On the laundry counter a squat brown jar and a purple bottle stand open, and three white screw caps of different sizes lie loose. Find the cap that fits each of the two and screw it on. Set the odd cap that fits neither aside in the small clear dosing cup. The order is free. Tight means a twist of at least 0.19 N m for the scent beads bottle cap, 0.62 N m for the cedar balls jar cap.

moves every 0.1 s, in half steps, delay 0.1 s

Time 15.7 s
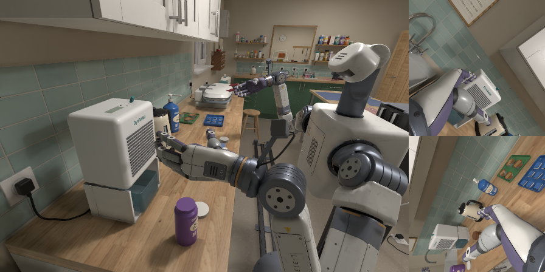C525 R554546508438506422429538559096t515488623i521606624m504606625r487607622l472604602e633612527 L491546348460495591591505541096t515512623i521394624m504394625r487393622l472396602e562626294

hold
R500496500 L500496500
R500486500e500486500 L500488500e500488500
R500474500e500474500 L500474500e500474500
R500460500e500460500 L500460500e500460500
R500450500e499450503 L502448499e495450497
R500444500e499444504 L500444500e494446496
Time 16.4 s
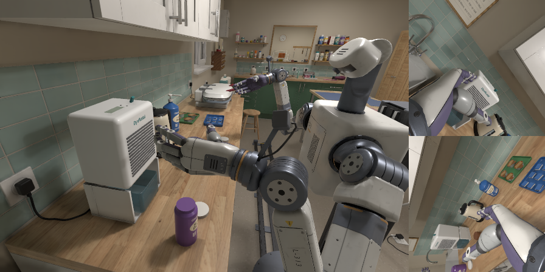C525 R554542508438506422429538559096t515488623i521606624m504606625r487607622l472604602e633607527 L491541348460495591591505541096t515512623i521394624m504394625r487393622l472396602e562622294

R500446500e499446504 L500446500e495448497
R500450500e501452502 L500450500e497452499
R500458500e499458498 L500456500e503456501
R500456500e500456500 L500456500e500454500
R500456500e500456500 L500456500e501456502
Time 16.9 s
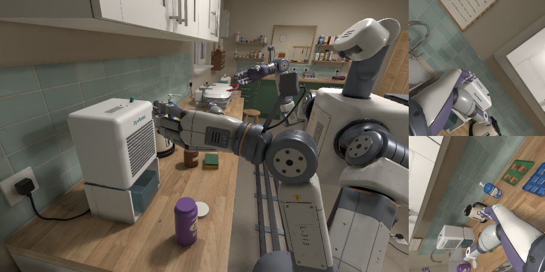C525 R554529508438505422429538559096t515488623i521606624m504606625r487607622l472604602e633594528 L491529348460495591591505541096t515512623i521394624m504394625r487393622l472396602e561609293

R500456500e500456500 L500456500e500456500
R500458500e500458500 L500456500e503456501
R500454500e500454500 L500454500e500454500
R500456500e500456500 L500456500e503456501
R500456500e500456500 L500456500e501456502
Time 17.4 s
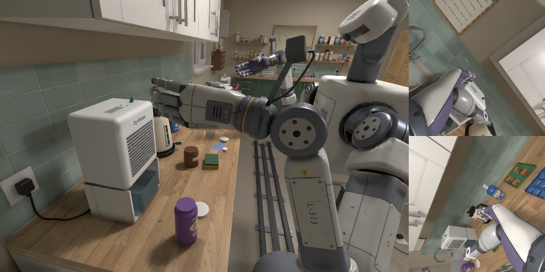C525 R554518508438506422429538559096t515488623i521606624m504606625r487607622l472604602e633583528 L491518348460495591591505541096t515512623i521394624m504394625r487393622l472396602e561598293

R500456500e500456500 L500456500e501456502
R500458500e501458497 L500458500e503458501
R500466500e502466493 L500468500e509464503
R500480500e500480494 L500480500e509478503
hold
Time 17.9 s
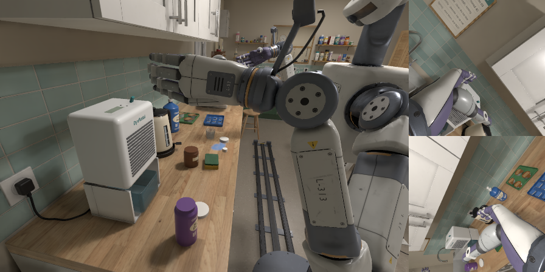C525 R554508508438506422429538559096t515488623i521606624m504606625r487607622l472604602e633573528 L491507348460495591591505541096t515512623i521394624m504394625r487393622l472396602e562588294

hold
hold
hold
hold
hold
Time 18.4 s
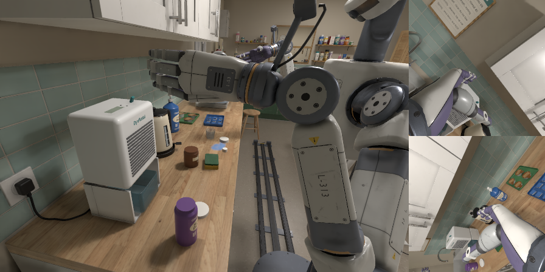C525 R554507508438506422429538559096t515488623i521606624m504606625r487607622l472604602e633572527 L491507348460495591591505541096t515512623i521394624m504394625r487393622l472396602e562587294

Lr500501500
Li501500500m501500500r500518501l500505503
Li502500500r501547490l503533506
Li502500500m502500500r502563461l507560489
Lr502544450l507558460
Lr501518457l502530455
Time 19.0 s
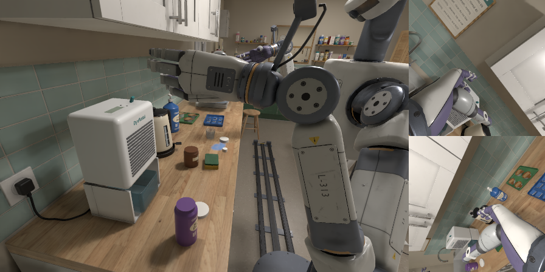C525 R554507508438506422429538559096t515488623i521606624m504606625r487607622l472604602e633572527 L491507348460495591591505541096t515512623i523395624m505394625r488442610l476431608e562587294

Ll501505469
Lr501501493l501499491
Lr501500498l501501497
Rr500499500 Ll501500498
Ri501500500m501500500r500482501l500495503 Lr500500499
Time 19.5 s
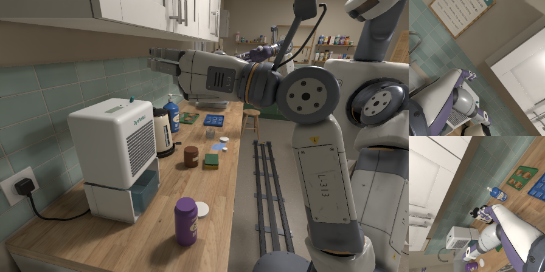C525 R554507508438506422429538559096t515488623i521606624m504606625r487607622l472604602e633572527 L491507348460495591591505541096t515512623i523394624m506394625r490460567l479462562e562587294

Ri502500500r501452490l503467506
Ri502500500m502500500r502438461l507440489
Rr502456449l507443460
Rr501482461l502470455
Rr501498480l501495469
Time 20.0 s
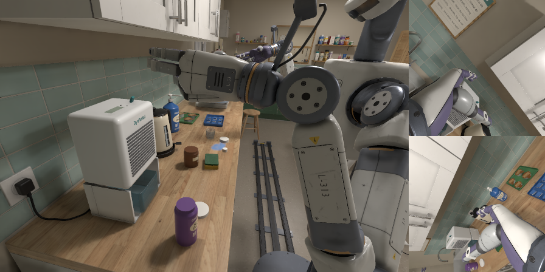C525 R554507508438506422429538559096t515488623i523606624m506606625r489541579l478539580e633572527 L491507348460495591591505541096t515512623i523394624m506394625r490460566l479461560e562587294

Rl501501489
R499500498498498501500t500504501i501494501m500495500r500500495l501500496 Lt500496501i501506501m500505500
R485506486486490496500r500500498 L499512492490502501500t500489501i501508501m500511500
R465516471472480492500t500504501i500495501m500495500l500500499 L500528481478504503500t500490501i500507501
R444522451451468487500t500505501m500499500 L497548465461506504500i500505500m500505500
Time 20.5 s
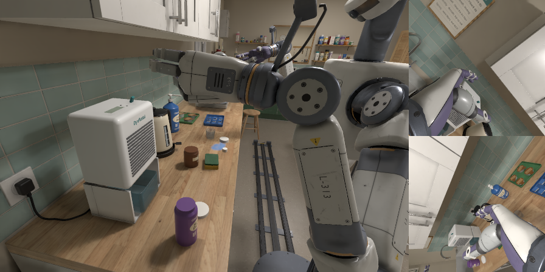C525 R552507506442502419427543554095t515491624i524600625m506602625r490540566l479539560e633572527 L491508347460498592591508540089t515505624i524401625m506401625r490460566l479461560e563587293

R431524432433456482500t500511502i500495501m500496500r500500498l500500498 L496562455451510504500t500497501m500501500l500500499
R429514420418448476500t500503501i500499500m500498500r500500499l500500499 L496570451443510506500t500499500m500501500
R434500416411446473500t500507501i500497500m500495500r500500498l500500499 L498572450438510510500
R443486422409446467500t500496499i500503499m500501500r500500501l500500501 L499572452437508512500
R447478429410448462500t500496499m500501500 L499568452435508513500t500501500
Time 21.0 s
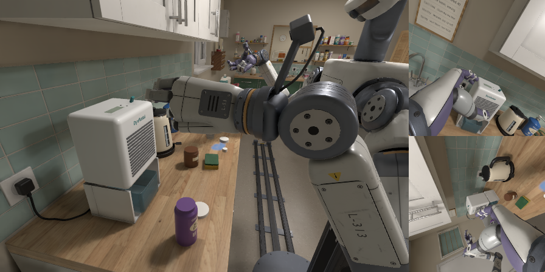C525 R538509488472456415429569488082t515500626i524596626m506597625r490540565l478539559e626575526 L491525336466536587593528525081t515501624i524405625m506405625r490460566l479461559e575583283

R450474439412448457500 L499566454435506515500
R449472447415448452500 L500564456437506519500
R444476453417446447500 L500564456437506521500
R442480458422446444500 L499564458437504519500
R436486460427446438500 L501568458436504517500
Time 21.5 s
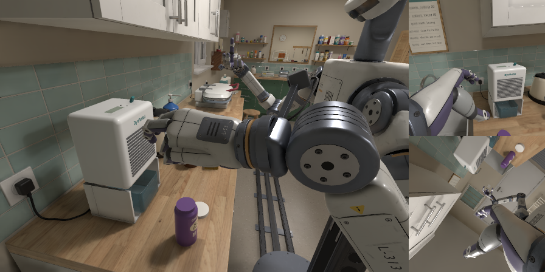C525 R525501476475415454478552417090t515495625i524599625m506599625r490540566l478539560e608581520 L491543324462571559588548499082t515502625i524405625m506405625r490460566l479461559e583581279

R433492463430446435500 L501572458437506514500
R426502461433444432500 L500582456435508507500
R423510458437444430500 L498590454435508500500
R419520453440444427500 L497600453436508492500
R418530449443446424500 L496600455443506487500
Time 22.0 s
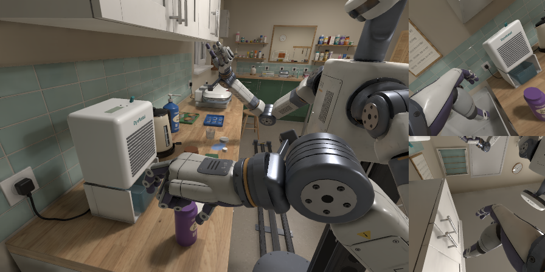C525 R506501467440422483536492407090t515494625i524599625m506599625r490540566l478539560e593586510 L491563311459589517583545468082t515502625i524405625m506405625r490460566l479461559e592580276

R419540440447446423500 L498584463453504486500
R420550436448444420500 L499566473464504487500
R423560426450444418500 L499540484478502490500
R429568420452446417500 L499520492
R438576413455448416500 L499506496496500499500
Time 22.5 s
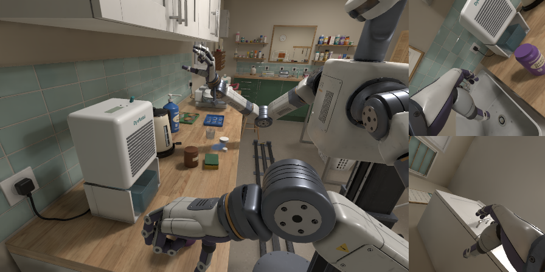C525 R484514451410466473543427447090t515494625i524599625m506599625r490540566l478539560e584586504 L490580303468594489586523454082t515502625i524405625m506405625r490460566l479461559e595575272

R445584409457448415500
R456592405460452412500
R465596402462454411500
R478600402466456410500
R487602403468458409500
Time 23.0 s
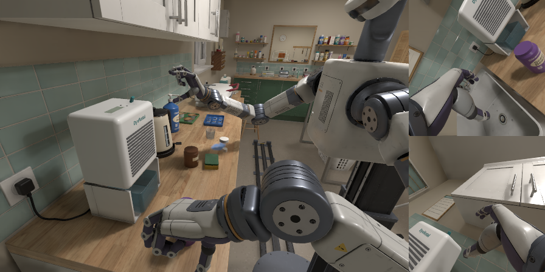C525 R473538427422515439490401487090t515494625i524599625m506599625r490540566l478539560e577583502 L490581302468594487585523453082t515502625i524405625m506405625r490460566l479461559e596575272

R501606407470462409500
R512606410474466408500
R523610410477468404500
R532608413479472404500
R542604423483476404500
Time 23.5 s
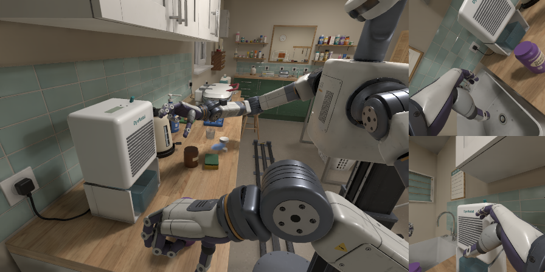C525 R477565402470541414424435495090t515494625i524599625m506599625r490540566l478539560e568572503 L490581302468594488585523453082t515502625i524405625m506405625r490460566l479461559e595575272

R549598431486478408500
R546580449491484421500
R539566464494488437500
R527542479498494461500
R512520492502498480500
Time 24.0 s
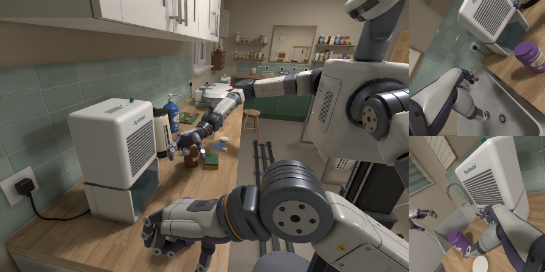C525 R489585388511537408401495486090t515494625i524599625m506599625r490540566l478539560e555550501 L490581302468594488585523453082t515502625i524405625m506405625r490460566l479461559e595575272

R508508497502498493500
hold
R500502500
hold
hold
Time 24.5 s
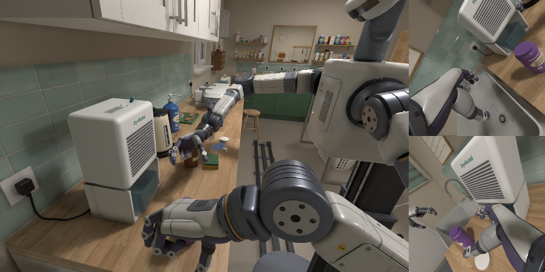C525 R490587388513537408401500485090t515494625i524599625m506599625r490540566l478539560e552543499 L490581302468594488585523453082t515502625i524405625m506405625r490460566l479461559e596575272

hold
hold
B500495500
B500486500
B500473500
B500461500
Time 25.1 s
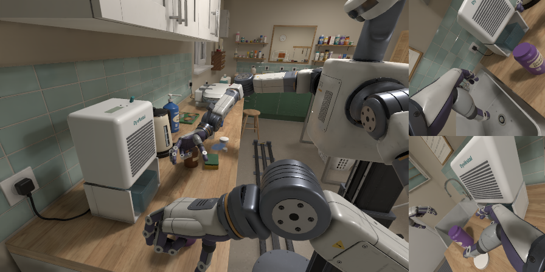C525 R491587390514538408401500485090t515494625i524599625m506599625r490540566l478539560e552543501 L491581305468594488585523454082t515502625i524405625m506405625r490460566l479461559e596575275

B500451500
B500444500
L501498504 B499438500
B499434500
B500434500
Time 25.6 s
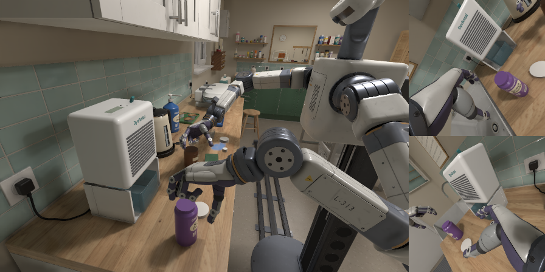C525 R497587419514538408401500485090t515494625i524599625m506599625r490540566l478539560e558543527 L497581334468594488585523453082t515502625i524405625m506405625r490460566l479461559e601575301

B500435500
B500440500
R499500498 B500446500
B500454500
B500465500
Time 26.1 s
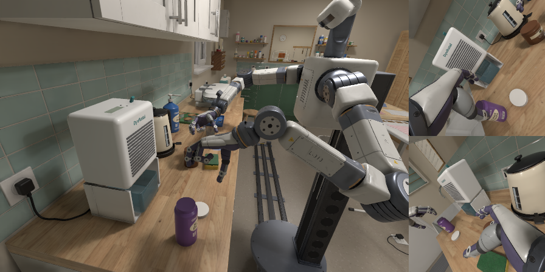C525 R503587452514537408401500485090t515494625i524599625m506599625r490540566l478539560e565543560 L504580367468594487585523453082t515502625i524405625m506405625r490460566l479461559e608575333

B500476500
B500487500
hold
hold
hold
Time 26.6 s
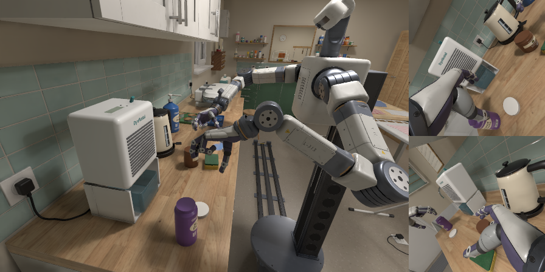C525 R505587461513537408401500485090t515494625i524599625m506599625r490540566l478539560e567543572 L505580375468594487585523453082t515502625i524405625m506405625r490460566l479461559e610575345

hold
hold
hold
hold
hold
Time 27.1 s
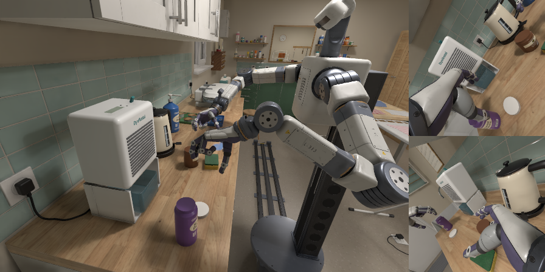C525 R505587460514537408401500485090t515494625i524599625m506599625r490540566l478539560e567543571 L505580375468594488585523453082t515502625i524405625m506405625r490460566l479461559e610575344

hold
hold
R498500501 L501504502
R484506503503504501500 L501526502
R465516503507508502500 L501556502
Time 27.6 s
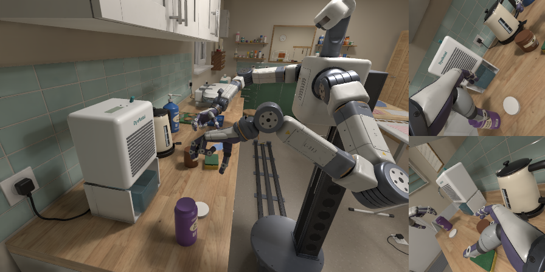C525 R505587460513538408401500485090t515494625i524599625m506599625r490540566l478539560e567543571 L505581375468594488585523453082t515502625i524405625m506405625r490460566l479461559e610575345

R444532508511510503500 L501592502
R432544510513510502500 L499610504
R435554513510508499500 L499600504
R444560514507502496500e459450427 L501578504
R455558517501496496500e466474429 L503552503
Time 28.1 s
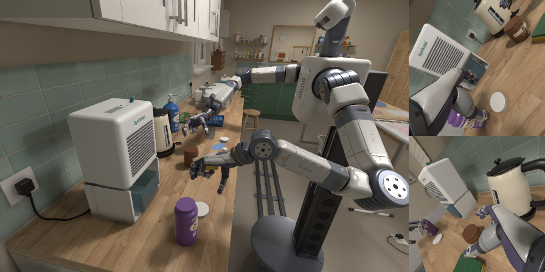C525 R491597462507545411400500492090t515494625i524599625m506599625r490540566l478539560e562541563 L505603376468594488586523453082t515502625i524405625m506405625r490460566l479461559e617583350

R470554516491490499500e482516447 L503530501
R485544513483490499500e496542468 L498510501
R495528510485492501500e501540485
R499512504e503524497
L502500499
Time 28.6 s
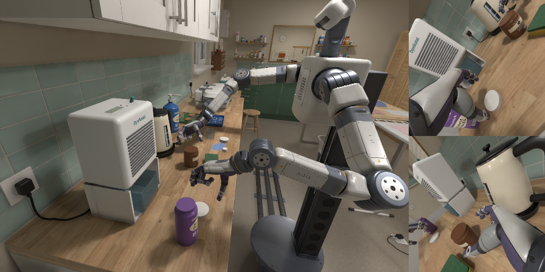C525 R486607466514538408401500485090t515494625i524599625m506599625r490540566l478539560e558543551 L505608376468594488585523453082t515502625i524405625m506405625r490460566l479461559e618585352

R500500500
hold
hold
R499512485 L493512498506500492500
R500526468e502536480 L485524492508500480500
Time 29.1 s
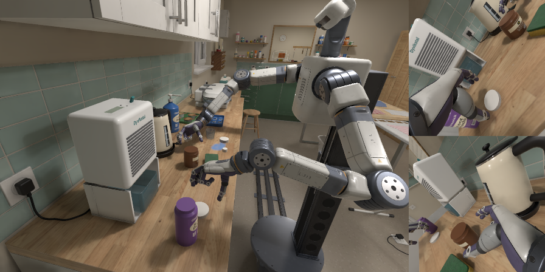C525 R486607465514538408401500485090t515494625i524599625m506599625r490540566l478539560e558544552 L506608376468594488586523453082t515502625i524405625m506405625r490460566l479461559e619585352

R503536453 L473542488513500468500
R502536449 L467550483515500461500
R503532446 L470552485513498464500
R506526448 L479546488511498471500
R509520451 L490544495507500483500
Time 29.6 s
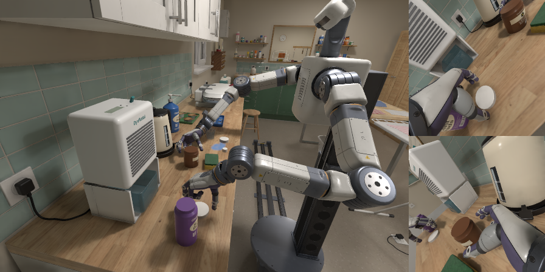C525 R486615454514538408401500485090t515494625i524599625m506599625r490540566l478539560e558553544 L500619373495600498589504455082t515502625i524405625m506405625r490460566l479461559e605581349

R509516457 L497538499
R505512471 L500528500
R501506485 L498514501
hold
L500502500
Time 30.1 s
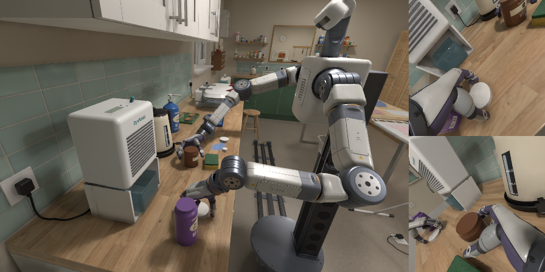C525 R488618446514538408401500485090t515494625i524599625m506599625r490540566l478539560e558557537 L500626373500600500589500455082t515502625i524405625m506405625r490460566l479461559e601582351

hold
hold
hold
Rt500511500i500487500m500488500 Lt500489500i500512500m500512500
hold
Rt500510499i500488500m500488500 Lt500489500i500511500m500512500
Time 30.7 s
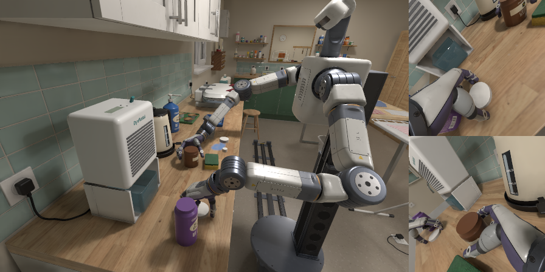C525 R488618446514538408401500485085t515497625i524596625m506597625r490540566l478539560e558558537 L500626373500600500589501455077t515500625i524408626m506407625r490460566l479461559e601582351

Rt500509499i500488500m500488500 Lt500490500i500512500m500512500
Rt500511500i500487500m500488500 Lt500494500i499503500m500503500
Rt500513500i499495500m500495499r500500499l501500499 L500500500t501478498i499509499m500508498r500500498l500499498
Rt502530497i499491499m500491497r500500497l501500497 Lt502462493i498514498m500514496r500500497l501500497
Rt503543492i498485498m500485496 Lt503460492i498518498m500517496r500500497l501500497
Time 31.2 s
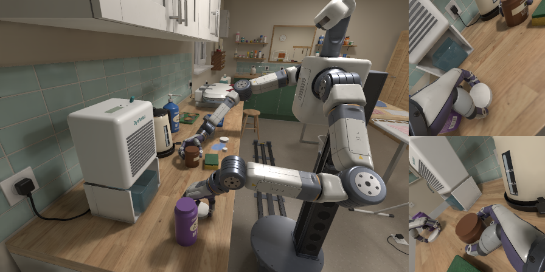C525 R488618446514538408401500485064t515504624i524582626m506583626r490540566l478539560e558558537 L500626373499600500589501455061t515493625i524417626m506417626r490460566l479461559e601582351

Ri499483498m500483496r500500497l501500497 Lt503459491i498521497m500520495r500500497l501500497
Rt503541491i498479497m500479495r500500497l501501497 Lt503460490i498522496m500521494r500500497
Rt503540491 Lr500500497l500500498
R500500500r500500497l500500498 Lr500500497l500500498
Rr500501497l500500498
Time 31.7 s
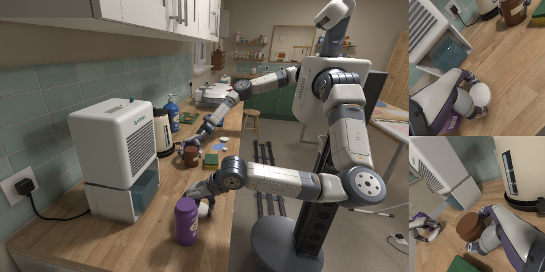C525 R488618446514538408401500485061t515509624i524584625m506585625r490540561l479540555e558558537 L500626373500600500589500455058t515491624i524418625m506418625r491460561l479461555e601582351

L500496500t504459490m500520495r500499498l500499498
L500474500
Rr500501498l500501498 L499448504501498502500
L497418522498490513500r499499498l500499499
L496400546499482528500e522508503
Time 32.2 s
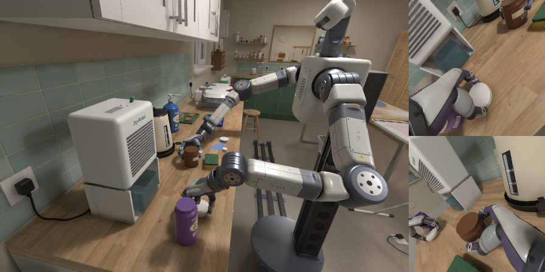C525 R488618446514538408401500485061t515509625i524584625m506585625r490541558l479540552e558558537 L500622373499600500590501456058t515491624i524418625m506418625r491459558l479460552e601581350

Rr499501499l500501499 L495392567498474539500e526532521
L492396585498468545500r500498499l500499499e514554544
L489414601503462541500e489572569
L483432613511456534500e465584598
L476458624522452522500e441588627
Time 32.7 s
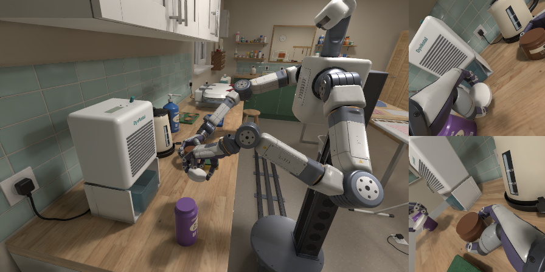C525 R488618446514538408401500485061t515509625i524584625m506585625r490542556l478542551e558558537 L497598390470595495593528476058t515491624i524418625m506418625r490457556l478458551e604589357

L471478630527450510500e426578651
L471494634527448493500
L469498630523448480500
L468500620516452465500
L471502602508458455500e378464627
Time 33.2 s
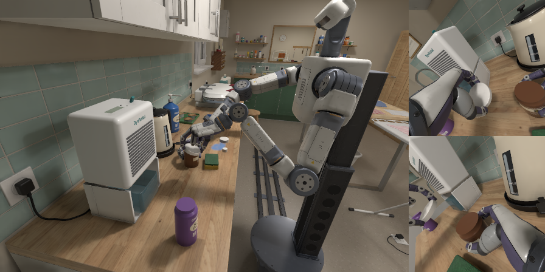C525 R488618446514538408401500485061t515509625i524584625m506585625r490542556l478542551e558558537 L490592421468595500592531523058t515491624i524418625m506418625r490457556l478458551e585605393

L478502579504468454500e393448584
L484502554503476463500e423454555
L491500530501486478500
L496500514501494489500
hold
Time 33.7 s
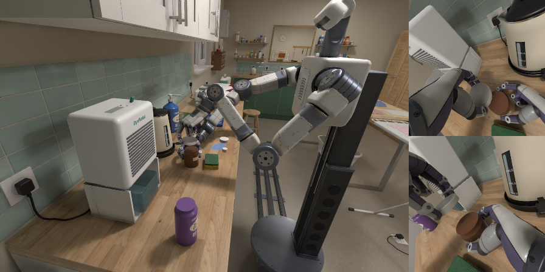C525 R488618446514538408401500485061t515509625i524584625m506585625r490542556l478542551e558558537 L486592439498600500588502547058t515491624i524418625m506418625r490457556l478458551e562596414

hold
hold
L504520513
L509538527500502500500
L511550534
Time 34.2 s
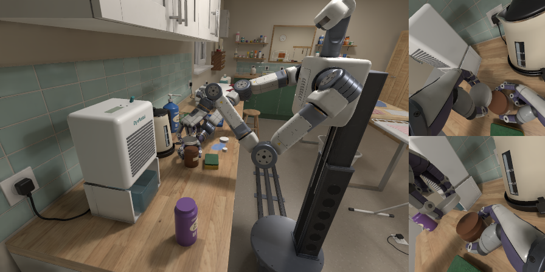C525 R488618446514538408401500485061t515509625i524584625m506585625r490542556l478542551e558558537 L486593440500600500588500548058t515491624i524418625m506418625r490457556l478458551e562596415

L509546528
L506540517t505459490
L503532508
L500528500
L500524500501504502500e510506486
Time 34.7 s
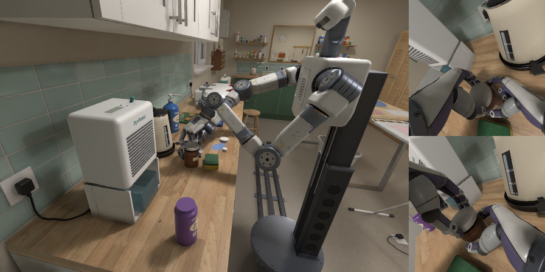C525 R488618446514538408401500485061t515509625i524584625m506585625r490542556l478542551e558558537 L488604446500600500588500547058t516491624i524418625m506418625r490457556l478458551e568600417

L500516500501526502500e502498449
L500506500500554500500e501496426
L502506499499584498500
L502506499501604497500
L503506501501614497500t501460490
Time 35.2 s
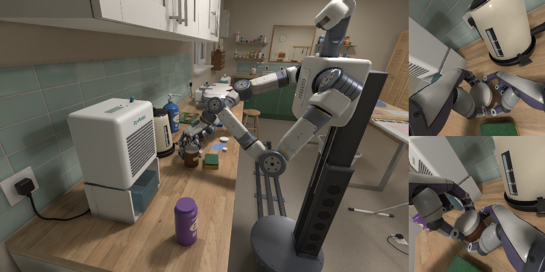C525 R488618446513538408401500486061t515508624i524583625m506585625r490542556l478542551e558558537 L488606446499600500598501518058t518491624i524418625m506418625r490457556l478458551e569600405

L503506501500616500500
L504506501500618500500
L504506499502616499500
L502506499501616497500
L502506499501614497500
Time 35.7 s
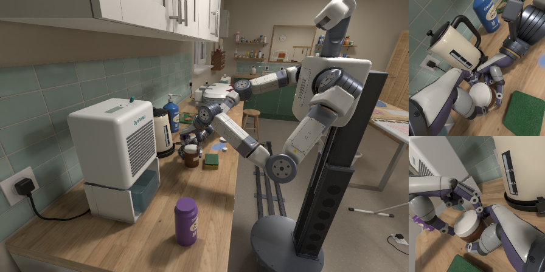C525 R488618446513538408401500485061t515508624i524583625m506585625r490542556l478542551e558558538 L488607446500600500571500430058t516491624i524418625m506418625r490457556l478458551e566592387

L502506499499616498500
L501506497500616500500e437448533
L501506497499616498500
L502506499499616498500
L502506499499600498500e439436550
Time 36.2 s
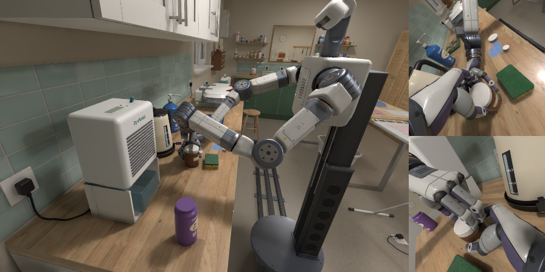C525 R488618446513538408401500485061t515508624i524583625m506585625r490542556l478542551e558558537 L489607446500600500484500401058t516491624i524418625m506418625r490457556l478458551e552580391

L500506500499580498500e450436533
L499506498499548498500
hold
L501506497500506500500
hold
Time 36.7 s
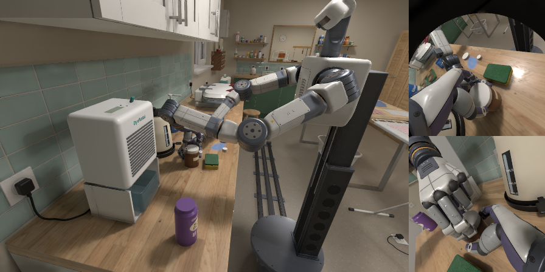C525 R488618446513538408401500486061t515508625i524583625m506585625r490542556l478542551e558558537 L489607446500600500434500425058t516492624i524418625m506418625r490457556l478458551e542568398

hold
L500502500t500478498i499510499m500510498
L501500502t500501500i500501500m500501500e497494497
Lt500502500i500498500m500498500e496492495
L500500500500496500500t500503500i500495500m500495500
L500500500500478500500t500508499i500489500m500489500r500501502l500501501e509504476
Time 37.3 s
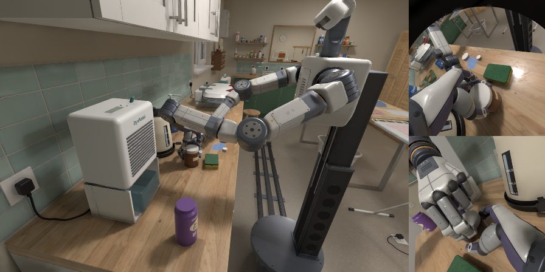C525 R488618446513538408401500486061t515508624i524583625m506585625r490542556l478542551e558558537 L489607446500600500433500425062t516495624i524418625m506418625r490457556l478458551e542567398

L500500500500454500500t500509499i500490500m500488500r500503503l501503503
L499500498500428500500t500505500m500493500r500502506l500501504
L499500498500410500500t499500500m500498500r500501504l500501503
L500498500502400499500t499497501l500501506
L500498500503398501500r500499504
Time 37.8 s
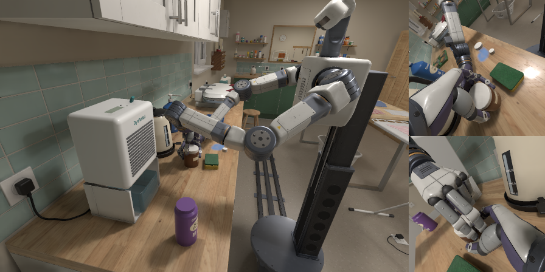C525 R488618446514538408401500485061t515508624i524583625m506585625r490542556l478542551e558558537 L488607446500600499471499404081t515503624i524407625m506406625r490460561l478460554e548572388

L500500500501400502500
L500500500500400500500r500500502
L501500502502400499500r500500502
L501500502502398499500r500501501
L501500502502398499500
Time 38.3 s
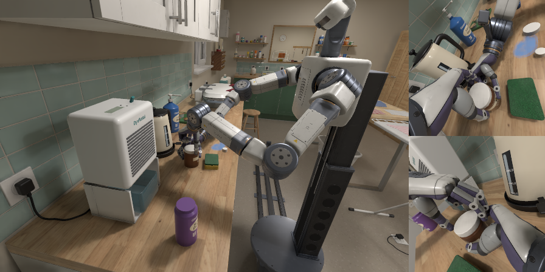C525 R488618446514538408401500485061t515508624i524583625m506585625r490542556l478542551e558558537 L488607446500600500553500415079t515500625i524407625m506406625r490459565l478461559e560580376

L500500500500400500500
L498500501500400500500
L498500501500402500500
Ri499480497m499480496r500501500 L498500501500414500500
L500500500498430501500
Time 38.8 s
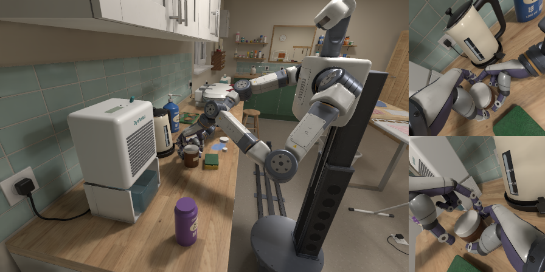C525 R488618446514538408401500485061t515508624i524583625m506585625r490542556l478542551e558558537 L488607446500600501599500483079t515500625i524406625m506406625r490460566l478461559e564588383

L500502500497458499500
hold
hold
hold
Lt500489500i500513500m500512500
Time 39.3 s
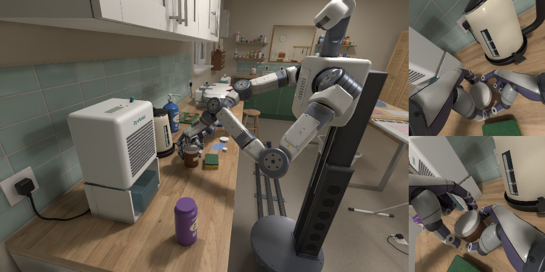C525 R488618446514538408401500485061t515508624i524583625m506585625r490543556l478542551e558558537 L488607446500600501599500516079t515500625i524406625m506406625r490460566l478461559e562591390

hold
Lt500490500i499513500m500512500
Lt500502500i499501500m500501500
Lt501487499i499507500m500506499r500500499l501499499
Lt502471496i499514499m500513497r500500497l501499498
Lt503460492i498520498m500518496l501499497
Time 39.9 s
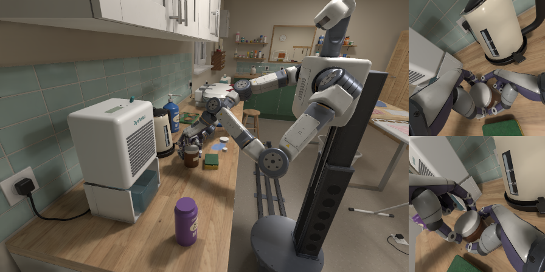C525 R488618446514538408401500485061t515508624i524583625m506585625r490543556l478542551e558558537 L488607446500600500599500516061t515492625i524416625m506416625r490460565l479461559e562590390

Lt502463492i498520497m500518496r500500497
L500500500500514500500t502461491i498523496m500521495r500500497l500500498
L500500500500536500500r500500497l500500498
L500500500500564500500r500500497l500500498
L502502499500588500500
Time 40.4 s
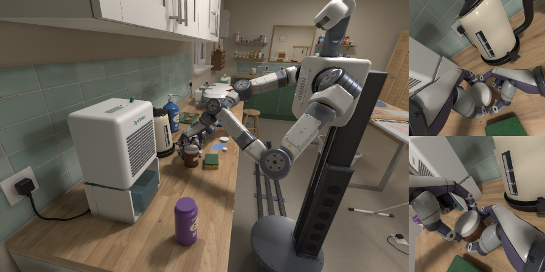C525 R488618446513538408401500486061t515508624i524583625m506585625r490543556l478542551e558558537 L488607446500600500600500500059t516490625i525417625m506417625r490460560l479460555e563590388

L502502499500602500500r500499497l500499498
L500502500500608500500
L500502500502608499500
L500504500502608499500t502460490r499499499l500499498
L500504500502606499500
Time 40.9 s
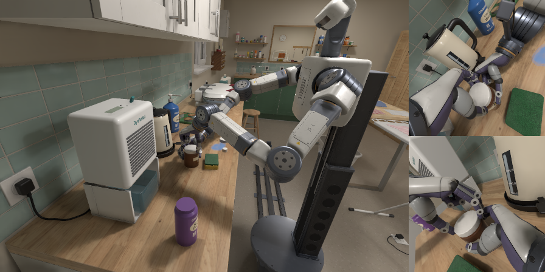C525 R488618446513538408401500486061t515508624i524583625m506585625r490543556l478542551e558558537 L488607446500600500566499425058t515491625i525418625m506417625r490459557l478459552e562581375

L501504502500606500500
L501504502500606500500r500499499
L501504502500608500500
L501504502499600498500
L503504501499586498500t496460491
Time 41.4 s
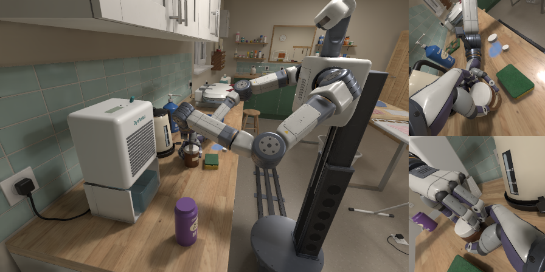C525 R488618446513538408401500486060t517508625i524582625m505583625r490543556l478542551e558558537 L488607446500600500484500401058t521491625i524417625m505418625r490458556l478458551e551573382

Rm500483497 L504504499499564498500t493460491r500499500
L505504496499536498500t491460490m502517496
Rt499542491m500485498
Lt489460490
hold
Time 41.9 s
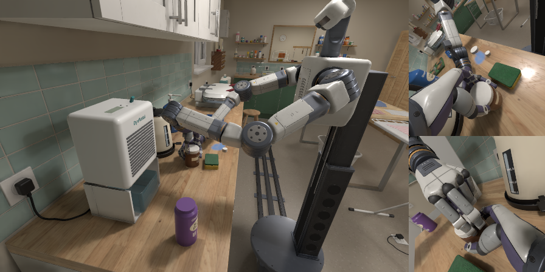C525 R488618445512538408401500487060t518507625i524581625m505581625r490543556l478542551e559559538 L488607447500600501452501412057t522490625i522417625m504420625r490457556l478458551e544568391

L503506497496508499500t488460490
Rt498542491m501486498 L503506497496520499500
L505506496498532501500
L505504496498528501500t490461490i500523497
R497498505500496500500t497542490 L503504497
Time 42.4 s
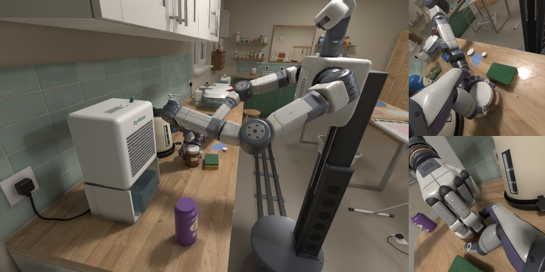C525 R488618446512538408401500487060t518507625i524581625m506581625r490543556l478542551e559559538 L488607447500600501443501418057t517490625i523417625m504420625r490457556l478458551e543567393

hold
Lt490461490
hold
Rt498522498i499491499m500493499 Lt495480497i500512499m501508498
Rt501500500i500499500m500499500 L503504497t501500500i500501500m500501500
Rt500498500i500502500m500502500 L503502497t501502500i500498500m500498500
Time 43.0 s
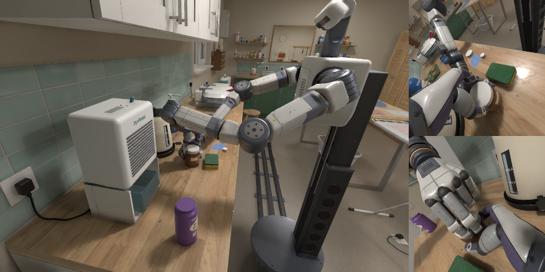C525 R488618446511537408401500488060t517507625i524582625m506581625r490543556l478542551e559559538 L488607447500600501441501419057t516490625i523417625m504419625r490457556l478458551e542567394

Rt500497500i500504500m500504500 L503500497t501504500i500496500m500496500
Rt499493499i500511500m500511500r500499502l500499501 L501490497t500510499i500490500m501489500r500501502l500501501
R500498500t498490499i500512500m500512500r500497503l501498505 L499472498t499511499i500488500m502486500r500500504l501503503
R499494511t498494499r500498506l500499504 L506446504500504500500t498506500i501495500m502491500r500501504l501502505
R497486535t498499500r500499504l501498504 L520422515501506502500t498500500m501498500e493476485
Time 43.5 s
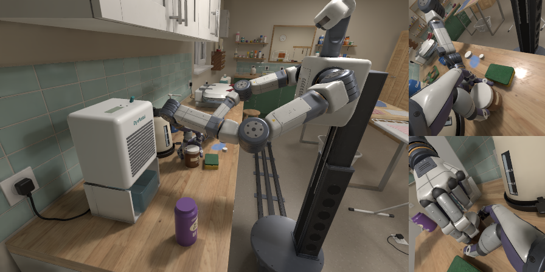C525 R488618446513538408401500486079t517498624i524592625m506591625r490541558l478540552e558558537 L489605446500600500439500421078t517500624i523407625m505409625r490458558l478460552e542566394

R494472565t499503500l501499504 L541412529503508503500r500503504l500500502e496466468
R495454592502502499500r500500502l501499504 L562416541506512504500r500502504l500500502e500470462
R505436604508504497500r500500502 L581434553508516506500r500501504e505488471
R519418603517508494500r500500502 L592454562509520508500r500500502l500500502
R534406596523512492500r500500502 L598480567509520508500r500500502
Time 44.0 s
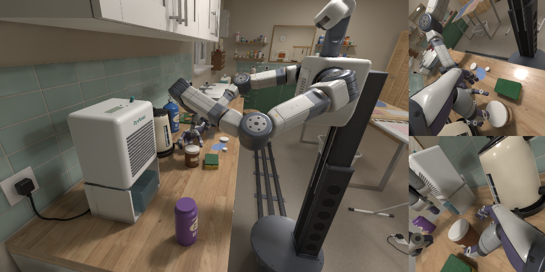C525 R487610462512539409401501487082t515498624i524595625m506595625r490540563l479539559e559548552 L499586454497600504433501426079t515500624i524407625m506406625r490460564l478461557e541560388

R545402591527516493500r500500502 L600502568511520507500l500500502
R554412592530518496500 L597528565511520507500
R560426598537522503500r500500501 L587554558509518508500l501500501
R564450605539524510500 L571576548508516506500
R567472613544528517500e598520598 L557590540506512504500e520534502
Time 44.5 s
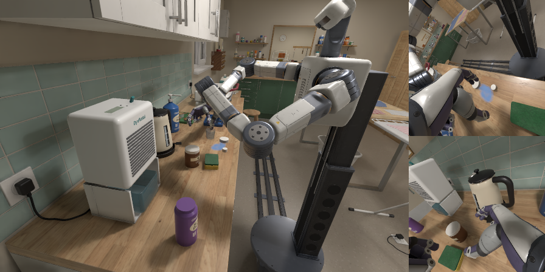C525 R497589486501559420400505503082t515498624i524595625m506595625r490540566l479539559e572528580 L522589470491599512421500439079t515500624i524407625m506406625r490460566l478461559e545568388

R568488617547532522500e597520582 L546588531505510503500e528544503
R565492615548534524500e586512564 L532570521503506503500e520530502
R565492613549536522500e578504550 L523548513504504501500e519532506
R565488613550540517500e563490538 L511526507503502501500
R564482610552544510500 L506510504
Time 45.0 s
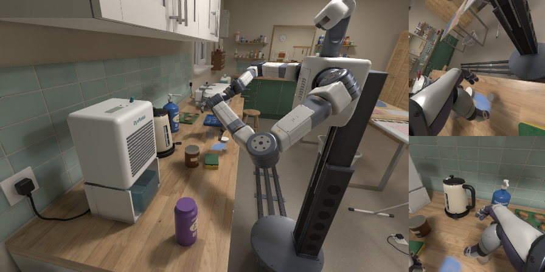C525 R512585515470582451405482527082t515498624i524595625m506595625r490540566l479539559e595532600 L533607477489598516417500445079t515500624i524407625m506406625r490460566l479461559e551577389

R560476605549546503500 L501502502
R548478587544542498500
R538482572536536494500
R525488549526526496500e490484495
R513494525514514498500
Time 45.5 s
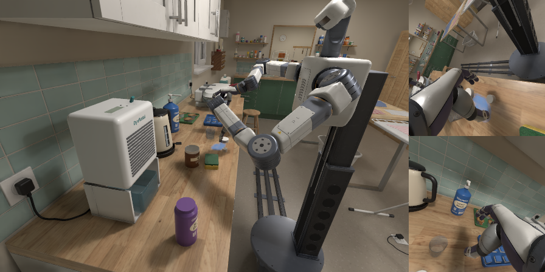C525 R525580541458591497420465548082t515498624i524595625m506595625r490540566l479539559e601528603 L534608478489598517416500445079t515500624i524407625m506406625r490460566l479461559e552579389

R503500509506506498500
hold
hold
hold
L497522503t500486500i500512500m501512500
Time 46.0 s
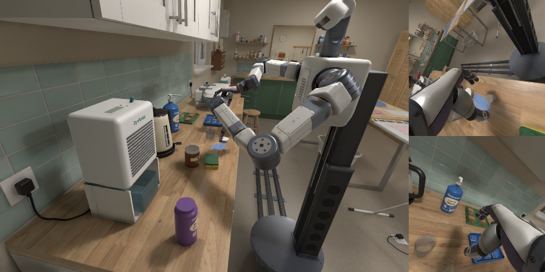C525 R527579544460591505422463551082t515498624i524595625m506595625r490540566l479539559e600526603 L534608478489598517416500445079t515500624i524407625m506406625r490460566l479461559e552579389

L494546506
R500500500 L495564510t500487500i500511500m500512500
L493566511t500499500i500500499m500501500
L495560510t501491499i500505499m500505499r500500499l500500499
L494548508t500497500i500505500m500505500r499500500l500500501
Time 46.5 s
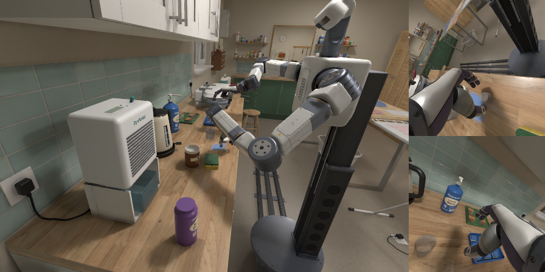C525 R527579544460591506422463551082t515498624i524595625m506595625r490540566l479539559e600526603 L533619479489598517416500445053t515487624i524419625m506419625r490460566l479461559e554582391

L497530505t500496500m500505500r499500500l500500501
L499516503t500499500i500500501m500501500r500500501l500500501
L498506501t501484497i499507499m500506498r500500498l500500498
Lt500499500i500502500m500501500r501500500l501500500
Lt500492499i500506499m500505499r500500499l500500499
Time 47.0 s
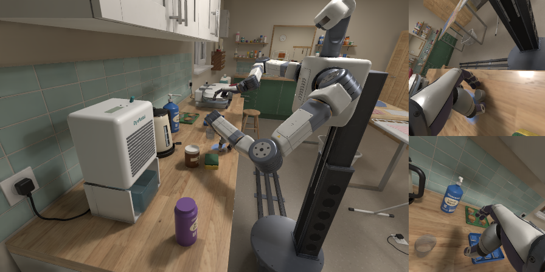C525 R527579544460591506422463551082t515498624i524595625m506595625r490540566l479539559e600526603 L532626480489598517416500445040t516479623i524423625m506424624r490460566l478461559e555584392

Lt499507502i501498501m500498502r500500501l500500501
Lm500499501
Lt500493501i500510501m500509501
Lt500488500i500512500m500512500
Lm500512500
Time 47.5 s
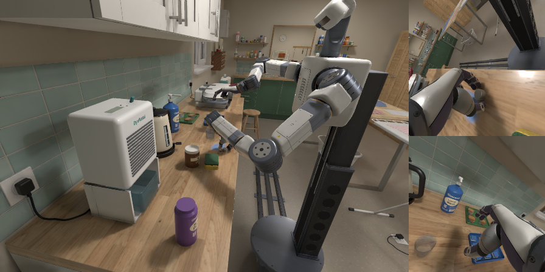C525 R527579544460591506422463551082t515498624i524595625m506595625r490540566l479539559e600526603 L532625480489598517416500445036t515478625i524427626m506427626r490460566l478461559e555584392

Lt500496499i500503499m500502499r500500499
Lt501491497i499504498m500502498r500500497l501500498
Lt502486496i499505498m500504497
Lt501488496i499506498r500500497l501499497
Lt501488497i499508498m499506498r500500497
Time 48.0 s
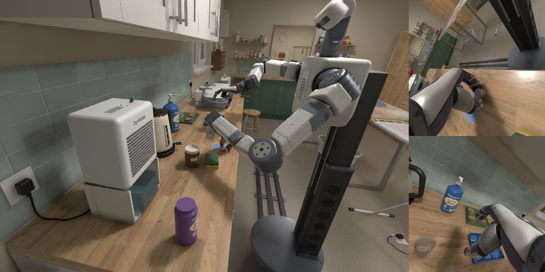C525 R527579544460591505422463551082t515498624i524595625m506595625r490540566l479539559e600526603 L532626480489598517416500445021t515470624i524434625m507434625r490460564l479461558e555584392

Lr500500497l501500498
Lr500500497l500500498
hold
L500498500r500499497l500500498
L500476500
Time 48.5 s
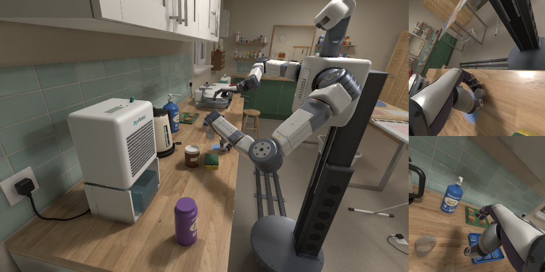C525 R527579544460591505422463551082t515498624i524595625m506595625r490540566l479539559e600526603 L532626481489598517416500445020t515470624i524434625m506435625r490460560l479460554e555584392

L505452503501500502500r500499498l500499498
L533434518503496503500t501492498i499505499m500503499r500499498l500499498
L564432540508490506500
L555434572513482508500r500499499l500499499
L523442596516478510500r499499499l500499499
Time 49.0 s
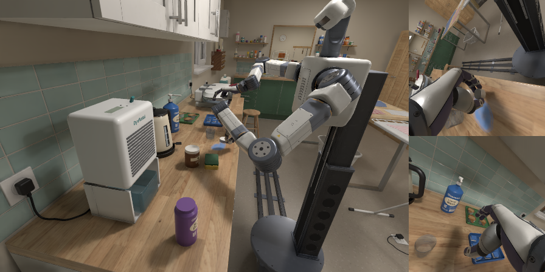C525 R527579544460591505422463551082t515498624i524595625m506595625r490540566l479539559e600526603 L539613486485597520419500442021t515470624i524434626m506435625r490459557l478459552e554583392

L476448607516478510500
L442456604513480508500
L412464592511482507500
L404472578510486505500t501491497i499506498m501504498r500499500
L414480558508492506500t501489497i499507498m500505498
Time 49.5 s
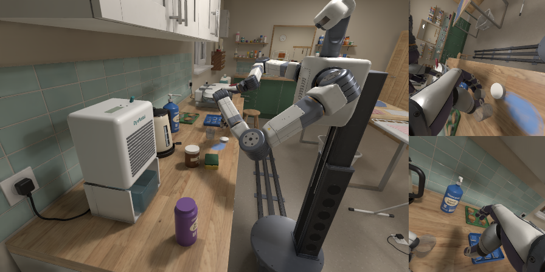C525 R527579544460591506422463551082t515498624i524595625m506595625r490540566l479539559e600526603 L528602510475593526430501429021t515470624i524434626m506435625r490458556l478458551e549582408

L432484543506494504500t501488496m500505498
L458492525
L480496511t501489497m500504499
L494500502t501492498i499505499m500503499
hold
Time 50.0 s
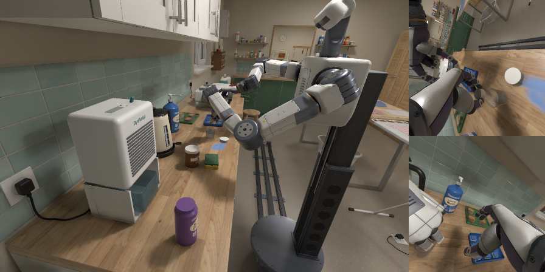C525 R527579544460591505422463551082t515498624i524595625m506595625r490540566l479539559e600526603 L516599518472592528433502426020t515470624i524435625m506435625r490457556l478458551e545577419

hold
hold
L494510506493498492500
L487520513482498483500
L480530521472500471500
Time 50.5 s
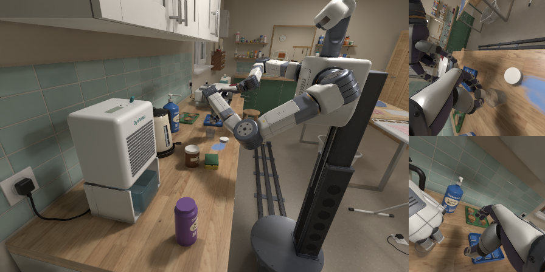C525 R527579544460591506422463551082t515498624i524595625m506595625r490540566l479539559e600526603 L516600518475593526433502426021t515470624i524434625m506435625r490457556l478458551e545577419

L478536524468500468500
L483538518475500475500
L491536511482498485500t501490498i499507499m500504499
L495534504491498492500t501492498i499506499
L498530501497500497500m500503499e501496510
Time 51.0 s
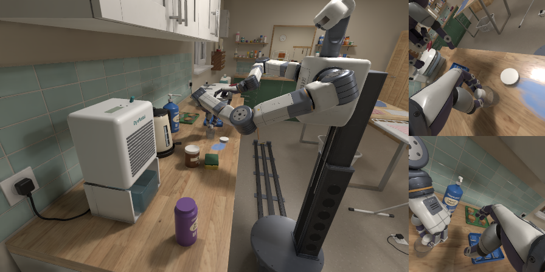C525 R527579544460591505422463551082t515498624i524595625m506595625r490540566l479539559e600526603 L513609522494600506434500425021t515470624i524435626m506435625r490457556l478458551e543568436

L499520498e497496499
hold
hold
hold
hold
L500496500t500496499i499503499m500502499
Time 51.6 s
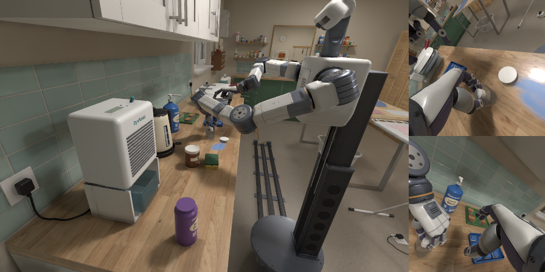C525 R527579544460591505422463551082t515498624i524595625m506595625r490540566l479539559e600526603 L513612522495600505434500425021t515470624i524435626m506435625r490457556l478458551e543568437

L500492500t500501500i500501500m500501500
L500474500t500502500i500498500m500498500
L504454499t500504500i500495500m500495500
L518426490502510506500t500510500i500488500m500489500r500501502l500501501
L539412477506522511500t500521500i500478499m500478500r500503503l500500503
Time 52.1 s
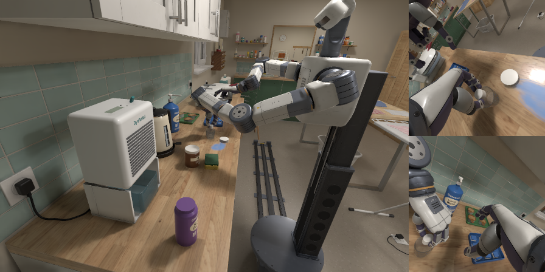C525 R527579544460591505422463551082t515498624i524595625m506595625r490540566l479539559e600526603 L513606521495600506433501425028t515474624i524431626m506432625r490457556l478458551e542566437

L567428461511540520500t500519500r500502506l500501504
L587466450513550525500r500501504l501503504
L592520446513552525500i500497500r500500503l501502505
L581558452511548522500r500500502
L560576465509536516500r500500502
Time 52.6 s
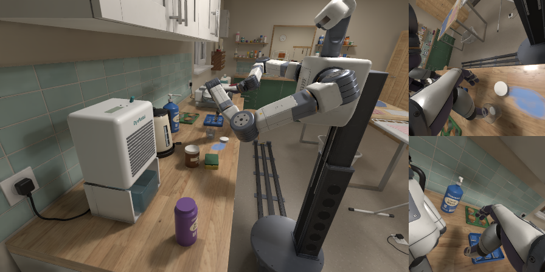C525 R527579544460591505422463551082t515498624i524595625m506595625r490540566l479539559e600526603 L530597512480596519412491453069t515494624i524411625m506411625r490460562l478461557e541570423

L539566479506524511500r500500502l501500502
L520542489r500500502
L509520495501506502500r500500502
L502506499
Lr500500501
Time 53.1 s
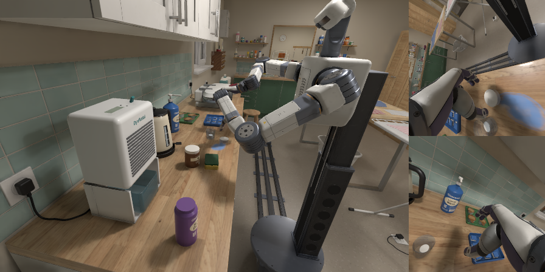C525 R527579544460591505422463551082t515498624i524595625m506595625r490540566l479539559e600526603 L537608508477594526407486466069t515495624i524411625m506411625r490460565l479461560e546578415

hold
hold
L496510506493500492500
L491522511484500484500
L485536520473500477500
L480546523468500473500
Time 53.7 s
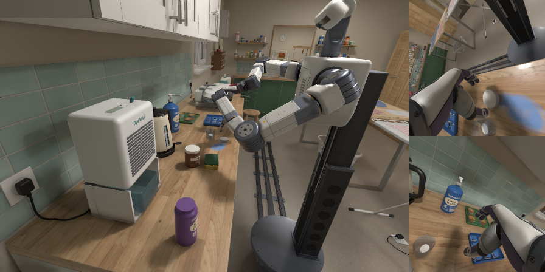C525 R527579544460591506422463551082t515498624i524595625m506595625r490540566l479539559e600526603 L537611508482596522406490467069t515495624i524411625m506411625r490460566l479461560e545577418

L482548523470500474500
L487546517477500480500
L492544509485500488500
L497540503
L499528498
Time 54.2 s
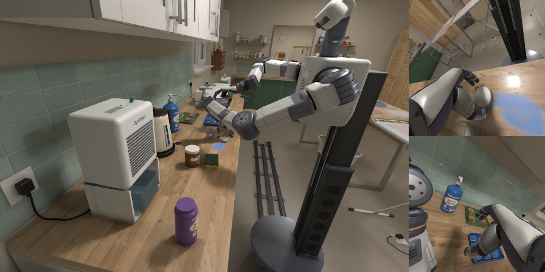C525 R527579544460591506422463551082t515498624i524595625m506595625r490540566l479539559e600526603 L534622512500600501405501468069t515495624i524411625m506411625r490460566l479461560e546574436

L500514500
hold
L500502500
hold
hold
hold
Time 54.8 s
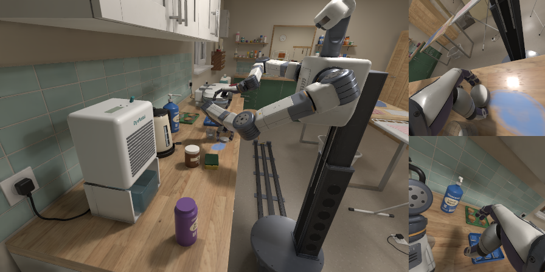C525 R527579544460591505422463551082t515498624i524595625m506595625r490540566l479539559e600526603 L534626512501600500405501468069t515495624i524411625m506411625r490460566l479461560e547575437

Lt500487500i500512500m500512500
hold
Lt500488500i500512500m500512500
Lt500499500i500508500m500508500
Lt501492499i499504499m500503499r500500499l500500499
Lt502480497i499507499m500506498r500500497l500500497
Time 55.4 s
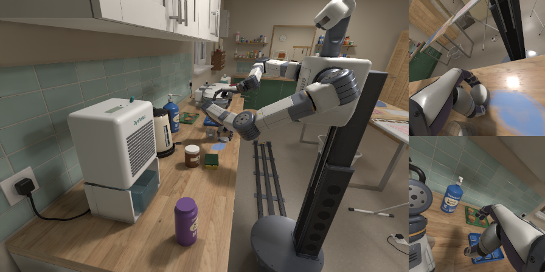C525 R527579544460591505422463551082t515498624i524595625m506595625r490540566l479539559e600526603 L534626512501600500405501468049t514487625i524422626m506422626r490460566l479461560e547575437

Lt503469494i498509498m500509497
Lt502472494i499511498m500511497r500500497l501500497
Lt502472493i498515497m500515496r500500497l501499497
hold
Lr500500497l500500498
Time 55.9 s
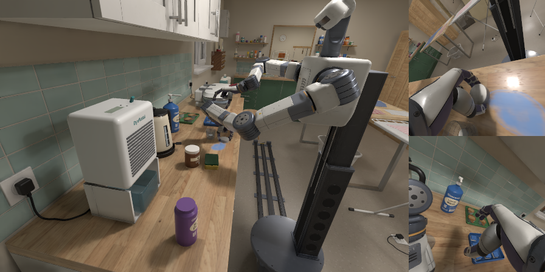C525 R527579544460591505422463551082t515498624i524595625m506595625r490540566l479539559e600526603 L534626512501600500405501468047t515484624i524422625m506422625r490460562l479461556e547575437

Lr500499497l500500498
hold
Rt500499500i500501500m500502500 L501496502
L500476500t501472494r500499498l500499498
L499452498501498502500e485482486
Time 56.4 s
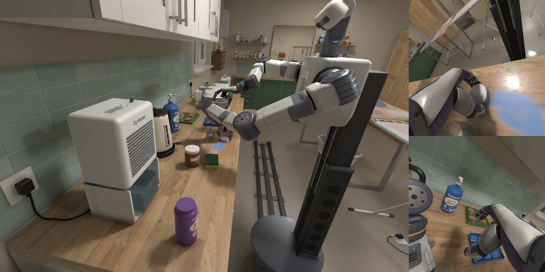C525 R527579544460591505422463551083t515498624i524596625m506596625r490540566l479539559e600526603 L534625512501600500405501468047t515484624i524422625m506422625r490459558l479460553e547575437

L494432483501484510500
L493426466504466520500i499515498r499499499l500499499
L491432453509452527500
L492442444510444530500
L489446442511442532500
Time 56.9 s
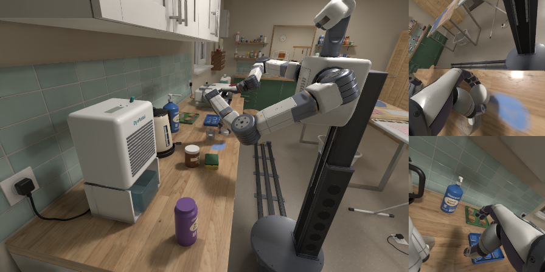C525 R527579544460591505422463551085t515497624i524596625m506597625r490540566l479539559e600526603 L532610506486599502416489447047t514484624i525423625m506422625r490458556l478458551e543573423

L491448446509442533500
L489448449509442533500
L491450448511442532500
L488454445512440530500
L487460443513440527500
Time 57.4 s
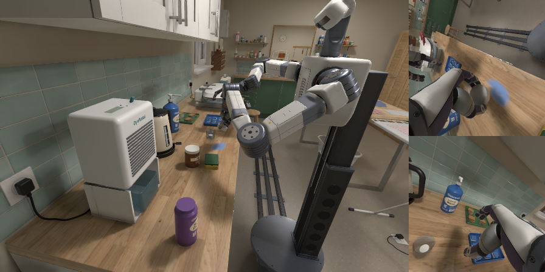C525 R527579544460591505422463551085t515497624i524596625m506597625r490540566l479539559e600526603 L528597492459591496457477413047t514484624i525423625m506422625r490458556l478458551e545573400

L484470440518438522500
R499500496 L482480439520438516500
R494502477494496500500 L481490437525438511500
R490504451485490501500 L481496437526438508500
R484506419475484500500 L481500435528438508500
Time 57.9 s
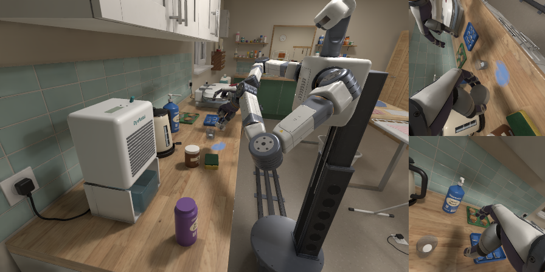C525 R526580541460591502422464550085t515497624i524596625m506597625r490540566l479539559e599527602 L523591476450586487510491401047t514484624i525423625m506422625r490458556l478458551e552576385

R478508394468480500500e451512472 L479500435528440508500
R474508378462476500500e444514466 L479500435528440510500
R473508374460474501500 L479500435528440508500
R474510372460474499500e450528464 L481500435528438508500
R473510372460474499500e448530456 L481498437528438508500t503471493r500499500
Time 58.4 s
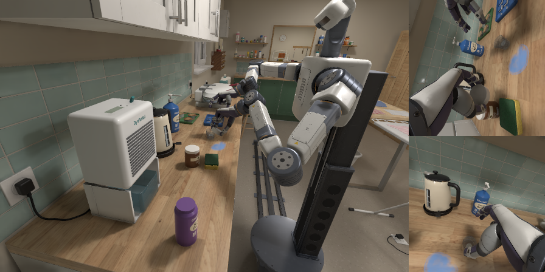C525 R521581513462587469413478544085t515497624i524596625m506597625r490540566l479539559e588530596 L518591460453587482558515420047t514484624i525423625m506422625r490458556l478458551e564583374

R472510370460474499500e450536456 L481500437528438508500
R472512370460474499500e455550454 L478500434528438508500
R470512371460474499500e456550449 L477496432527438504500
R470512371460474499500e458554444 L477492432527438499500
R470514371460474499500e460560437 L475486430527440491500
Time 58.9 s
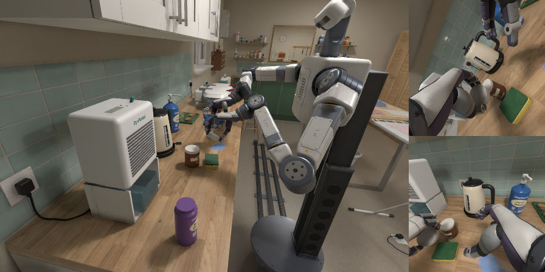C525 R514584480474572435404492528085t515497624i524596625m506597625r490540566l479539559e576540584 L513590444459589480588533466047t515484624i525423626m506422625r490457556l478458551e574588371

R471512373460474499500e467568431 L472480427527442485500
R471514375460476499500e471572425 L473478425527444479500
R472514377462476500500e476574420 L472474423527444474500e478506530
R477512398468480500500e482564428 L474472427527446474500e468494523
R481508424475486500500e489550442 L474474433525452475500e453432461
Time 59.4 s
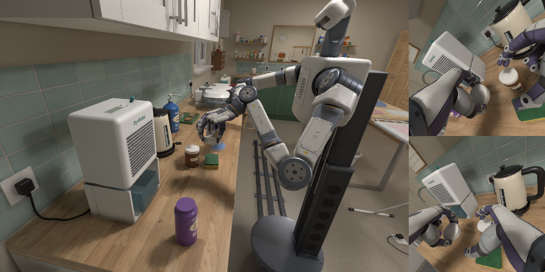C525 R508586448492546412400500508085t515497624i524596625m506597625r490540566l479539559e567555566 L508585426483598488596519519047t515484624i525423626m506422625r490457556l478458551e573590375

R487504456485492501500 L479478442520458479500e454392418
R495504478 L485482448515466482500e469394420
R498502494498500501500 L494490468511478490500e487440456
R500500500 L498494486507490496500e496474480
hold
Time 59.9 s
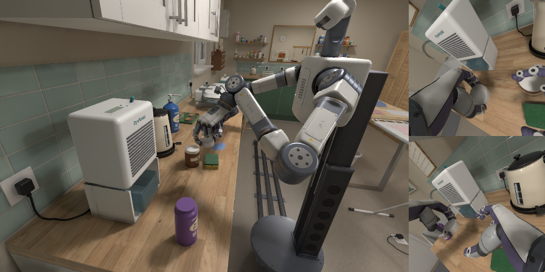C525 R506586439497538408400500503085t515497624i524596625m506597625r490540566l479539559e566562558 L505581414499600500588501547047t515484624i525423626m506422625r490457556l478458551e565573364

hold
L498500501
hold
hold
B500502500
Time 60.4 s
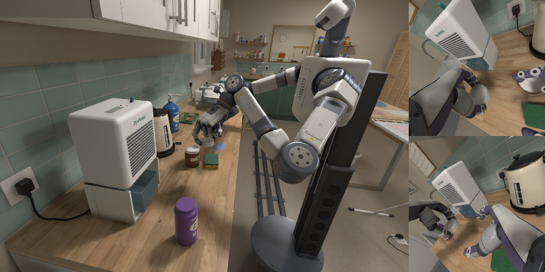C525 R506586439497538408400500503085t515497624i524596625m506597625r490540566l479539559e566562558 L504581414499600500588500547047t515484624i525423626m506422625r490457556l478458551e565572363

B500510500
B500522500
Lt504471493i497514497 B500534500
B500544500
B500553500
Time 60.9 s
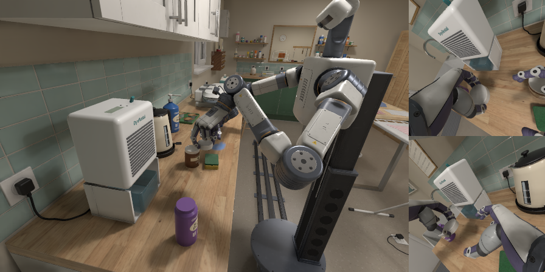C525 R504586430497538407400500504085t515497624i524596625m506597625r490540566l479539559e564562550 L502581405499600500588501547047t515484624i524423625m506423625r490457556l478458551e563572355

B500560500
B500564499
B500566499
B500566500
Lt501471493 B501562500
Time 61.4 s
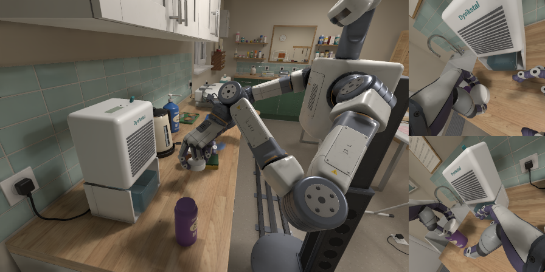C525 R498586397497538408400500504085t515497624i524596625m506597625r490540566l479539559e558562518 L496581372499600500588501547047t516484624i524423625m506423625r490457556l478458551e556572324

B501557500
B500551500
B499542500
B500531499
B501520500
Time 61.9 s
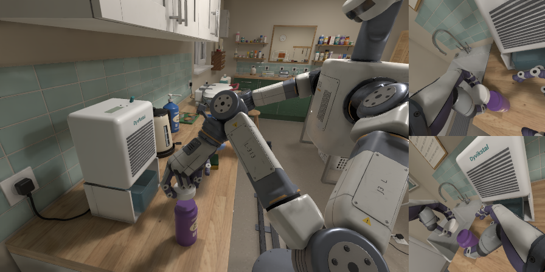C525 R492586369497538408400500504085t515497624i524596625m506597625r490540566l479539559e552562490 L490581344499600501588500547047t516484624i524423625m506423625r490457556l478458551e551572295

hold
hold
Lt500472493i499514498m500513497
hold
hold
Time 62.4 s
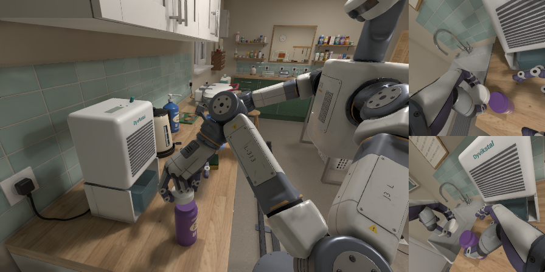C525 R491586367497538407400500504085t515497624i524596625m506597625r490540566l479539559e551562485 L489581342499600500588501547047t515484624i524423625m506422625r490457556l478458551e549572290

hold
hold
hold
hold
hold
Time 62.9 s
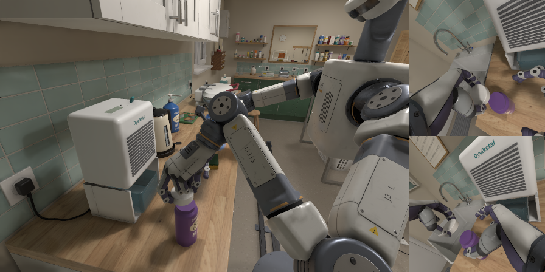C525 R491586367497538408400500504085t515497624i524596625m506597625r490540566l479539559e551562485 L489581342499600500588500547047t514484624i524423626m506422625r490457556l478458551e549572290

hold
R500524500
R501546502
R503560501
R501556502498498501500
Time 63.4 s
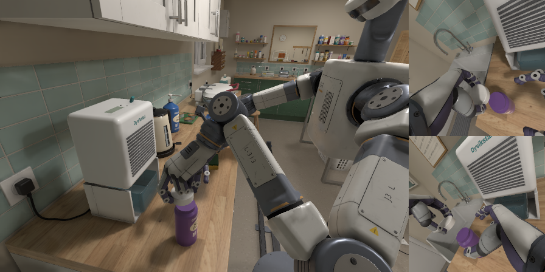C525 R491592367497538408400500504085t515497624i524596625m506597625r490540566l479539559e552565484 L489581342499600500588500547047t514484624i524423626m506422625r490457556l478458551e549572290

R501542502
R500524500
R500506500
Lt503472494m499515496
hold
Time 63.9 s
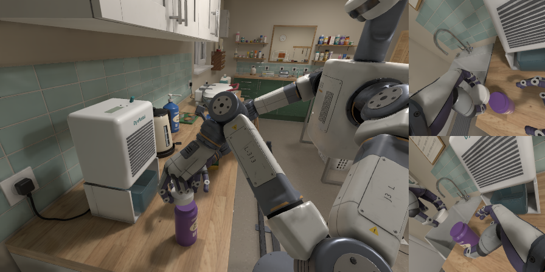C525 R492599367498537407400500503085t515497624i524596625m506597625r490540566l479539559e555572483 L489581342499600500588500547047t514484624i524423626m506422625r490457556l478458551e549572290

hold
R497516480
R498532461
R500540443e499532441
R499534439500502500500e499526439
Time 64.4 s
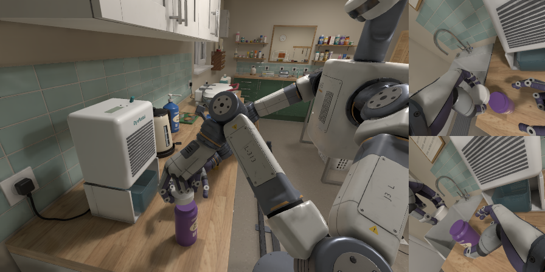C525 R491603362498537407400500503085t515497624i524596625m506597625r490540566l479539559e556575479 L489581342499600500588500547047t515484624i524423626m505422625r490457556l478458551e549572290

R498530437e498522437
R498524444e502522442
R498514463e502514461
R501508483e502508480
R499502496e500502494
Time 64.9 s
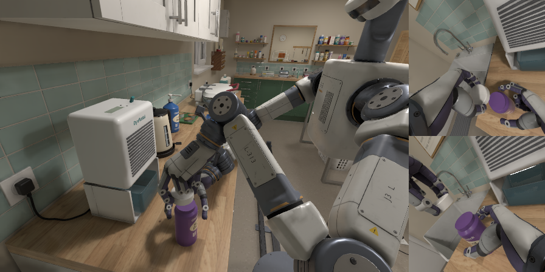C525 R491608350497537407400500503085t515497624i524596625m506597625r490540566l479539559e555580466 L489581342499600500588500547047t515484624i524423626m505422625r490457556l478458551e549572290

R500500500e499500498
hold
hold
hold
Rt500514500i500486500m500488500 Lt501472493m501514496
hold
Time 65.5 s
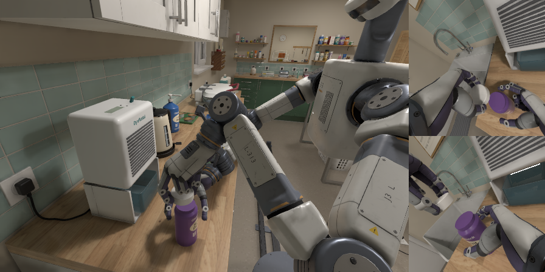C525 R491609349497537407400500503084t515498624i524596625m506597625r490540566l479539559e555580465 L489581342499600500588500547047t515484624i524423626m505422625r490457556l478458551e549572290

Rt500513500i500487500m500488500
Rt500512500i500491500m500488500
Rt499500500i500501500m500488500
Rt500501500i500499500m501500500
Rt500512499i499495500m500498499r500500499l500501499
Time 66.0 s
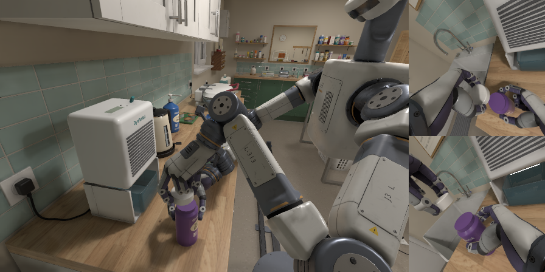C525 R491609349497537407400500504058t515509624i524583625m506580626r490540566l479539559e555580465 L489581342499600500588500547047t514484624i524423626m507422625r490457556l478458551e549572290

Rt501525497i499489499m500494498r500500497l500500498
Rt502530495i499486499m499488497l501500497
Rt502527495r500500497l501500497
Rt502528495i499483498m500485497r500500497
Rr500500497l500500498
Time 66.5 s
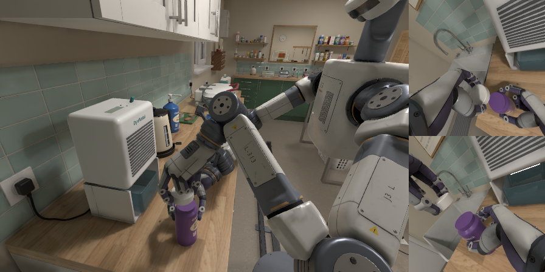C525 R491609350497537407400500503054t515513624i524582625m506582625r490540562l479539556e555580465 L489581342499600500588500547047t514484624i524423626m507422625r490457556l478458551e549572290

Rr500500497l500500498
hold
Rr500501497l500501498
L501502502
L503518516e498498501
Rr500501499l500501499 L508534529e497498503
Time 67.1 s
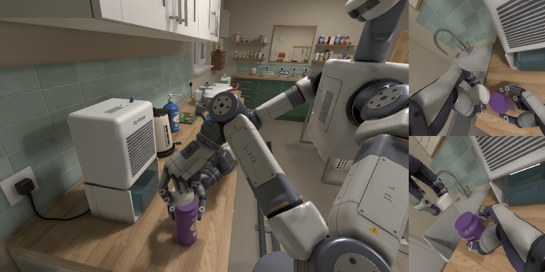C525 R491609350497537407400500503054t515513624i524582625m506581625r490541558l479540552e555580465 L489581342499600500588500547047t514484624i524423626m507422625r490457556l478458551e549572290

L509542533t503472494e496504508
L508542529e501514510
Rt503528495r499501499l500501499 L504536518
L503530508
L503528501499500498500
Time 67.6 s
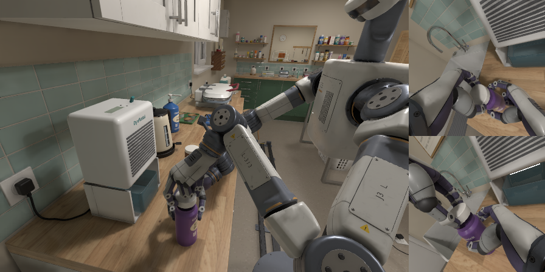C525 R491609350497537407400500503054t515513624i524582625m506581625r490542557l478541551e555580465 L491591348499600500588501547047t515484624i524423626m507422625r490457556l478458551e549574292

L500526500499504498500
L500516500500524500500
L500506500500550500500t502470493i498516497m499516496
L502504499500578500500
L503504497500596500500
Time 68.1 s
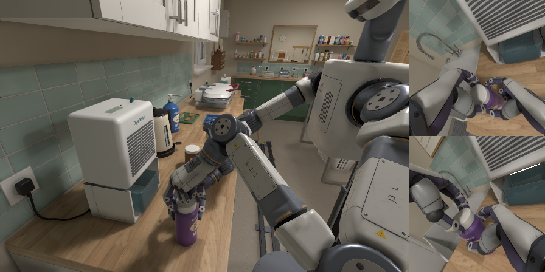C525 R491609350497537407400500504054t516513624i524581625m507581625r490542556l478542551e556580465 L491595349500600500596500528046t515484625i524424626m506423625r490457556l478458551e553573288

L503504497500606500500
L504506499500608500500
L501506497502608499500e533454460
L501506497502606499500
L499506496502608499500
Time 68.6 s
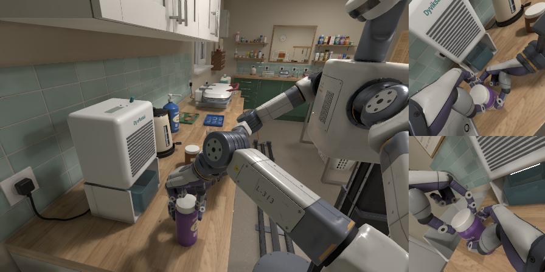C525 R491609349497537407400500504054t516512624i524581625m507581625r490542556l478542551e556580465 L491595348500600500583499444046t516484625i524424625m506423625r490457556l478458551e564560273

L499506496500608500500
L499506496500608500500
L499506496500608500500
L499506496501608497500
L497506497499608498500t500470493
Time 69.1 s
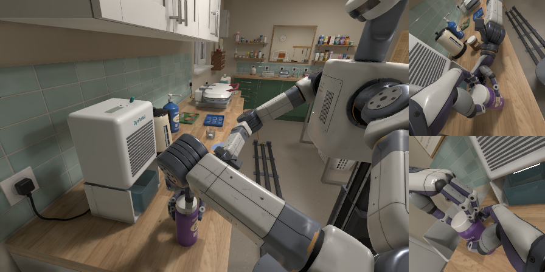C525 R491609349497537407400500504054t516512624i524581625m507581625r490542556l478542551e556580465 L491595348500600500508500400046t516484625i524424626m506423625r490457556l478458551e557561277

L497506499499610498500e423502568
L497506499500606500500
L497506497500594500500e437476552
L497506497499576498500e451462535
L497504497497544499500
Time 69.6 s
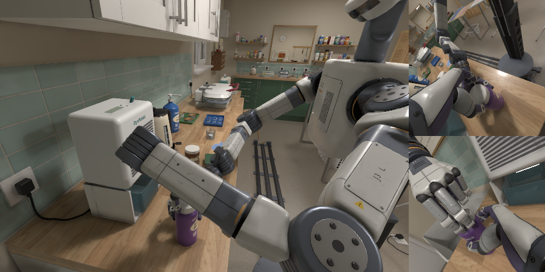C525 R491609350497537407400500504054t516513624i524581625m506581625r490542556l478542551e556580465 L491595348500600501431500428046t516484625i524424626m506423625r490457556l478458551e541561292

hold
L499506498500504500500
L499506498500502500500t499470493
hold
L498504501t500485498i499508499m500508498
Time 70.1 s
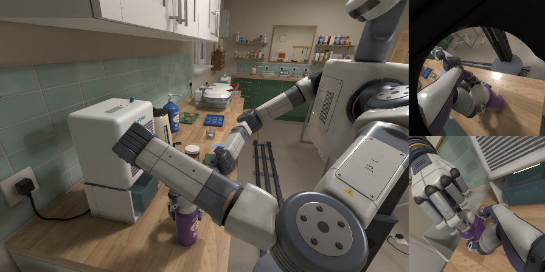C525 R491609349497537407400500504054t516513624i524581625m506581625r490542556l478542551e555580465 L491595348500600500422500438046t514484624i524424626m506422625r490457556l478458551e537558294

L497502503t501500500i500500501m500501500e499488496
Lt501502500i500498500m500498500
Lt501504500i500496500m500496500
L500502500500488500500t500510500i500490499m500490500r500501502l500501501e505494490
L501500502500464500500i499489500m500490500r500500504l501503503
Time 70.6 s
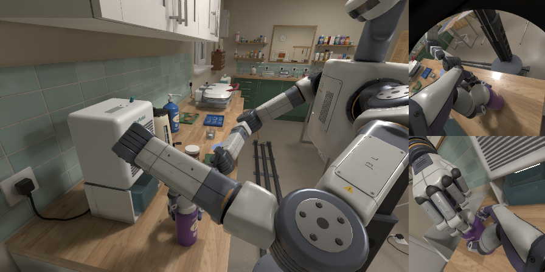C525 R491609349497537407400500503054t516512624i524581625m506581625r490542556l478542551e555580465 L491595348500600500422500437053t515488625i525420626m506419625r490457556l478458551e536556294

L500498500500438500500t500505500i499493500m500495500r500501504l501502505
L502498499501416502500i499499500r500503504
L501498497501404502500t500499500m501501500r500502504l500500502
L500500500501400502500r500501505l500500502
L500500500502398499500
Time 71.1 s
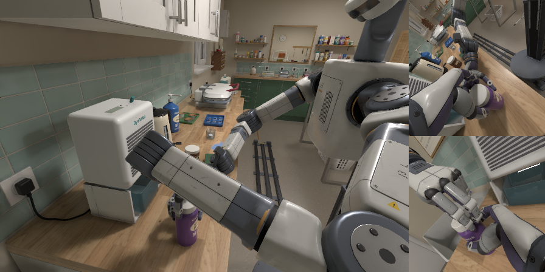C525 R491609349497537407400500503054t516512624i524581625m507581625r490542556l478542551e555580465 L491595348500600499472499404067t515494625i524412626m506412626r490460563l478461556e546555283

L500498500503398501500l501500502
L500498500501400502500r500500501l501500502
L501498502501402502500
L501500502502404499500l500500502
L501500502503406501500l500500501
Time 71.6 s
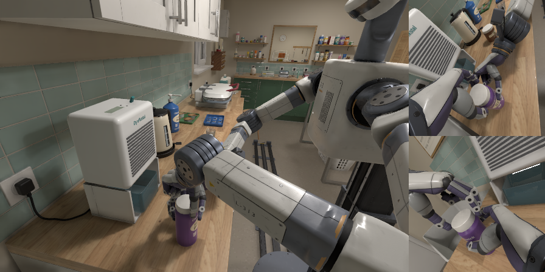C525 R491609349497537407400500503054t516512624i524581625m507581625r490542556l478542551e555580465 L491595348500600499553499415067t515494625i523412626m507412626r490460566l479461559e560549271

L500500500501410502500
L500498500501420502500
L498498501502436499500
L498500501502462499500
hold
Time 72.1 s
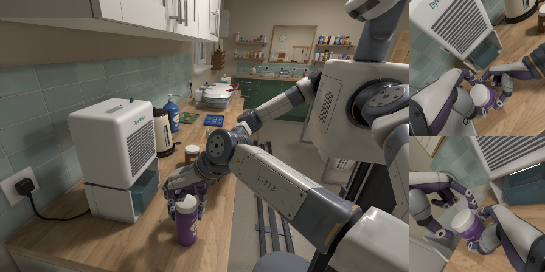C525 R491609350497537407400500503054t516512624i524581625m507581625r490542556l478542551e556580465 L491595348500600501594500465067t515494625i523412626m507412626r490460566l479461559e562550270

hold
hold
Lt500493500i500507500m500508500
Lt500489500i500511500m500512500
Lt500489500i500511500m500512500
Lt500490500i500512500m500512500
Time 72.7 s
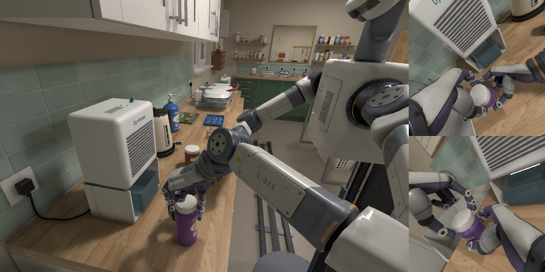C525 R491609349497537407400500503054t516512624i524581625m507581625r490542556l478542551e556580465 L491595348500600501595500468055t515489625i523418626m507419626r490460566l479461559e561551271

Lt500499499i500501499m500502499
Lt501488498i499504499m499506498r500500498l500500498
Lt501477495i499508498m499510496r500500497l501500497
Lt502472494i499512498m499513496
L500498500500508500500t502474495m500513496r500500497l501499497
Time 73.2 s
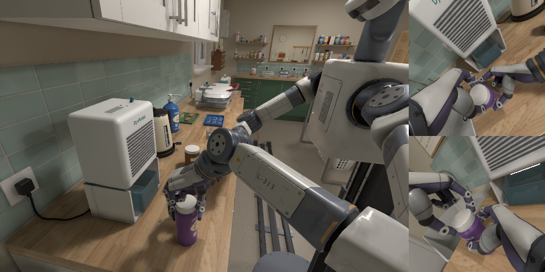C525 R491609349497537407400500503054t516512624i524581625m507581625r490542556l478542551e556580465 L491595348500600501595500468048t515485624i523423625m506422625r490460564l479461557e561551271

L500500500498530501500t502472494i499515498m500516496r500500497
L500500500498556501500l501499498
L500502500500578500500m500515496r500500497l500500498
L500502500502590499500
L500502500500594500500r500499497l500500498
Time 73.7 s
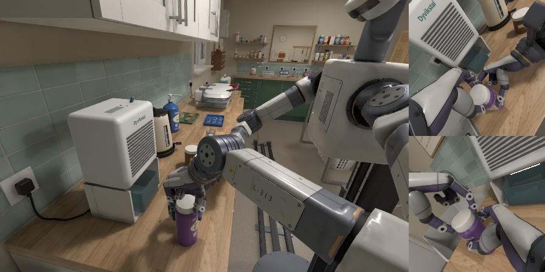C525 R491609349497537407400500504054t516512624i524581625m507580625r490542556l478542551e556580465 L491595348500600500575500434047t515485624i524423625m506423625r490460560l479460554e562548269

L500502500500594500500
L500504500500600500500
L500504500500606500500r500499498l500499499
L500504500500610500500e432526556
L500504500498610501500
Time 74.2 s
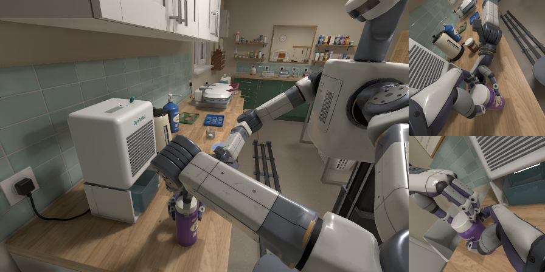C525 R491609349497537407400500504054t516512624i524581625m507580625r490542556l478542551e556580465 L491595348500600500502500400047t515485624i524423626m506423625r490459557l478459552e555553275

L502504499498602501500r499498499l500499499e430508563
L502504499497586499500
L501504497497558499500
L501504497497530499500t496472493i499515497m501513496
Rt502530494i499486498m499488497r500501499 Lt494471493
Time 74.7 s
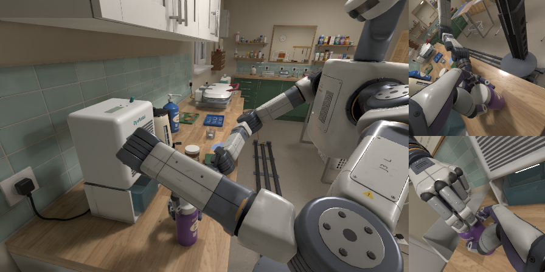C525 R491609350496537407400500504054t516511625i524581625m506580625r490542556l478542551e556581465 L491595349500600501438501421047t520485624i523423626m505424625r490457556l478458551e541555288

hold
Lt493472493
L501504497498506501500
L501504497498516501500
L501504497498526501500t493472493
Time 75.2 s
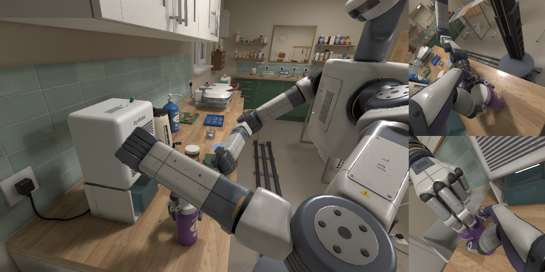C525 R491609349496537407400500505054t517511625i524580625m506579625r490543556l478542551e556581465 L491595348500600501436501424047t519485624i523423625m506424625r489457556l478458551e540555289

L499504498498522501500
Lt490472493
Rt500530494m500490498 L501504497
hold
Rt499529494i499487499 Lt492473494i500514498m501512497
Rt499514499i500494500m500495500 Lt494487498i500507499m501506499
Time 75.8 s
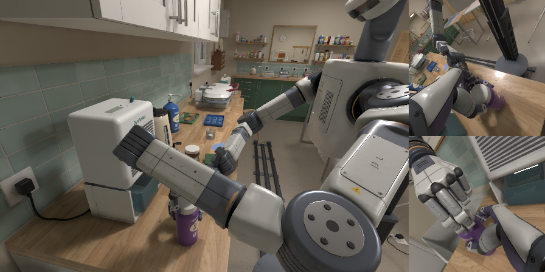C525 R491609349495537407400500505054t517511625i524580625m506579624r490543556l478542551e556582464 L491595348500600501429501430047t520485624i523423625m505425625r489457556l478458551e538555292

Rt501500500i500501500m499500500 Lt500501500i500499500m500499500
Rt501498500i500502500m500502500 L501502497t500502500i500498500m500498500
Rt501497500i500504500m500504500 L501500497t500504500i500496500m500496500
Rt500491499i500511500m500512500r500498502l500499502 L499484498t498509500i500490500m500489500r500502502l500501502
Rt498490499i500511500m500512500r500499503l500499503 L500464500t496508500m501488500r500501504l500501503
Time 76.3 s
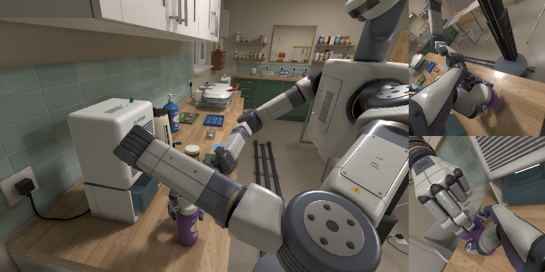C525 R491609349496537407400500504060t517507625i524583625m506581625r490543556l478542551e556581465 L491595348500600500428500431052t520488624i523420625m505422625r489457556l478458551e538555292

R502494512t498494499i500507500m501508500r500498507l501498506 L503430497499500504500t496504500i501495500m501492500r500502507l501502506e498468488
R502486533t498500500l501499504 L510400492501500508500t497500500i501500500m501498500l501501504
R503472560l500500503 L527390479501500521500t498499500r500500504
R506458580r500500502l500500502 L545404464501500535500m500501500r500500502l500500502
R513436582r500500502 L553446455501500542500r500500502
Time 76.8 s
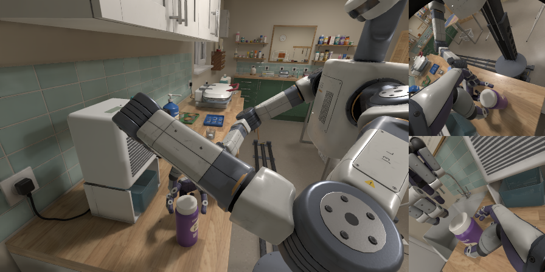C525 R491606355497537407400500504078t515500624i524593625m506592625r490540563l478540556e555578471 L493578346494600500427496431067t516494624i524412626m506412625r490459563l478460556e539548287

R519412570r500500502 L551486456502500539500
R532414563r500500502l501500501e498432583 L536510469503500528500r500500502l501500501
R544438568 L518512484501500515500l501500501
R549474570 Lr500501501
R544502561l500499501 L499502503500500500500l500501501
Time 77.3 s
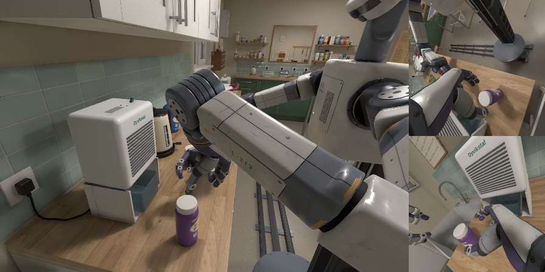C525 R497589373496538407400500504077t515501624i524593625m507592625r490540565l479540559e556565492 L502572338466594501432476431067t515494624i524413626m506412625r490459566l479460559e556542272

R531512542
R517510520 L501500497
R506504504
hold
hold
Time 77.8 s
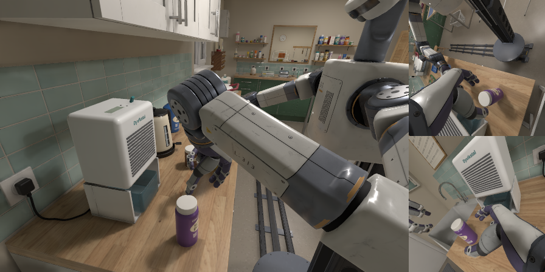C525 R504589383497537407400500504077t515501624i524593625m507592625r490540566l478539559e563567501 L502572338466594501432476431067t515494624i524413626m506412625r490460566l478461559e556542271

hold
hold
hold
hold
hold
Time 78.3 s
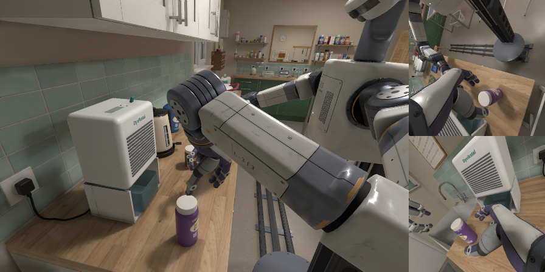C525 R504590383497537407400500503077t515501624i524593625m507592625r490540566l478539559e563567501 L502572338466594501432476431067t515494624i524413626m506412625r490460566l478461559e556542271

hold
hold
hold
hold
hold
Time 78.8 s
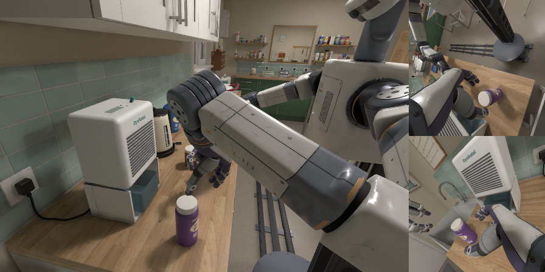C525 R504590383497537407400500503077t515501624i524593625m507592625r490540566l478539559e563567501 L502572338466594501432476431067t515494624i524413626m506412625r490460566l478461559e556542271

hold
hold
hold
hold
hold
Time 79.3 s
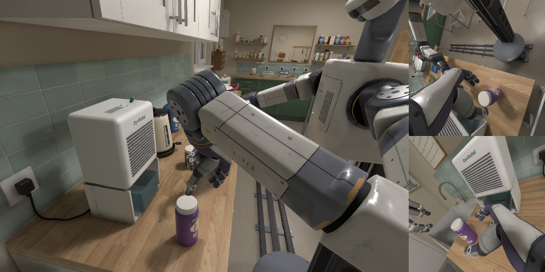C525 R504590383497537407400500503077t515501624i524593625m507592625r490540566l478539559e563567501 L502572338466594501432476431067t515494624i524413626m506412625r490460566l478461559e556542271

done
